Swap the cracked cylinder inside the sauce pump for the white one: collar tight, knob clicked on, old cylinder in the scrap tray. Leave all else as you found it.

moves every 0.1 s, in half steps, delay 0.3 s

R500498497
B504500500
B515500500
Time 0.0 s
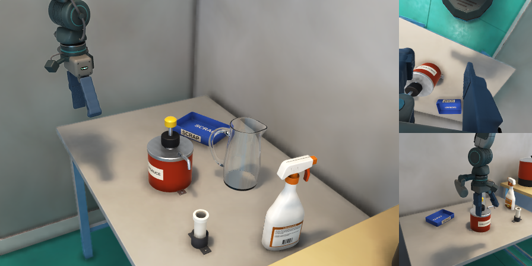C530 R426630510500600500441500581090e402478480

B529500500
B543500500
B553500500
B559500500
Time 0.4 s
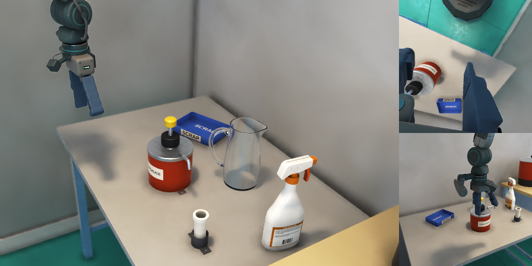C530 R428629512500600500441500581090e404479481

B559500500
B556500500
B548500500
B537500499
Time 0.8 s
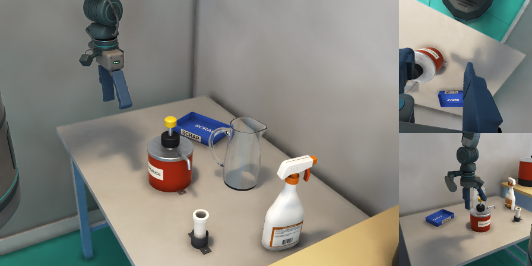C530 R446630525500600500441500581090e420479493

B522500499
hold
hold
hold
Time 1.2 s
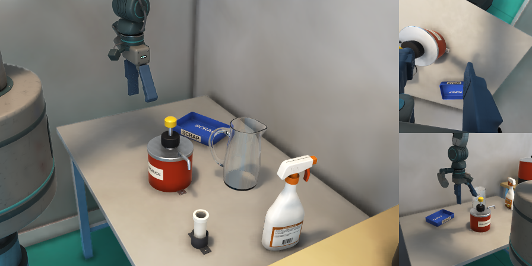C530 R461630535500600500441500581090e435478505

hold
hold
hold
hold
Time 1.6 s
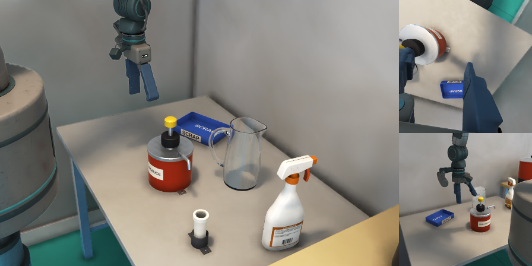C530 R461630535500600500441500581090e437478506

R512492487500540500500
R525488476500582500500
R536486468500606500500
R538486468501608498474
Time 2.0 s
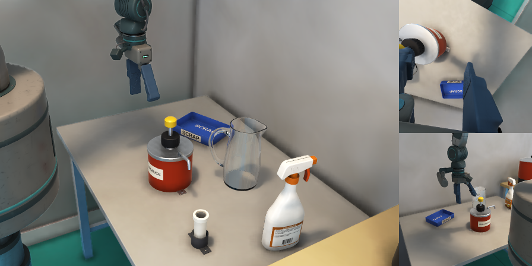C530 R461630536500600500442500582090e437478506

R543486467500608498500
R544486466500608500500
R548486464500608500500
R551488460499608498500
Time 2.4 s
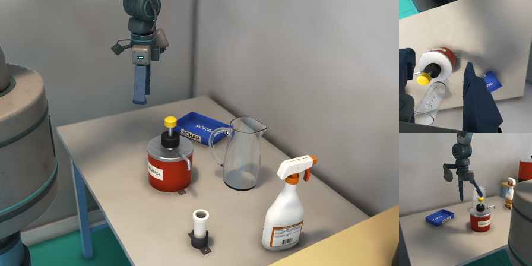C530 R468627530500600500511500599082e440477502

R551490454499608498500
R550490451499608499500
R550492447500608500500
R548494442500608500500
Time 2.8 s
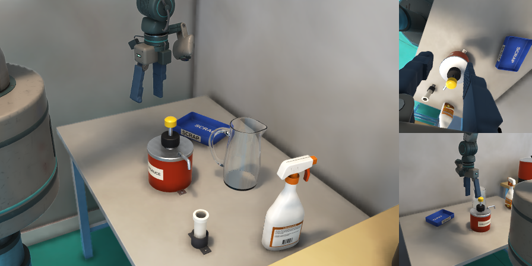C530 R478625522500600500576500564064e445476495

R544496436498608500500
R539500436498608498500
R527510439498604498500
R518518449500592500500
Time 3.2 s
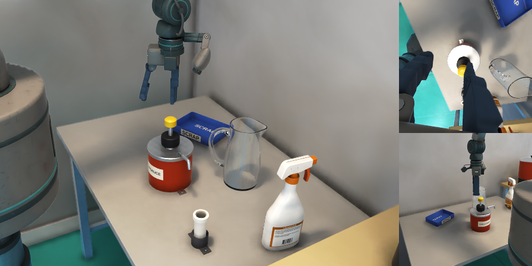C530 R489624511499600501600501494064e451476488

R508514470500558500500
hold
hold
R497496500
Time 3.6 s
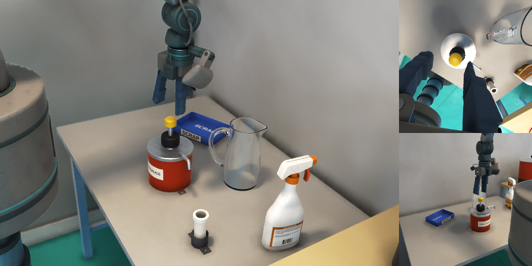C530 R494627500499600501573501432064e456477481

hold
hold
hold
R496496499
hold
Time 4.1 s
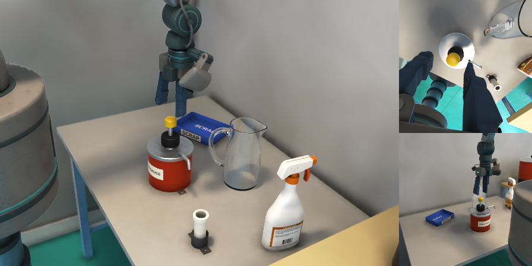C530 R494627500500600500571500429064e457477481

hold
hold
R496514501
R491532503
R491550503
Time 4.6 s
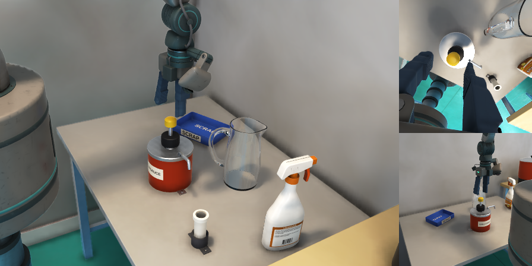C530 R494627499500600500571500429064e457477480

R494560500
R497568497
R499572499
R499566499
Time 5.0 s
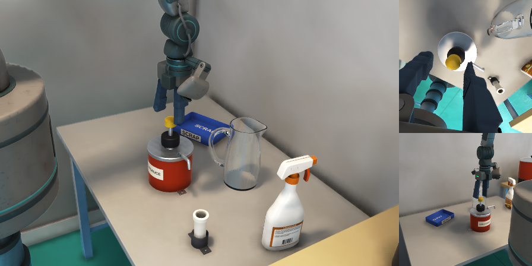C530 R493634500500600500571500429064e460481483

R497556500499500499460
R494532503499500499460
R491510506501500499460
R493498504501500499460
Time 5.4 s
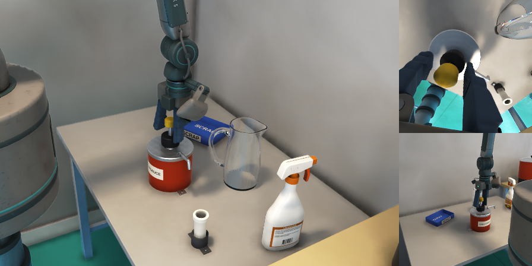C530 R493649500499600500571500429064e467493486

R496498501500500500490
R497498500500500500490
R497498500500500500490
hold
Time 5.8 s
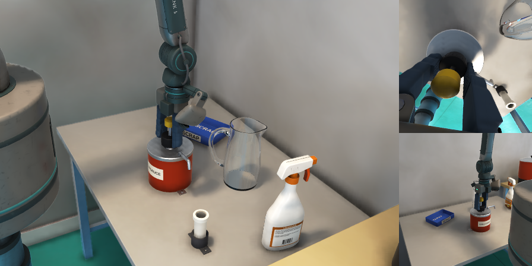C530 R492652501500600500571500430049e468496488

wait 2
R499498501500494500500
R500498503500488500500
R500498506500474500500
R502498509500458500500
R503498513500440500500
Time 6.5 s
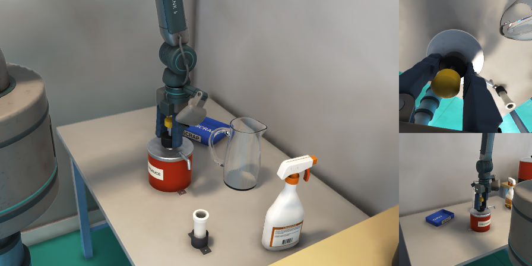C530 R492652501500600500572500431049e468496488

R504498517500422500500
R501498522500402500500
R499498526500388500500
R493498528500380500500
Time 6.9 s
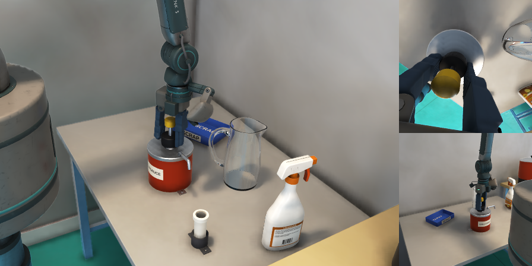C530 R494652502500600500591500458049e468497489

R487498526500378500500
R480498524502378500500
R476498522502380501500
R472498516502380501500
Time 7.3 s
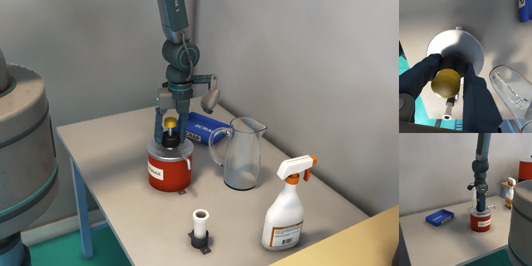C530 R494651507500600499594500534049e467497491

R468498511501380502500
R466498504501380502500
R465498499501380502500
R466498492500380502500
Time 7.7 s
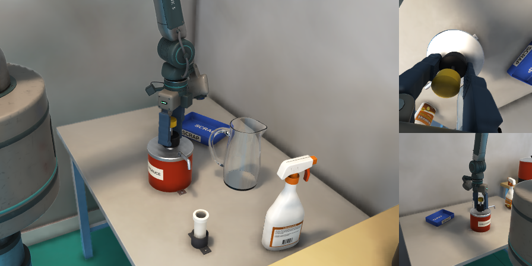C530 R491651511501600500537500593049e465497494

R468498487500378502500
R470498482499378502500
R475496476499380502500
R479496473499380501500
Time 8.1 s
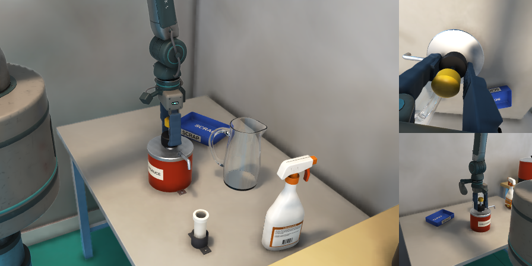C530 R486651511501600501455500589049e463496496

R485496472498380501500
R491496469498380501500
R497496468498380500500
R504496470498380500500
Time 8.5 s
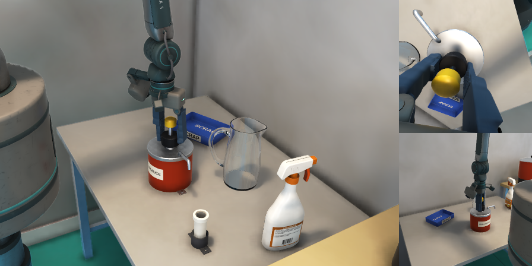C530 R482651507500600501403500525049e463495495

R508496473498378499500
R515496476498378499500
R518496481498378499500
R520496487499378498500
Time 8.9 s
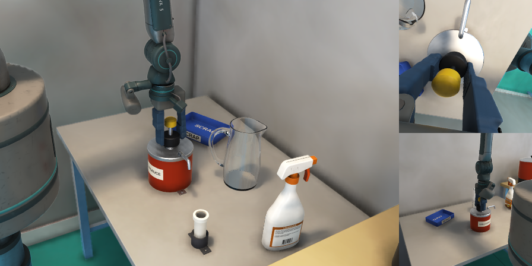C530 R483651502499600501417500444049e465494491

R523498492499382498500
R518498498500402498500
R514498500500428498515
R506498501500460498500
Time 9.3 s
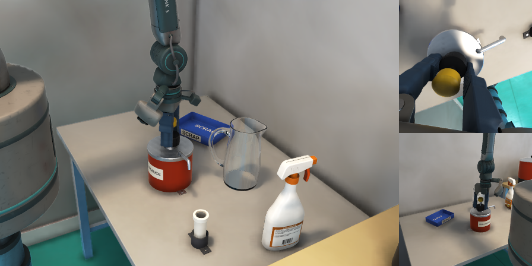C530 R487651499499600500487500401049e467495488

hold
hold
R498498499501504498500
R497498495500514500500
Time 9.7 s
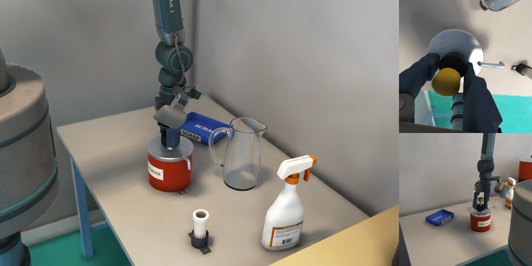C530 R490651499499600500530500405063e468495487

R494496492500526500500
R488496492500548500500
R482498496500570500500
R476498501500592500500
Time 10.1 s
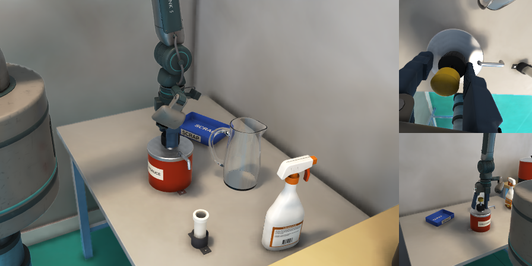C530 R489651499499600500525500403064e468495487

R472498506500606500500
R471496511500614500500
R474498516500616500500
R480498520500616500500
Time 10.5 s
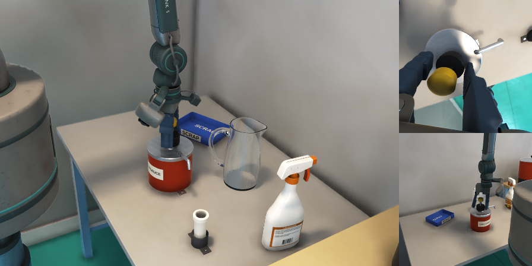C530 R486651498500600500473500404064e467495488

R484498524500616500500
R489498527500616500500
R495498528500616500500
R501498529500616500500
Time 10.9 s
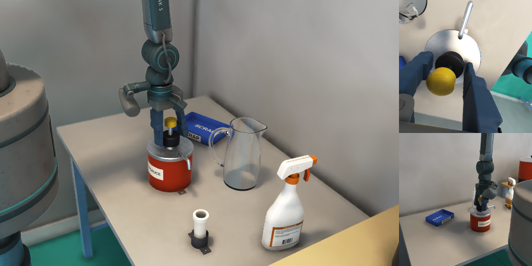C530 R481651502500600500412500453064e465494491

R506498528500616500500
R512498526500616500500
R517498523500616500500
R522498516502616499500
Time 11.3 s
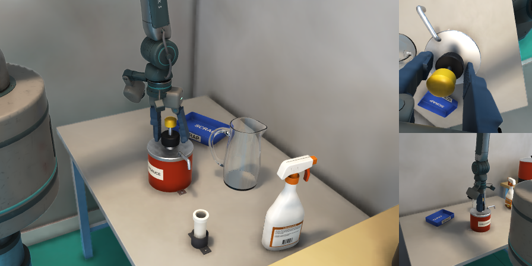C530 R481651507500600500405500532064e462494495

R525498512501616499500
R526496507501616498500
R527496501500616500500
R527498496500616500500
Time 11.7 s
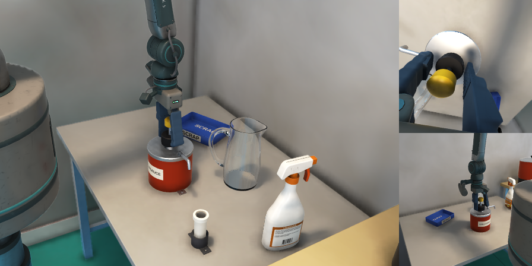C530 R485651512500600500458500591064e462496497

R525498490500616498500
R522498483499616498500
R520498478499616498500
R515498475500616500500
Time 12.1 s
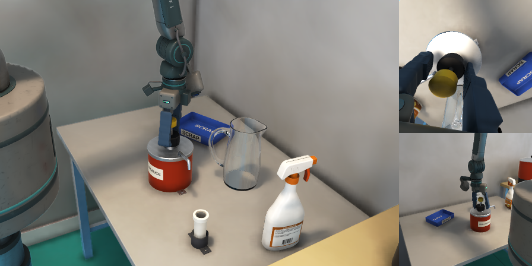C530 R490651512500600500537500593064e464497495

R510498475500616500500
R506498471501616498500
R500498473499612498500
R496498476500594500500
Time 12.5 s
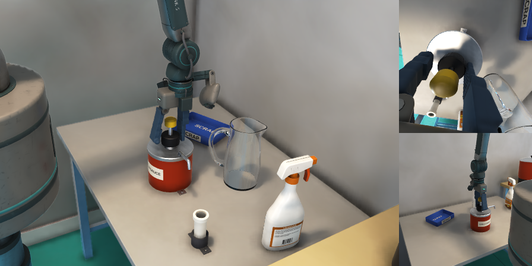C530 R494651508500600500593500537064e466497492

R494496483500570500460
R491498492500538500460
R489498500500514500460
R493498503500500500460
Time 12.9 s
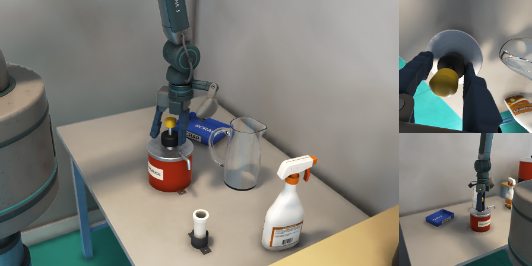C530 R495651503500600500594500466064e468497489

R495498503500498500490
R495498503500498500490
R495498503500500500490
hold
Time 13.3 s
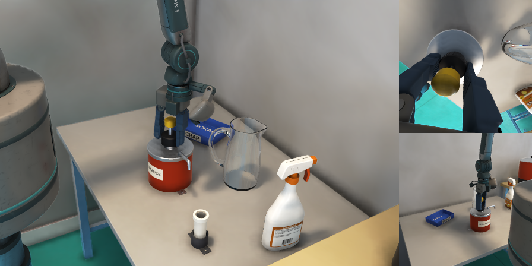C530 R494651502500600500590500456050e468496488

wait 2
R497498508500474500500
R499498512500448500500
R498498520500416500500
R495498525500394500500
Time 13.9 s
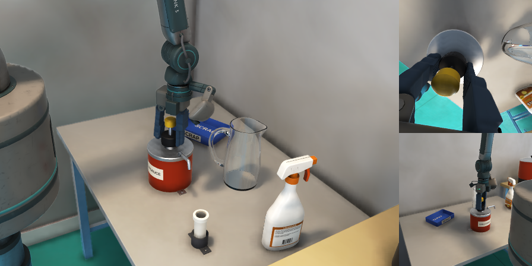C530 R494651502500600500590500455050e468496488

R490498528500380500500
R484498527500378500500
R479498523500378500500
R474498520502380501500
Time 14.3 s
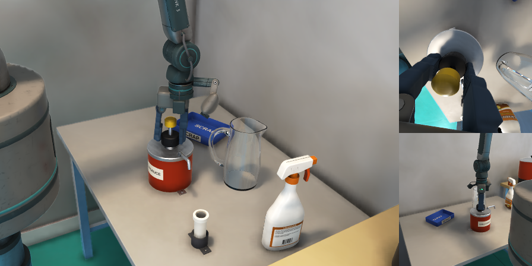C530 R495651505500600500600500505050e467497490

R470498514502380501500
R466498509501378502500
R466498503501378502500
R464498497500378502500
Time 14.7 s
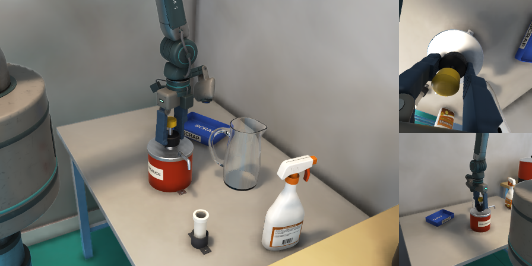C530 R493651510501600499563500578050e465497493

R466498491500380502500
R468498486500380502500
R472496480499380502500
R475496476499378502500
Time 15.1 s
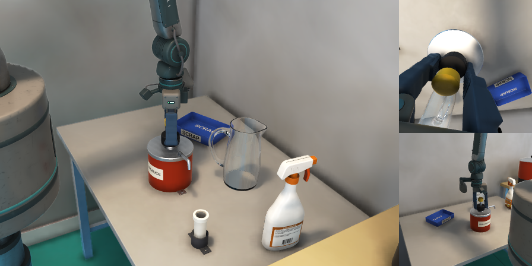C530 R488651512501600500483500599050e463496496

R481496471499378501500
R486496469498378501500
R493496468498380501500
R498496470496380501500
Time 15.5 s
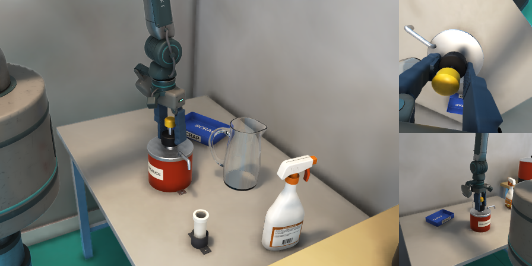C530 R483651509501600501415500553050e462494495

R504496470496380500500
R510496474498378501500
R515496476497378501500
R518496482498378499500
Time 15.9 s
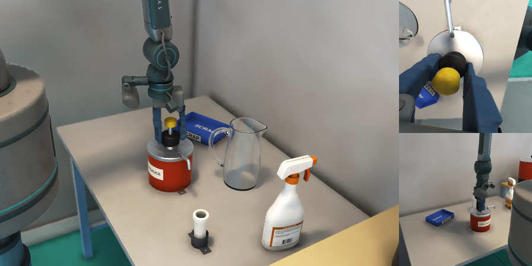C530 R482651504500600501404500472050e464494492

R522496489499378498500
R523496493497382499500
R520498497500402498500
R514498502500428498514
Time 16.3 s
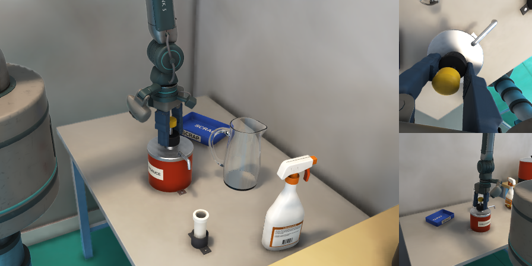C530 R485651500499600501456501410050e466494489

R506498501498460498500
hold
hold
R498498499500502500500
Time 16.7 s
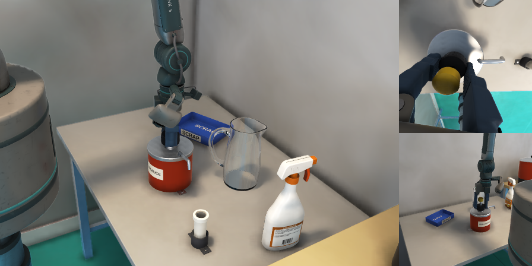C530 R489650499499600500523501403050e467495487

R497498497500512500500
R494498492500526500500
R488496490500548500500
R482496496500570500500
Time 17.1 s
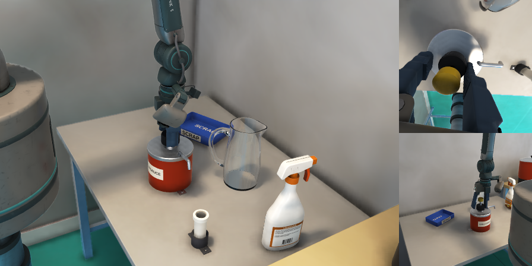C530 R490650499500600499530500405064e467495488

R476498501500592500500
R472498506500606500500
R472498511500614500500
R474498516500616500500
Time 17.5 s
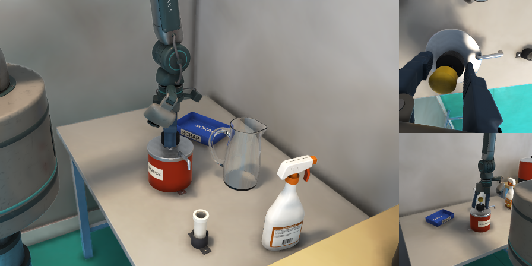C530 R488650498500600500499500400064e467494487

R478498521500616500500
R484496524500616500500
R489496527500616500500
R495498528500616500500
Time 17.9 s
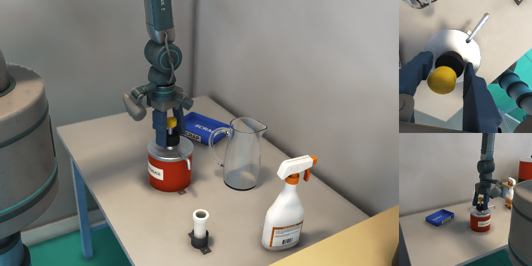C530 R483651500499600500430500429064e465494490

R501498529500616500500
R506498528500616500500
R511498524500616500500
R517498523500616500500
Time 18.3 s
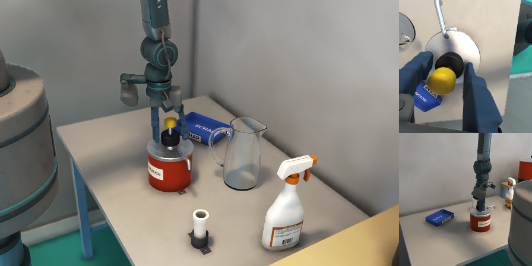C530 R480650505500600500400500502064e463494494

R522498516500616500500
R525498512500616497500
R526498507501616498500
R527498503501616498500
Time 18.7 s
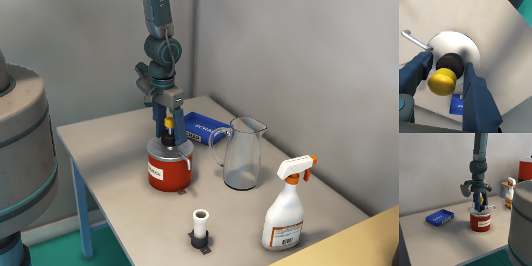C530 R483650511499600500433500574064e462495496

R529498496500616500500
R527498490500616500500
R522498483500616500500
R519498479499616498500
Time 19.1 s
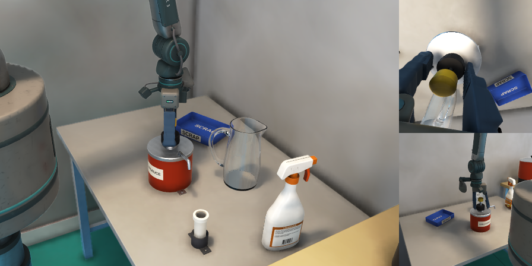C530 R488650512500600500508500600064e463496496

R514498476499616498500
R512498473498616499500
R504496471500616500500
R500496471501612498500
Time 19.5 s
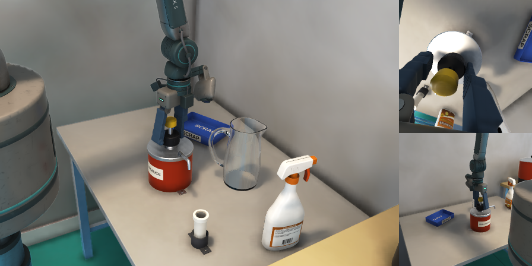C530 R493651510500600500578500563064e466497493

R496498476500594498500
R494498483500568500460
R490498495498538501460
R489496500498514501460
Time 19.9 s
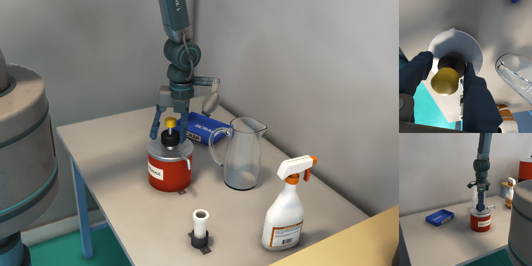C530 R495650504500600500599500487064e467496489

R493498503500502500460
R496498502500498500490
R496498502500498500490
R496498502500498500490
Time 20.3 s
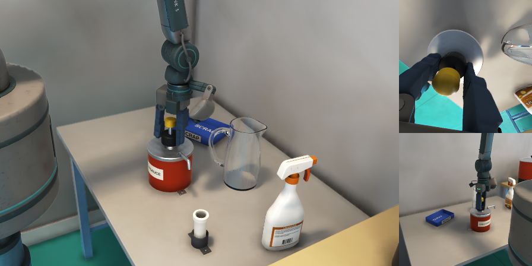C530 R494650502500600500590500456050e467496488

hold
hold
hold
R498498505500476500500
R499498512500450500500
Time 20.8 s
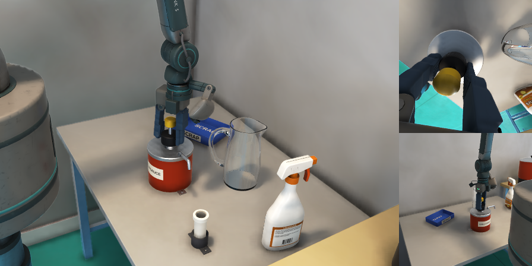C530 R494651502500600500590500456050e467496489

R499498518500418500500
R497496524500396500500
R492496525500382502500
R487498525502380502500
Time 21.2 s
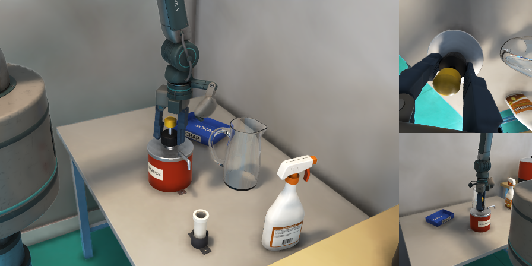C530 R494650503500600499597500477050e467496489

R480498522501380502500
R477498520502380501500
R472498513500380500500
R469498510498380501500
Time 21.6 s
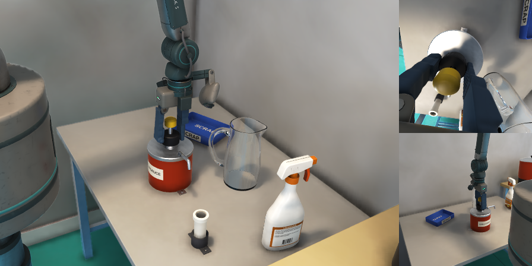C530 R494650508500600500584500554050e466496492

R468498503499380503500
R466496499499380502500
R467496492500380502500
R469496488498380502500
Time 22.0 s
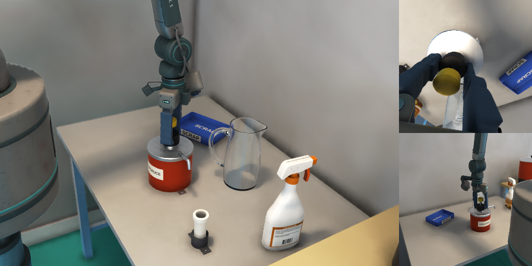C530 R490650511501600500517500599050e464496495

R473498481499382504500
R476498478499380502500
R483498475499380501500
R487498473497380502500
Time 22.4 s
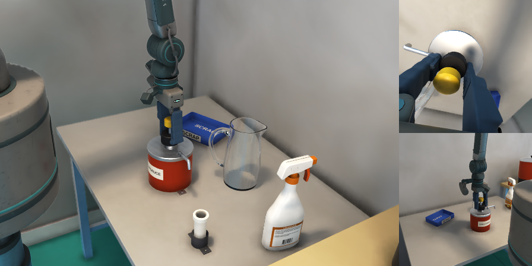C530 R485650510501600501439500579050e462494495

R493498471497382503500
R499498472498382502500
R503498472498382502500
R508496475498380500500
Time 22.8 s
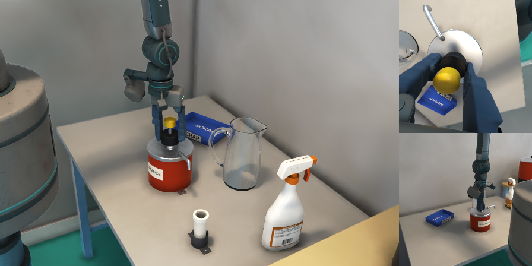C530 R482650506501600501400501508050e463493494

R514496480498382499500
R516498482500384500510
R515498484500400500507
R512498484500422500515
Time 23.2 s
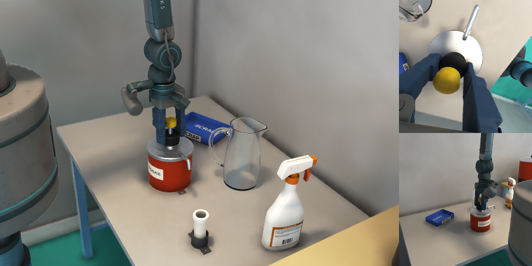C530 R483650501500600500427500432050e464493491

R507496491500456500500
hold
R500498500
hold
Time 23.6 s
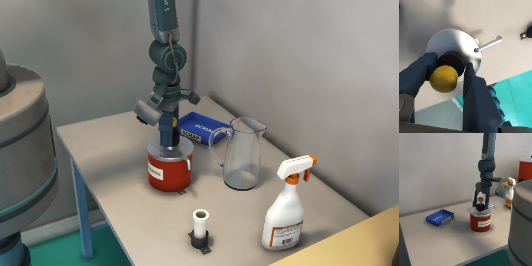C530 R486650498499600500483500402057e466493488

R498498498500500498500
hold
hold
hold
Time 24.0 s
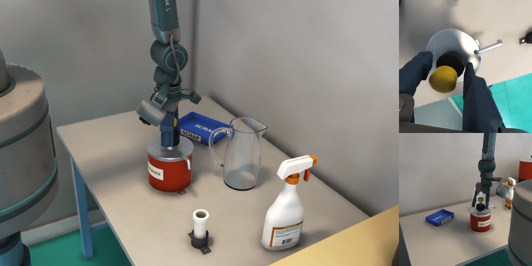C530 R487650498499600500485500401065e467494487

R498490500
R498480500
R498464500
R500456500
R501452506
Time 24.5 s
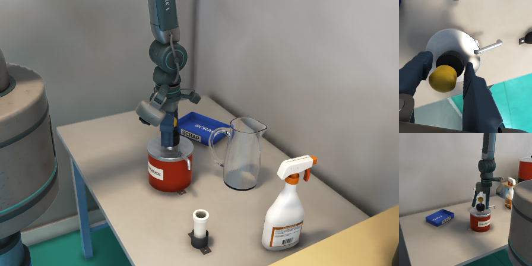C530 R487650498500600500485500401065e466493487

R502456512500500500483
R502468514
R501480510500500500460
R501490508500500500460
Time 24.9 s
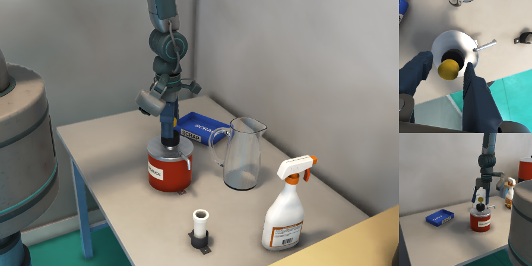C530 R487642498500600500485500401065e463487485

R499494508500500500466
hold
hold
hold
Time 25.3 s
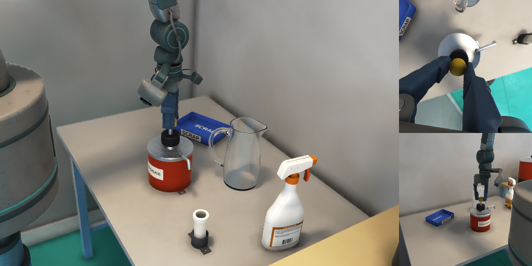C530 R487637501500600500485500401032e460483485

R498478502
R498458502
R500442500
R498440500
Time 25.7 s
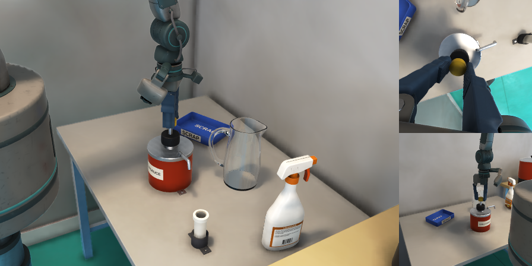C530 R487637501500600499485499401031e460483486

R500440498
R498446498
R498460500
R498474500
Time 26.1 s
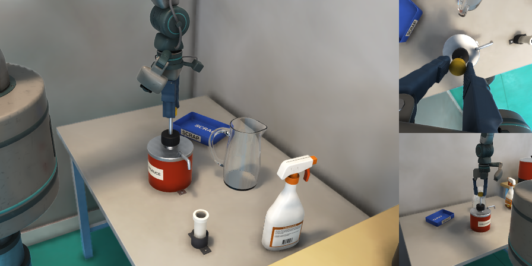C530 R488628501500600500485500401033e455476483

R500482500
R500486500
R500490500
hold
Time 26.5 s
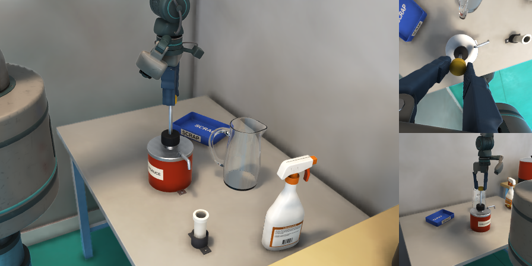C530 R487620501500600500485500401031e450471480

R498496498
hold
hold
R498496500
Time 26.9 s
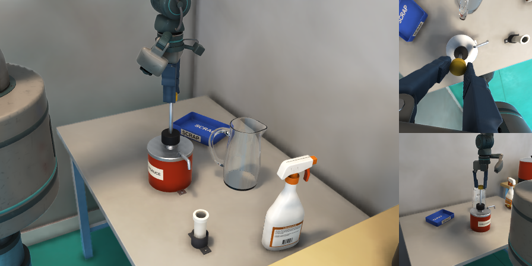C530 R488618501500600500485500401031e449470480

R498484500
R498470500
R498460498
R498460498
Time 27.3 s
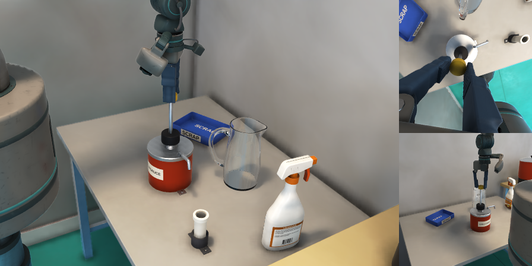C530 R487618501500600500485500401031e449470480

R498472500
hold
hold
hold
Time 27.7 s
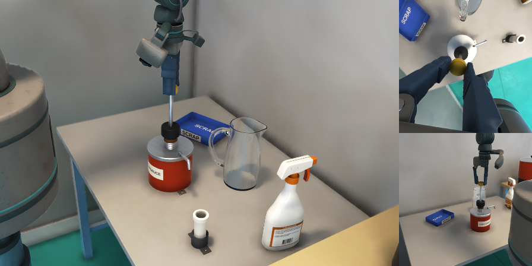C530 R487612501500600500485500401031e445466477

hold
R498492498
R497482496
R484460488500498500500
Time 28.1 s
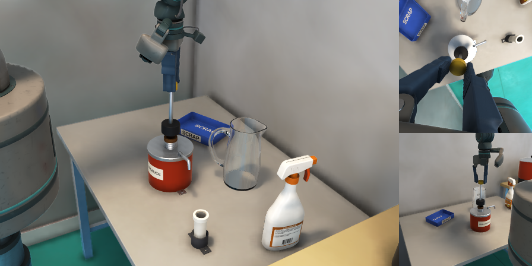C530 R487610501500600500485500401031e444465477

R464444477500494500500
R438460460500490500500
R419496450500488500500
R418536448500488502500
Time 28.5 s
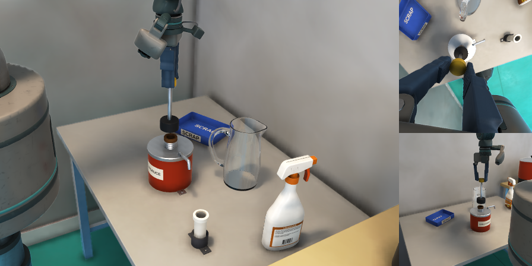C530 R486606500500600500486500401031e442463475

R426564456500490502500
R440586464498490502500
R453596470498488500500
R465602479500488500500
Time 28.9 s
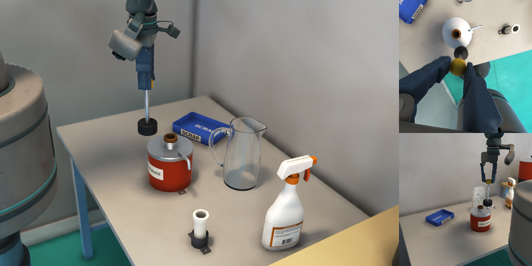C530 R471607491500600500494500400031e434457471

R474604486502490500500
R484602490500490500500
R490596494500490500500
R496580496
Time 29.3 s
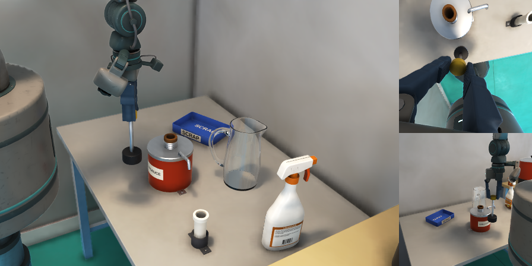C530 R462628486500600500502500400031e447467478

R496564498
R498546500
R498534500
R498524500
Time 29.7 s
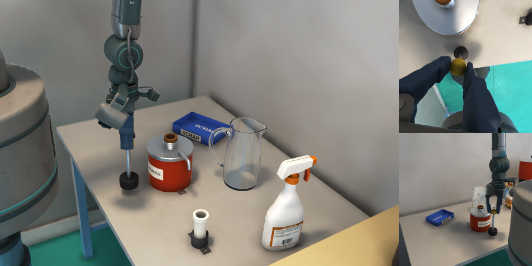C530 R461647484499600499507500400031e462486485

R500520500
R498512500
hold
hold
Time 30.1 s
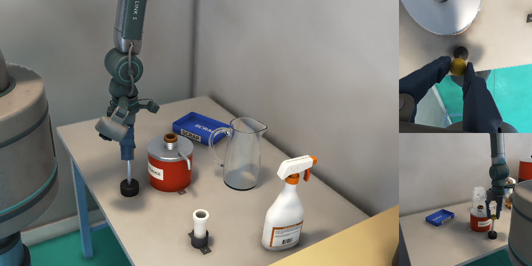C530 R461654484500600500507500400031e467495488

R500508500500500500510
R498508500500500500506
hold
hold
R498494498498498500513
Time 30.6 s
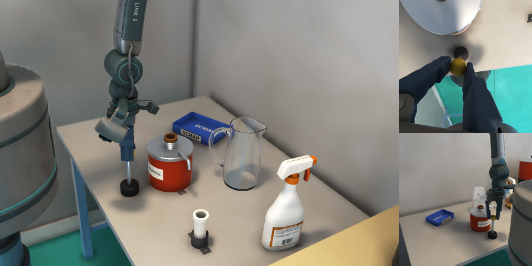C530 R461654484500600500507500400031e467495488

R498482494
R498472494
R500462496
R508458503500502500508
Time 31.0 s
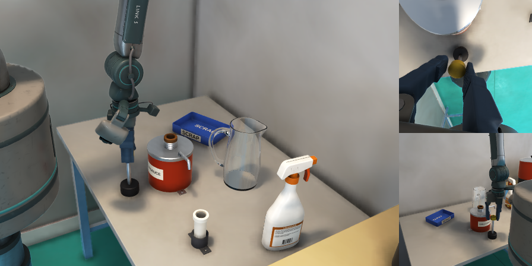C530 R461655484499600500507500400037e468497489

R527454514
R548458526
R566468537502500500500
R573478541
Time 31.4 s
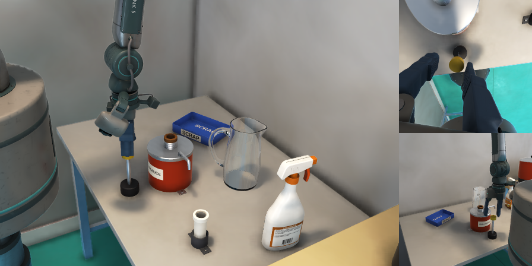C530 R462649484500600499507499400058e465490486

R579486544
R577496542500500498500
R567506537
R550518528
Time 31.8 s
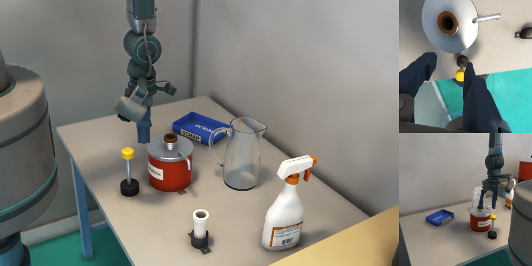C530 R474642491499600500507500400058e461484484

R527532514
R508540505
R498534504
R496522506500500500460
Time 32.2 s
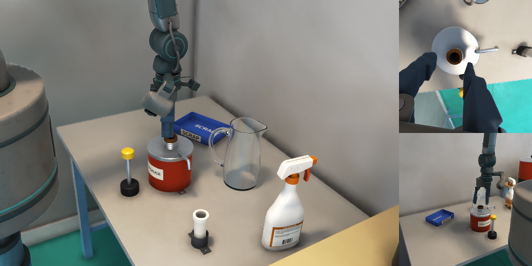C530 R488643498500600500507500400058e464488486

R497508510500500500460
R497502508500500500460
R498498506500500498460
R496498502500498498490
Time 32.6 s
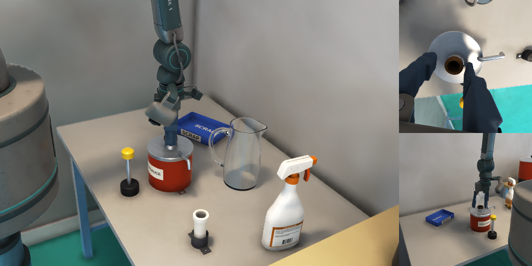C530 R489650499499600500507500400058e467494488

R496498502502500500490
R496498502502500500490
hold
hold
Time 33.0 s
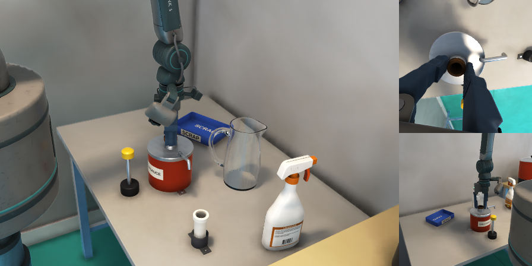C530 R489651500500600499507499400037e467495489

hold
R498478502
R498454502
R498426502
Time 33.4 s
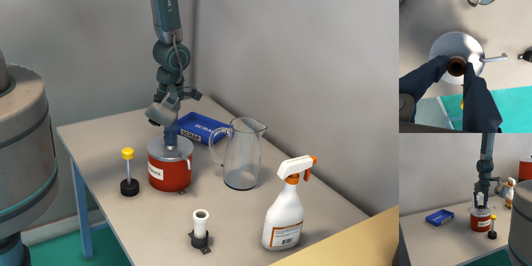C530 R489651500500600500507500400037e467495489

R498412502
R498410502
R500414506
R506438525500498500490
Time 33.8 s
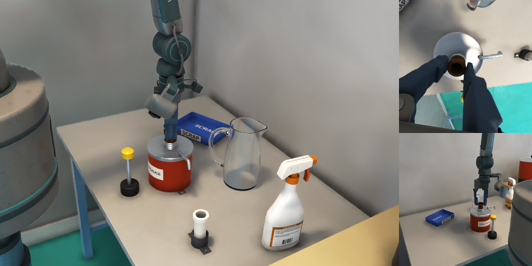C530 R489643500500600499507499400036e463489487

R518466552500494500490
R528492577500492502490
R531506591500490502500
R534516598500490500500
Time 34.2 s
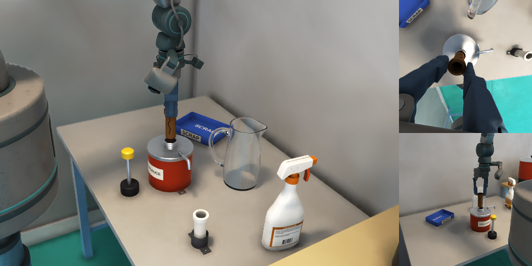C530 R489628502500600500508500400036e455477483

R532520597502490498500
R533526596502490498500
R532528594502490498500
R532530595502490498500
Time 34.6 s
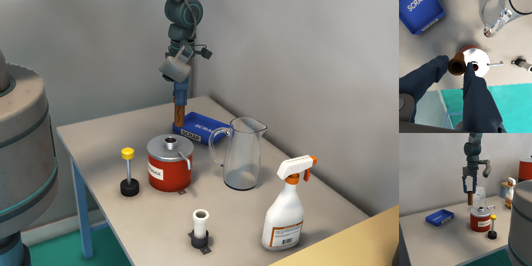C530 R495628520499600499514499401036e455483492

R532530594502490498500
R533534595502490498500
R532538592502490499500
R531542590502490499500
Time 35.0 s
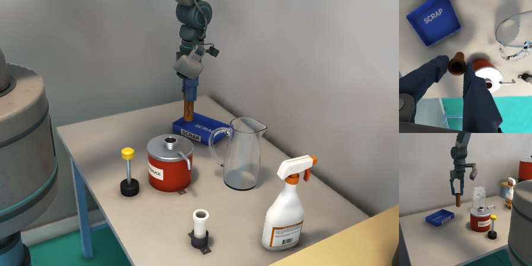C530 R502634539499600499521499402036e457495502

R530544587502490501500
R528550577500490500500
R523556560501492498500
R512566533
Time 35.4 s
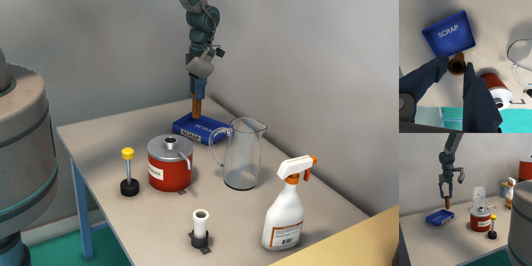C530 R509642558500600499528500404036e459512512

R502570511
R499564497503500499500
R499548496
R499532496
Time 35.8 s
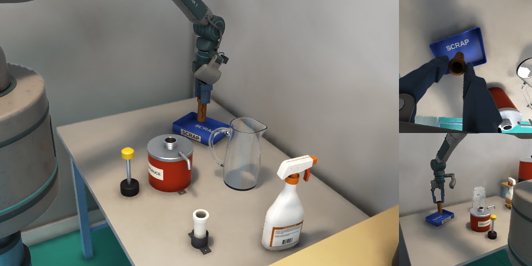C530 R514653571499600499533499406036e460532518

R499520496
R499518496
hold
hold
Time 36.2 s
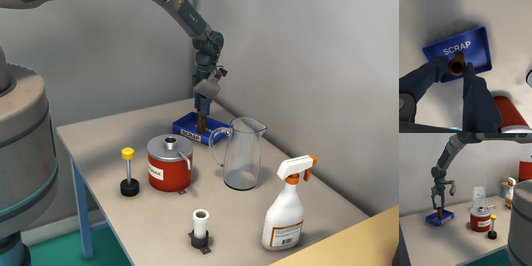C530 R514663572500600500533500406036e460541518

hold
R496512494
R496506494498500499510
R496506494498500499506
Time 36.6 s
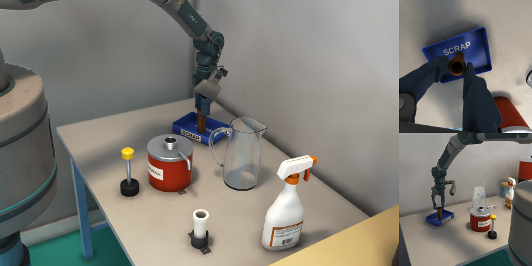C530 R514663572500600500533500406036e460543518

hold
hold
R497490497500500500511
R499486496
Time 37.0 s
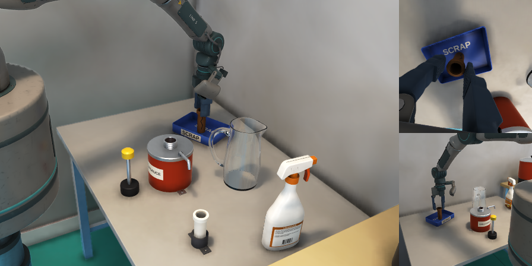C530 R514665571500600500533500406046e460543518

R500478494
R500470494
R500460494
R500436483500506500500
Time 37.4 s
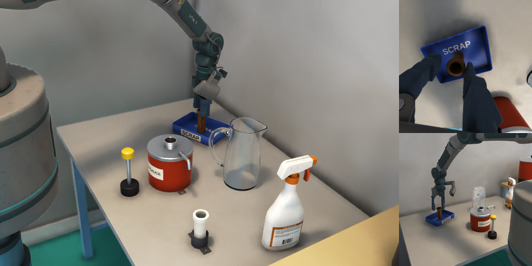C530 R514664571500600500533500406053e460542518

R498412470500512500500
R496406444500518500500
R493420422500518500500
R495436405500518500500
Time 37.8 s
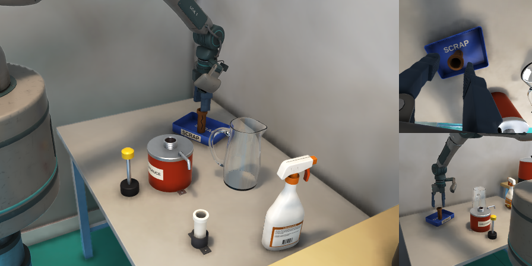C530 R514657570500600500532500405053e460533517

R496448398500518502500
R495460390500518502500
R494468389498518502500
R495474388498518500500
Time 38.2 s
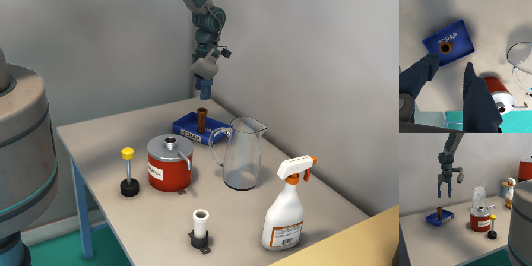C530 R513640556501600500520500402053e460511510

R495480387498518500500
R494486385500518502500
R494490386500516502500
R494492388498516500500
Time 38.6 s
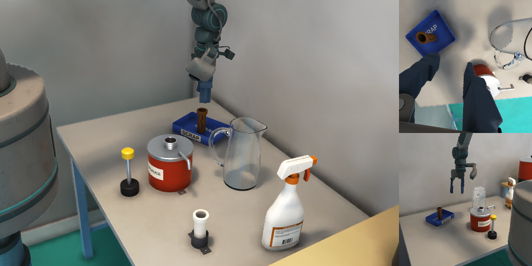C530 R512634534500600500508500400053e462497498

R494496388498518500500
R494500388498518500500
R494502386498518500500
R493506386498518500500
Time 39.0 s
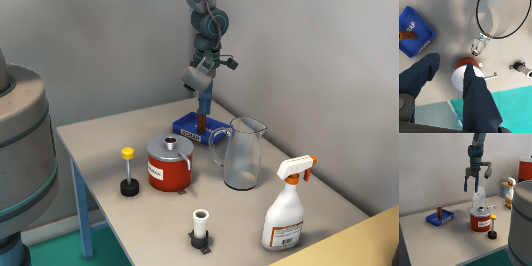C530 R511632511500600501496501400053e464489486

R491510388498518500500
R494514390498518500500
R494514389498518500500
R493520391500518500500
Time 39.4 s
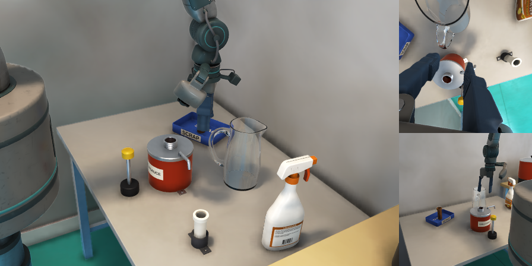C530 R510633488500600501483501401053e467485473

R492524392500518500500
R493532393498518499500
R492538395497518499500
R492548403497518499500
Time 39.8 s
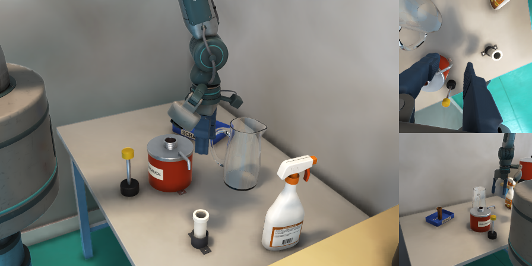C530 R509637466499600501470501404053e471486459

R492556412498518501500
R494560437498514501500
R495556462499510498500
R496534484499506498500
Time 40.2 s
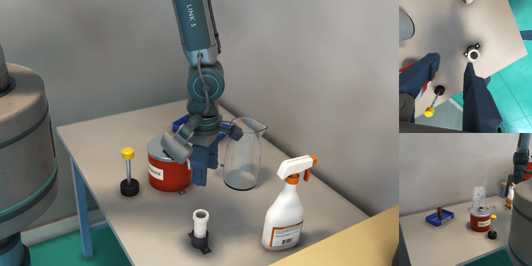C530 R508645444500600501458501409053e476491444

R497512495
hold
hold
hold
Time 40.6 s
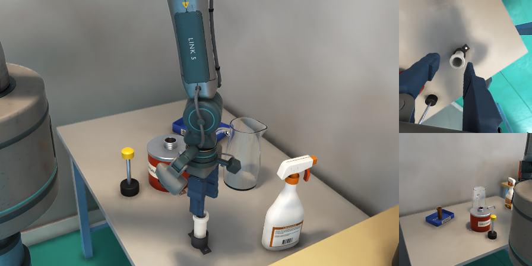C530 R508656435500600501451500413053e481501437

R496514502
R495530503
R495540503
R496536502499500498460
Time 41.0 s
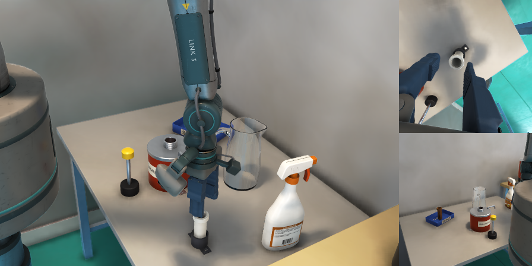C530 R508656435500600500451500413053e481501437

R499522503499500498460
R501508506500500500460
R500498504500500500460
R498498501500500500490
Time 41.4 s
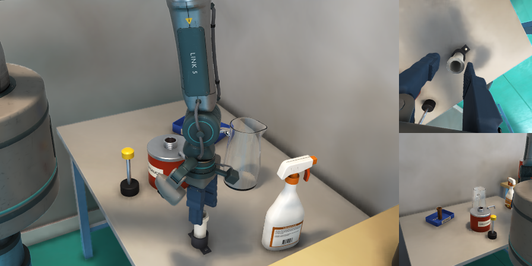C530 R507663435500600500451500413053e484507437

R498498501500500500490
R498498501500500500490
hold
hold
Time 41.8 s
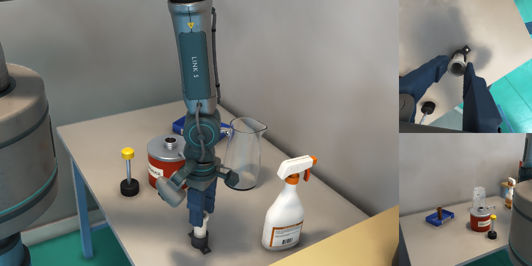C530 R508665436500600500451500413036e484508438

hold
hold
R497458499
R498418501
R497390511500492500500
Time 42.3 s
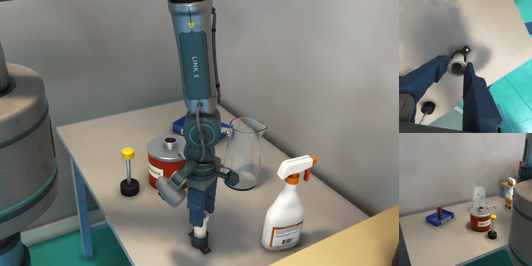C530 R508665436500600500451500413036e484508438

R492394523500482500500
R487404543500478500500
R480416561500478500500
R474430577501478502500
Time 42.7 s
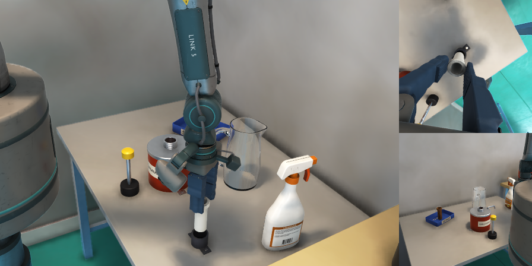C530 R508652437500600500453500412036e479497439

R472440586501478502500
R471450593501478502500
R469458595500478500500
R468468597502478499500
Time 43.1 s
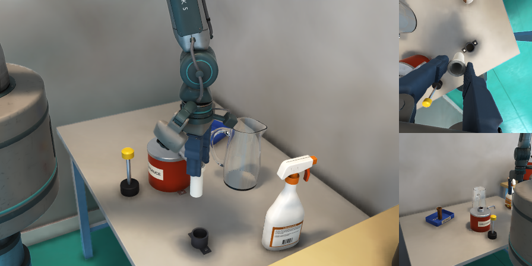C530 R504635448500600499467500406036e469482447

R467474600502478500500
R468480601502478502500
R466486604502478502500
R466494604502478500500
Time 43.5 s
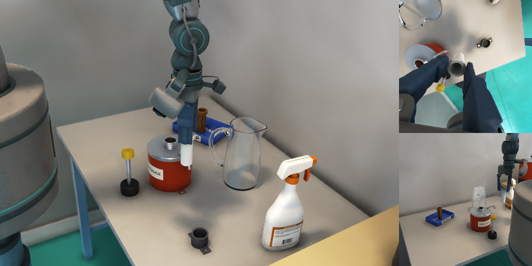C530 R499626467500600499482499402036e462475460

R468502600502480500500
R474514581502482500500
R481522558502486500500
R489518530502492500500
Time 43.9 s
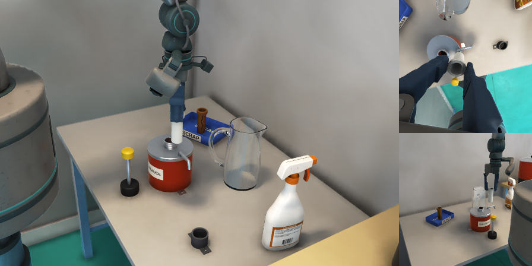C530 R492623488500600499497499400036e456473473

hold
hold
hold
hold
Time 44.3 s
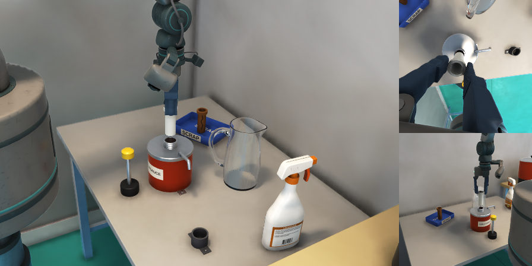C530 R488627501500600500507500400036e455476482

R500508498
R500518498
R500524498
R500522498
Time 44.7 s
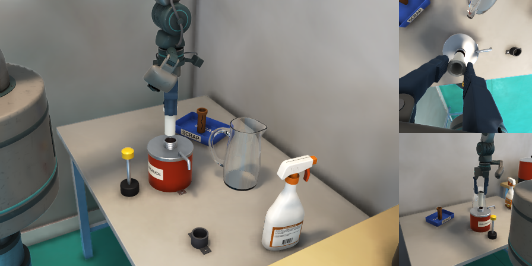C530 R488627501500600500508500400036e455476482

R498526500
R498534500
R498550502
R498564502
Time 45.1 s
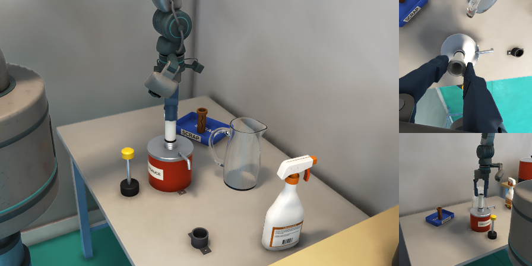C530 R489632500500600500508500400036e457479483

R498566502
R498556500
R496538500
R498522500
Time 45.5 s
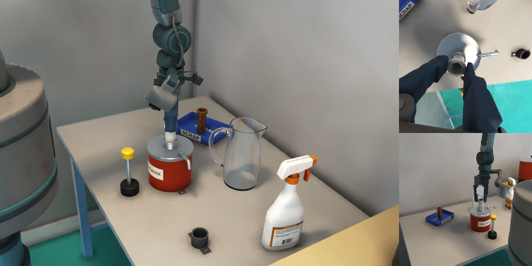C530 R489642501500600500507500400036e463487486

R498508500500500500500
hold
hold
R498506500500500500510
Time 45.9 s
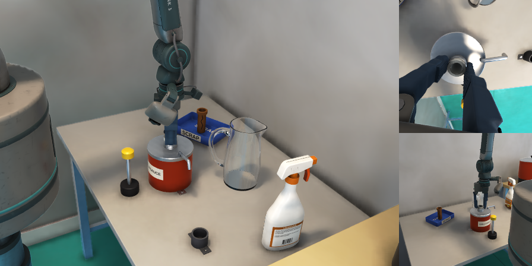C530 R489650501500600500507500400036e466494489

R498506500500500500507
hold
hold
R498502498500500500507
R498492496
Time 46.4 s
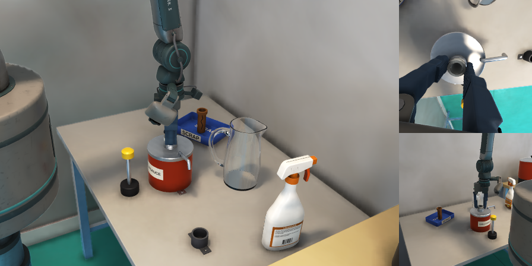C530 R489650501500600500507500400039e466495489

R498482494
R498468494
R485464489
R464468479
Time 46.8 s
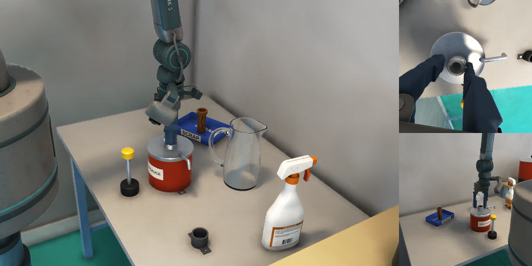C530 R489650500500600500507500400049e466494488

R439480465
R423488454
R418494449
R416498449
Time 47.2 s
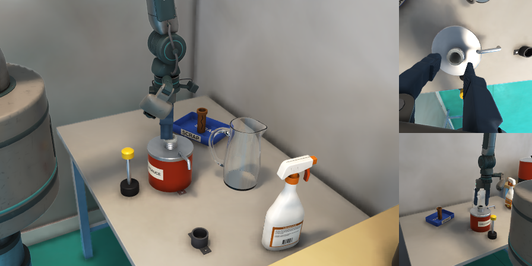C530 R484644497500600500507500400050e463488486

R423500456
R437500463
R458498474
hold
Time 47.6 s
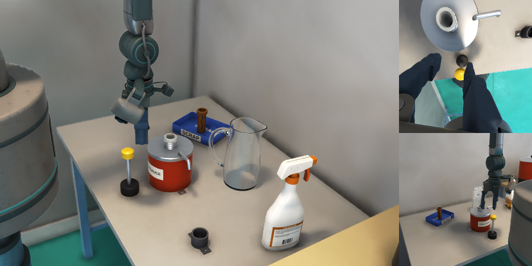C530 R468643487500600500507500400050e462485484

hold
hold
hold
R496516502
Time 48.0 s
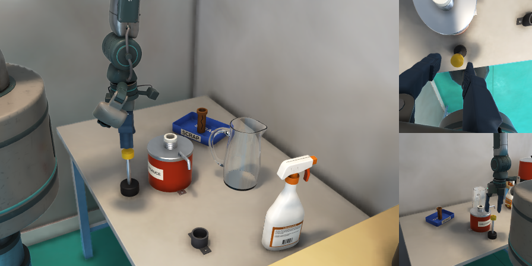C530 R461643483500600500507500400050e462484484

R494534502
R494548502
R498548502500500500460
R498532504500500500460
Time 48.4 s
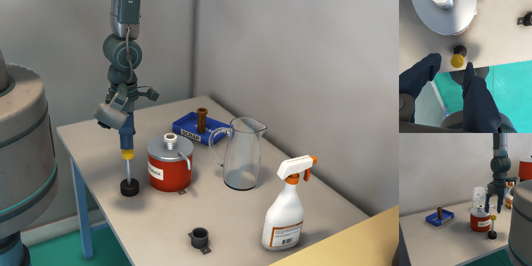C530 R461646483500600500507500400050e462485484

R498512506500500500460
R498498504500500500460
R498496502500500500468
hold
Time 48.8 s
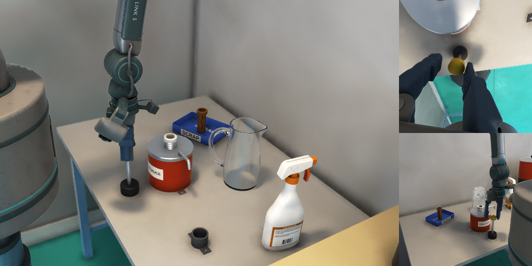C530 R461654484500600500507500400041e467495488

hold
hold
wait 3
R498470498
R498438500502498498500
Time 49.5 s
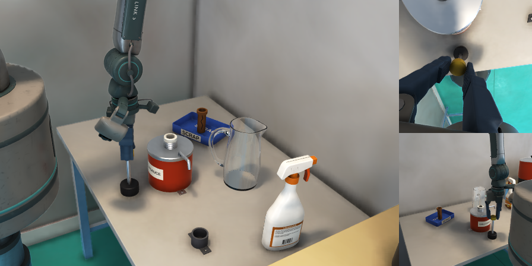C530 R461654485499600499507499400031e467495489

R502404500502494498500
R502386502500492500500
R510378505498490502500
R513378508500488500500
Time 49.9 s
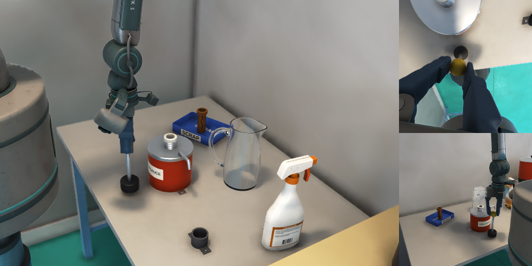C530 R461646485500600500508500400031e464489487

R523382511500488500500
R531386519500488500500
R551402531500488500500
R567424542500490500500
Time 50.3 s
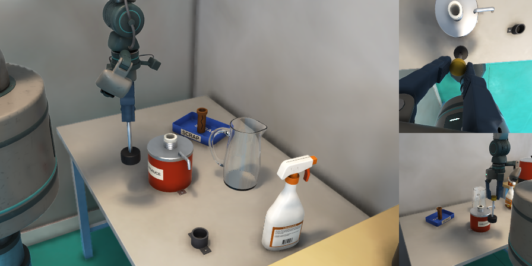C530 R463622486500600500516500401031e447467477

R583466551500490500500
R590502554500490500500
R579532547500490500500
R561536535501492498500
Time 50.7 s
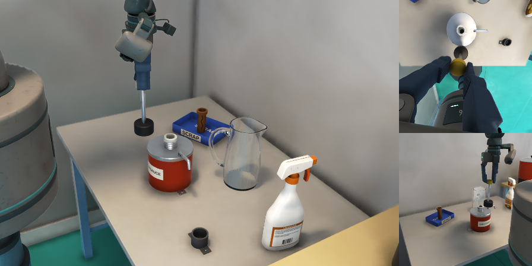C530 R474604492500600500523500403031e434457470

R530524519
R508508507
hold
hold
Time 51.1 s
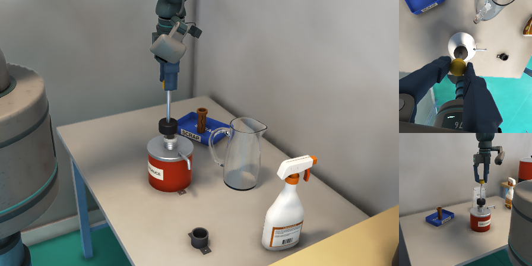C530 R489610501499600499530499404031e444464476

hold
R498504499
R498512499
R498520499498500499500
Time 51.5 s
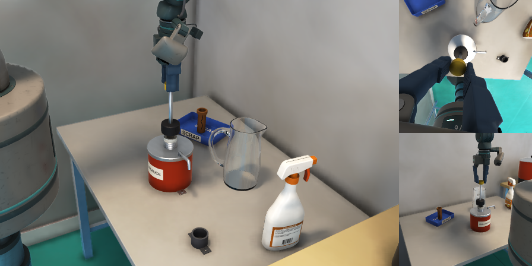C530 R489610502500600500530500404031e445466477

R498524499
R498526499
R498528499
R499534498
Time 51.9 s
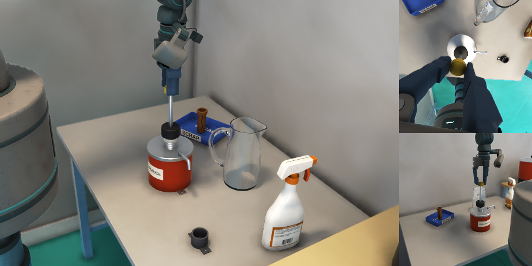C530 R489614502500600499530499405031e446467478

R499546498
R498556499
R498564499
R498562499
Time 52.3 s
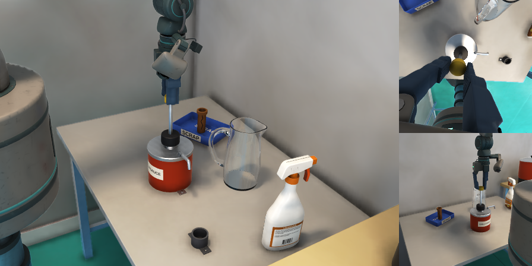C530 R489621501500600499530499404031e450471481

R498556499
R498538499
R498522499
R498508499
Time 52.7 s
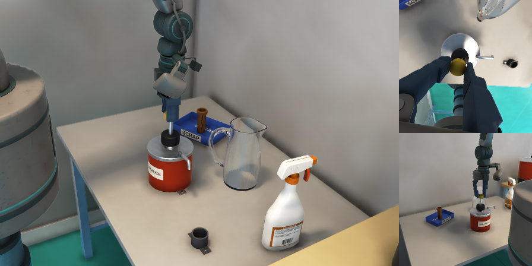C530 R489634501500600499530499404031e457480485

hold
hold
R498506499500500500533
hold
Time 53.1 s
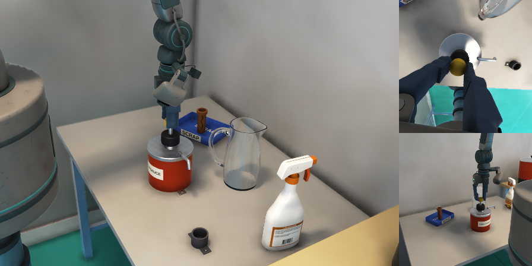C530 R489637501500600499530499404031e460484486

hold
hold
hold
hold
R497500495
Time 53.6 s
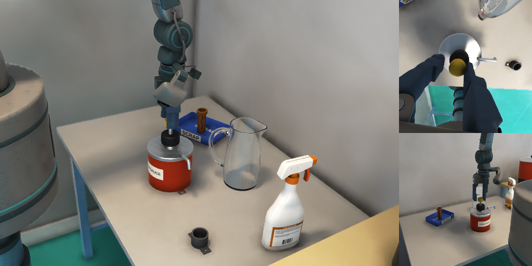C530 R490638501500600499529499404057e461485486

R502508488502500501500
R503516482
R505520485
R501524490
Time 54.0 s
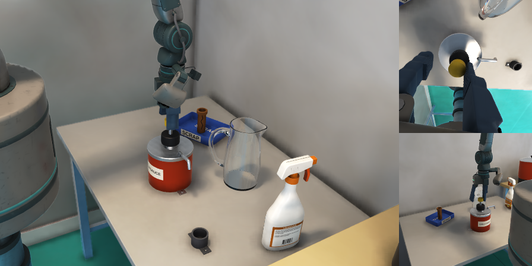C530 R489639501500600499530499404064e461485486

R499528496
R497532497
R498534499
R497526501500500500460
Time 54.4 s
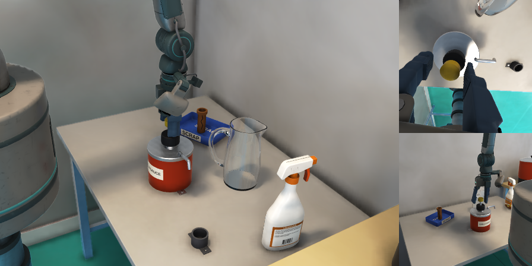C530 R490643499500600500530500404064e464488485

R496514505501500498460
R496504507501500498460
hold
R497498501502500501460
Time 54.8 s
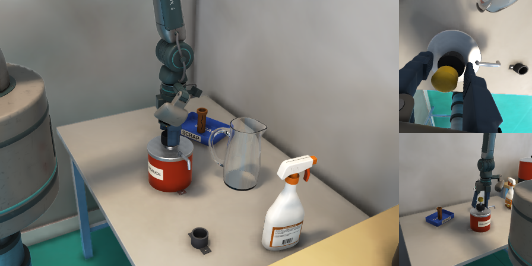C530 R490650498499600499530500404064e467494487

R497498501500500500490
R497498501500500500490
R497498501502500501490
hold
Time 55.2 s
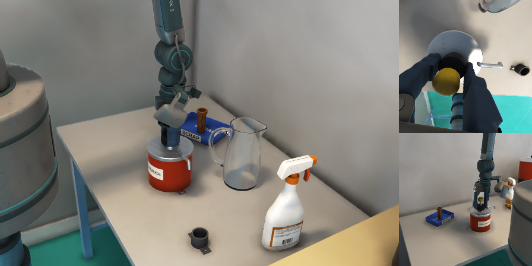C530 R490650499500600500529500404050e467495487

hold
hold
R496500501500508500500
R494500500500522500500
R488500499500542500500
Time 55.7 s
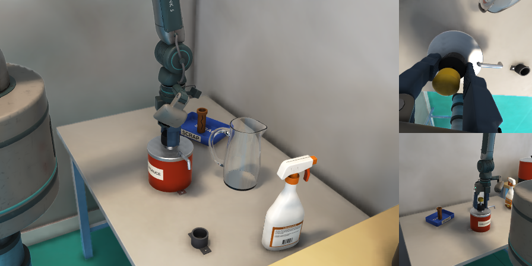C530 R490650499500600500529500404050e467495487

R484500500500562500500
R479500503500586500500
R476500505500604500500
R475500511500614500500
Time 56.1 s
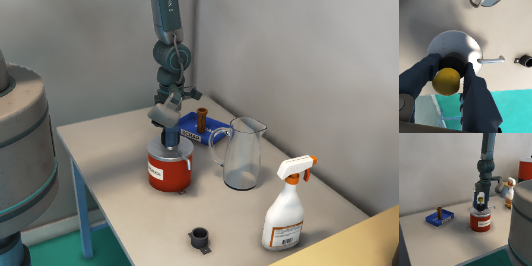C530 R489650499500600500510500401050e467495488

R477500514501616502500
R480500518503616501500
R484500522501616502500
R490500523502616501500
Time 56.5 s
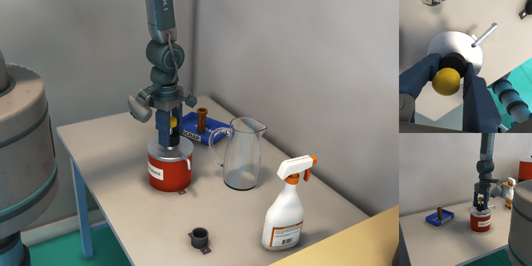C530 R485651500501600499442500419050e466494489

R495500524503616499500
R500500525502616500500
R505500524502616500500
R509500521502616498500
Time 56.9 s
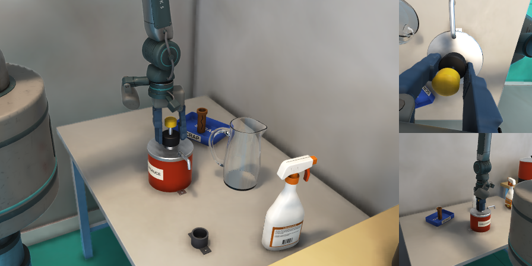C530 R482651504500600499401500485050e464494493

R513500519501618497500
R517500516501618497500
R519500512500616497500
R523500506500616497500
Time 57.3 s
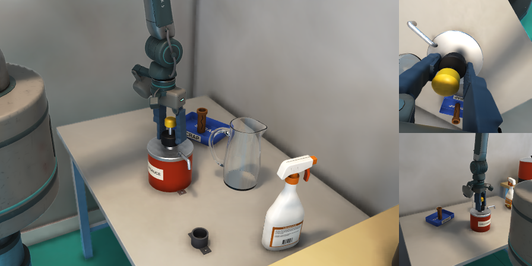C530 R483651509499600499421500561050e463495495

R523500501499618497500
R523500497498618498500
R522500490498616498500
R520500486498616498500
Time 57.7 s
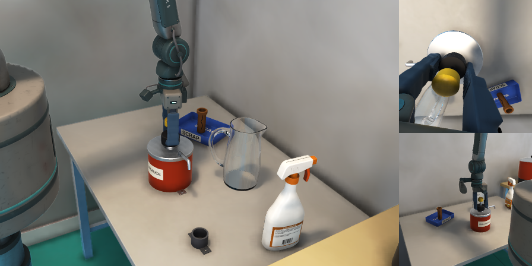C530 R488651512499600500490500599050e463496495

R516502482497616499500
R512502479497616499500
R508502477497616500500
R503500476497616501500
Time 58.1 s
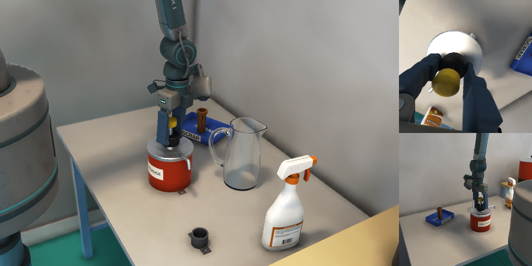C530 R492651510499600501565500576050e465497493

R499500474497616501500
R494500475498616502500
R489500476496612500500
R487500483496594501500
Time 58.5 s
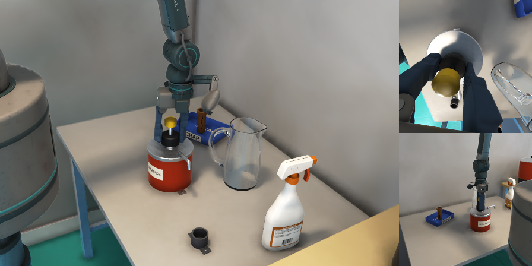C530 R495651506500600501600500505050e467497490

R488500488498570501514
R491500494498540501500
R496498498498514501500
R501498499499490501500
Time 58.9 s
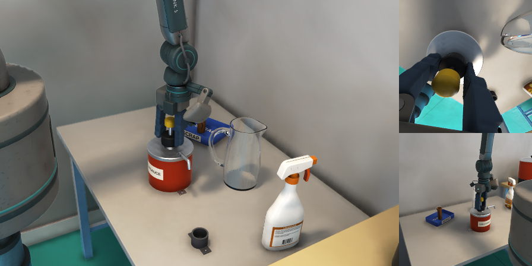C530 R493651501500600500579500439050e468496488

R506498500500474500500
R508498506500450500500
R510498512500430500500
R507498522500408500500
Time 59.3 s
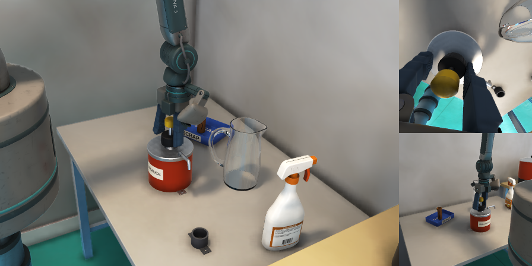C530 R493651501500600500575500433064e468496488

R503498525500396500500
R498496528500388500500
R495496527500386500500
R489498525500386500500
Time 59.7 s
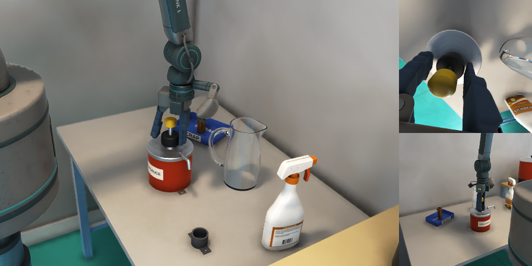C530 R495651504500600500598500480064e468497489

R484498524502386501500
R479498521502386501500
R476496516500386500500
R473498511500386500500
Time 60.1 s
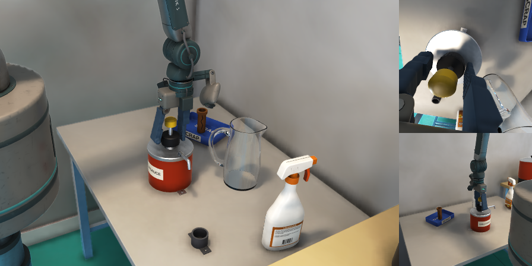C530 R494651509500600499583500556064e466498492

R470498506502386499500
R469498500502386501500
R470496494500386500500
R473498488500386500500
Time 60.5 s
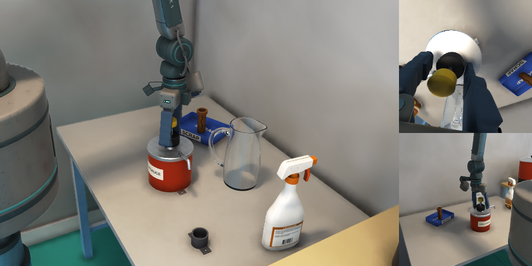C530 R490651512500600499517501599064e464497496

R474498483500386500500
R480498479499386502500
R483496474499386501500
R490498473500386500500
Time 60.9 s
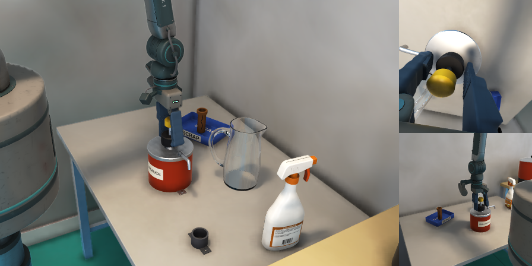C530 R484651511501600500441500581064e462496497

R493498470500386500500
R497498472500386500500
R503498472500386502500
R511498473500386502500
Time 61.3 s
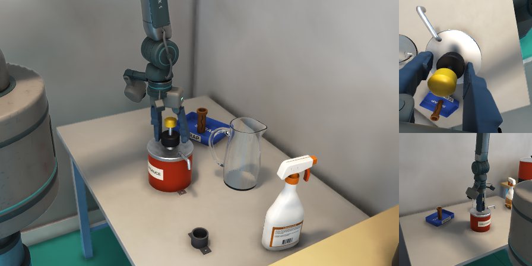C530 R481651506500600500401500514064e462494495

R515498476500386500500
R520498479500386500500
R521498484500386500500
R525498490500384500500
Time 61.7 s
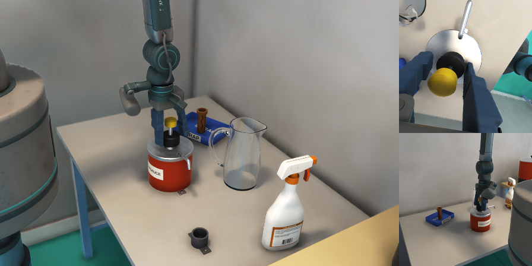C530 R483651501500600500421500439064e465494491

R525498493499388498500
R522498499500406498500
R516498502500432500460
R507498505500462500460
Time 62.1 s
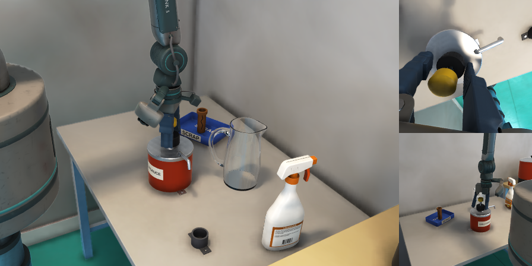C530 R487651498499600500489500401064e467495488

R500496508500486498460
hold
R496496501500502500460
R496496501500500500490
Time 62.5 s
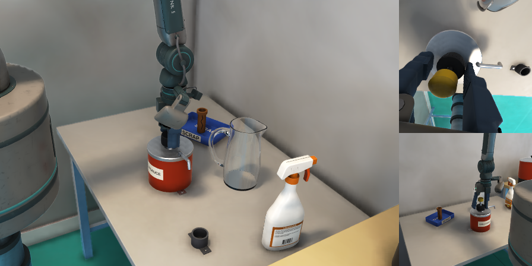C530 R490651499499600500530500405057e468496487

R496496501500500500490
R497496501500500500490
hold
hold
hold
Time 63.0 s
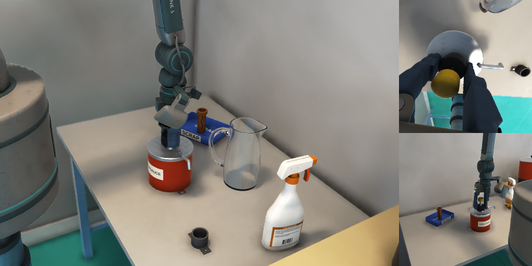C530 R490651499500600500530500405050e468495488

R492496499500524500500
R485496500500550500500
R479496501500584500500
R475496502500606500500
R474496508500618500500
R474496513500622500500
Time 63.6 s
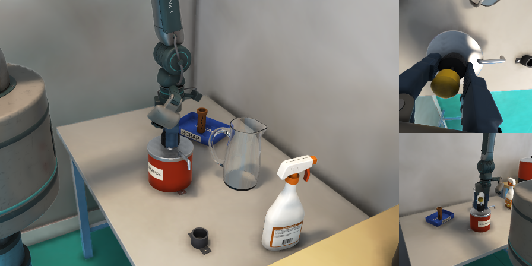C530 R489651499500600500508500400050e467495488

R478496519500622500500
R481496521500622500500
R487496523500620500500
R492496526502620501500
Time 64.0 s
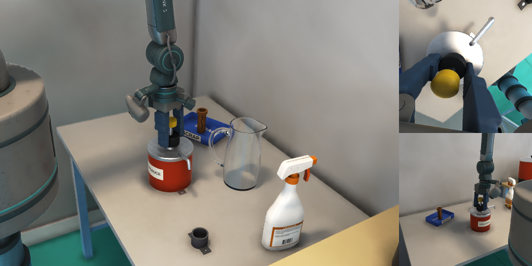C530 R484651501500600500432500426050e466495490

R498496527502622501500
R503496526502622500500
R509496523502622500500
R513498521502620499500
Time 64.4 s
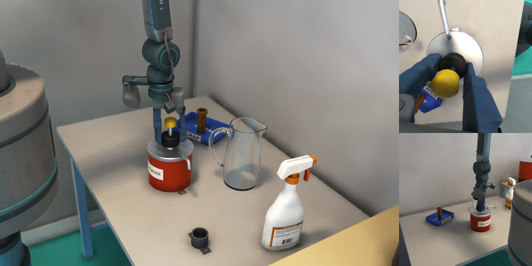C530 R482652505500600499400500501050e464495493

R516498516502620499500
R519498512501620499500
R523498506501620498500
R523498501501620498500
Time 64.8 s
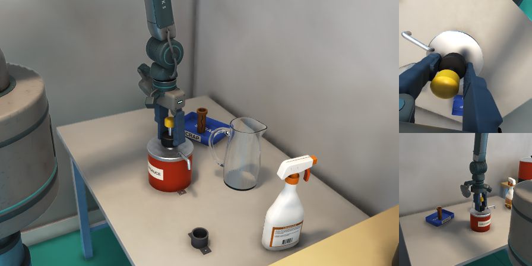C530 R484652510500600500435500576050e463496496

R523498494500620498500
R522498489500620498500
R521498485500622498500
R517498481499622498500
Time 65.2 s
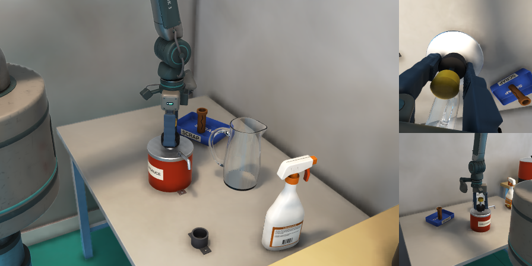C530 R489652512499600500514500599050e464497495

R513498477499620498500
R508498475498620499500
R501498473498620499500
R497498474498616499500
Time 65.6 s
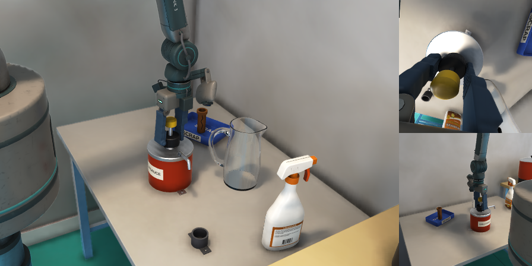C530 R494652509500600501584500555050e466498493

R493498478498602500500
R491498481498584500500
R489498487498566501500
R489498490498554501500
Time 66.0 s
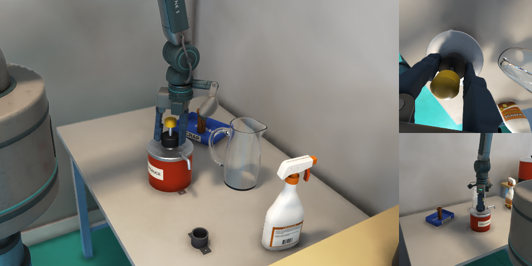C530 R494652504500600501597500476050e468497489

R490498492498544501500
R490498493500536500500
R492498493500526500500
hold
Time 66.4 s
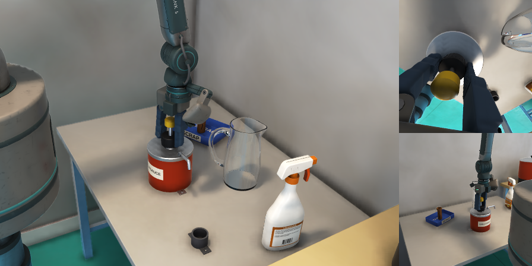C530 R493652502500600500579500439049e468497488

hold
hold
R494498497499508501515
hold
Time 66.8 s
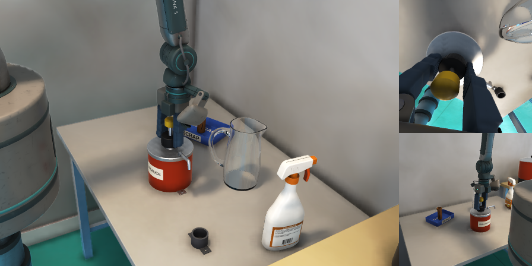C530 R493652501500600500573500431049e468497488

hold
R494498497
hold
hold
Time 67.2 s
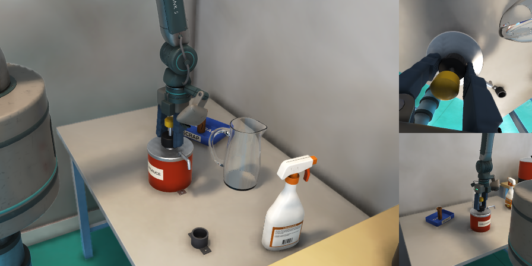C530 R493652501500600500571500430059e468497488

R499494499
R501490496500496500500
R504472496
R503446497
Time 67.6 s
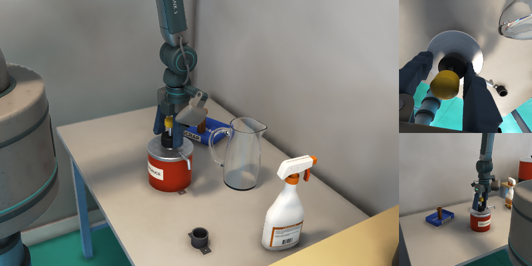C530 R493652501500600500570500428065e468497488

R501416499
R499396499
R500394500
R500406500
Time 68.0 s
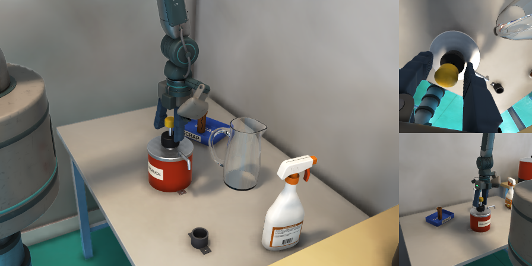C530 R493645500500600500571500430065e466492486

R497434500
R497466500
hold
hold
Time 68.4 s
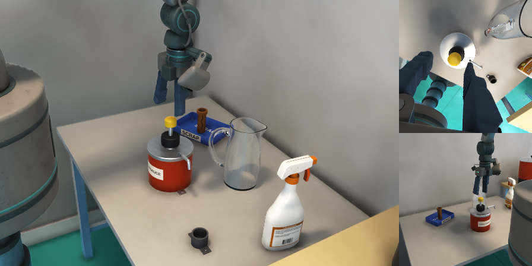C530 R493625500500600500571500430065e456477481

hold
hold
hold
hold
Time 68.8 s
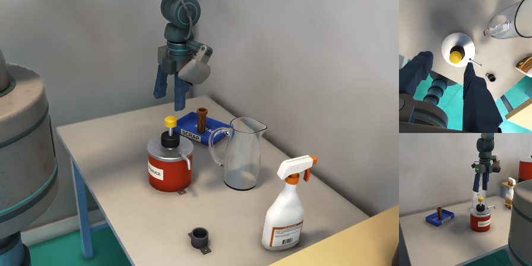C530 R493623500500600500571500430065e454474480

hold
hold
hold
hold
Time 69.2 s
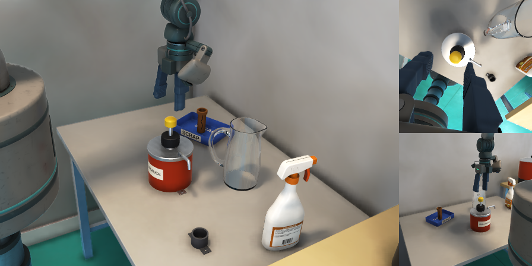C530 R493623500500600500571500430065e454474480

hold
hold
hold
hold
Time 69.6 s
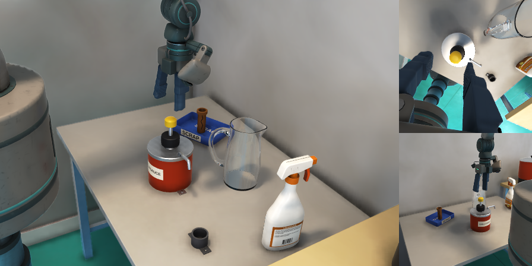C530 R493623500500600500571500430065e454474480

done
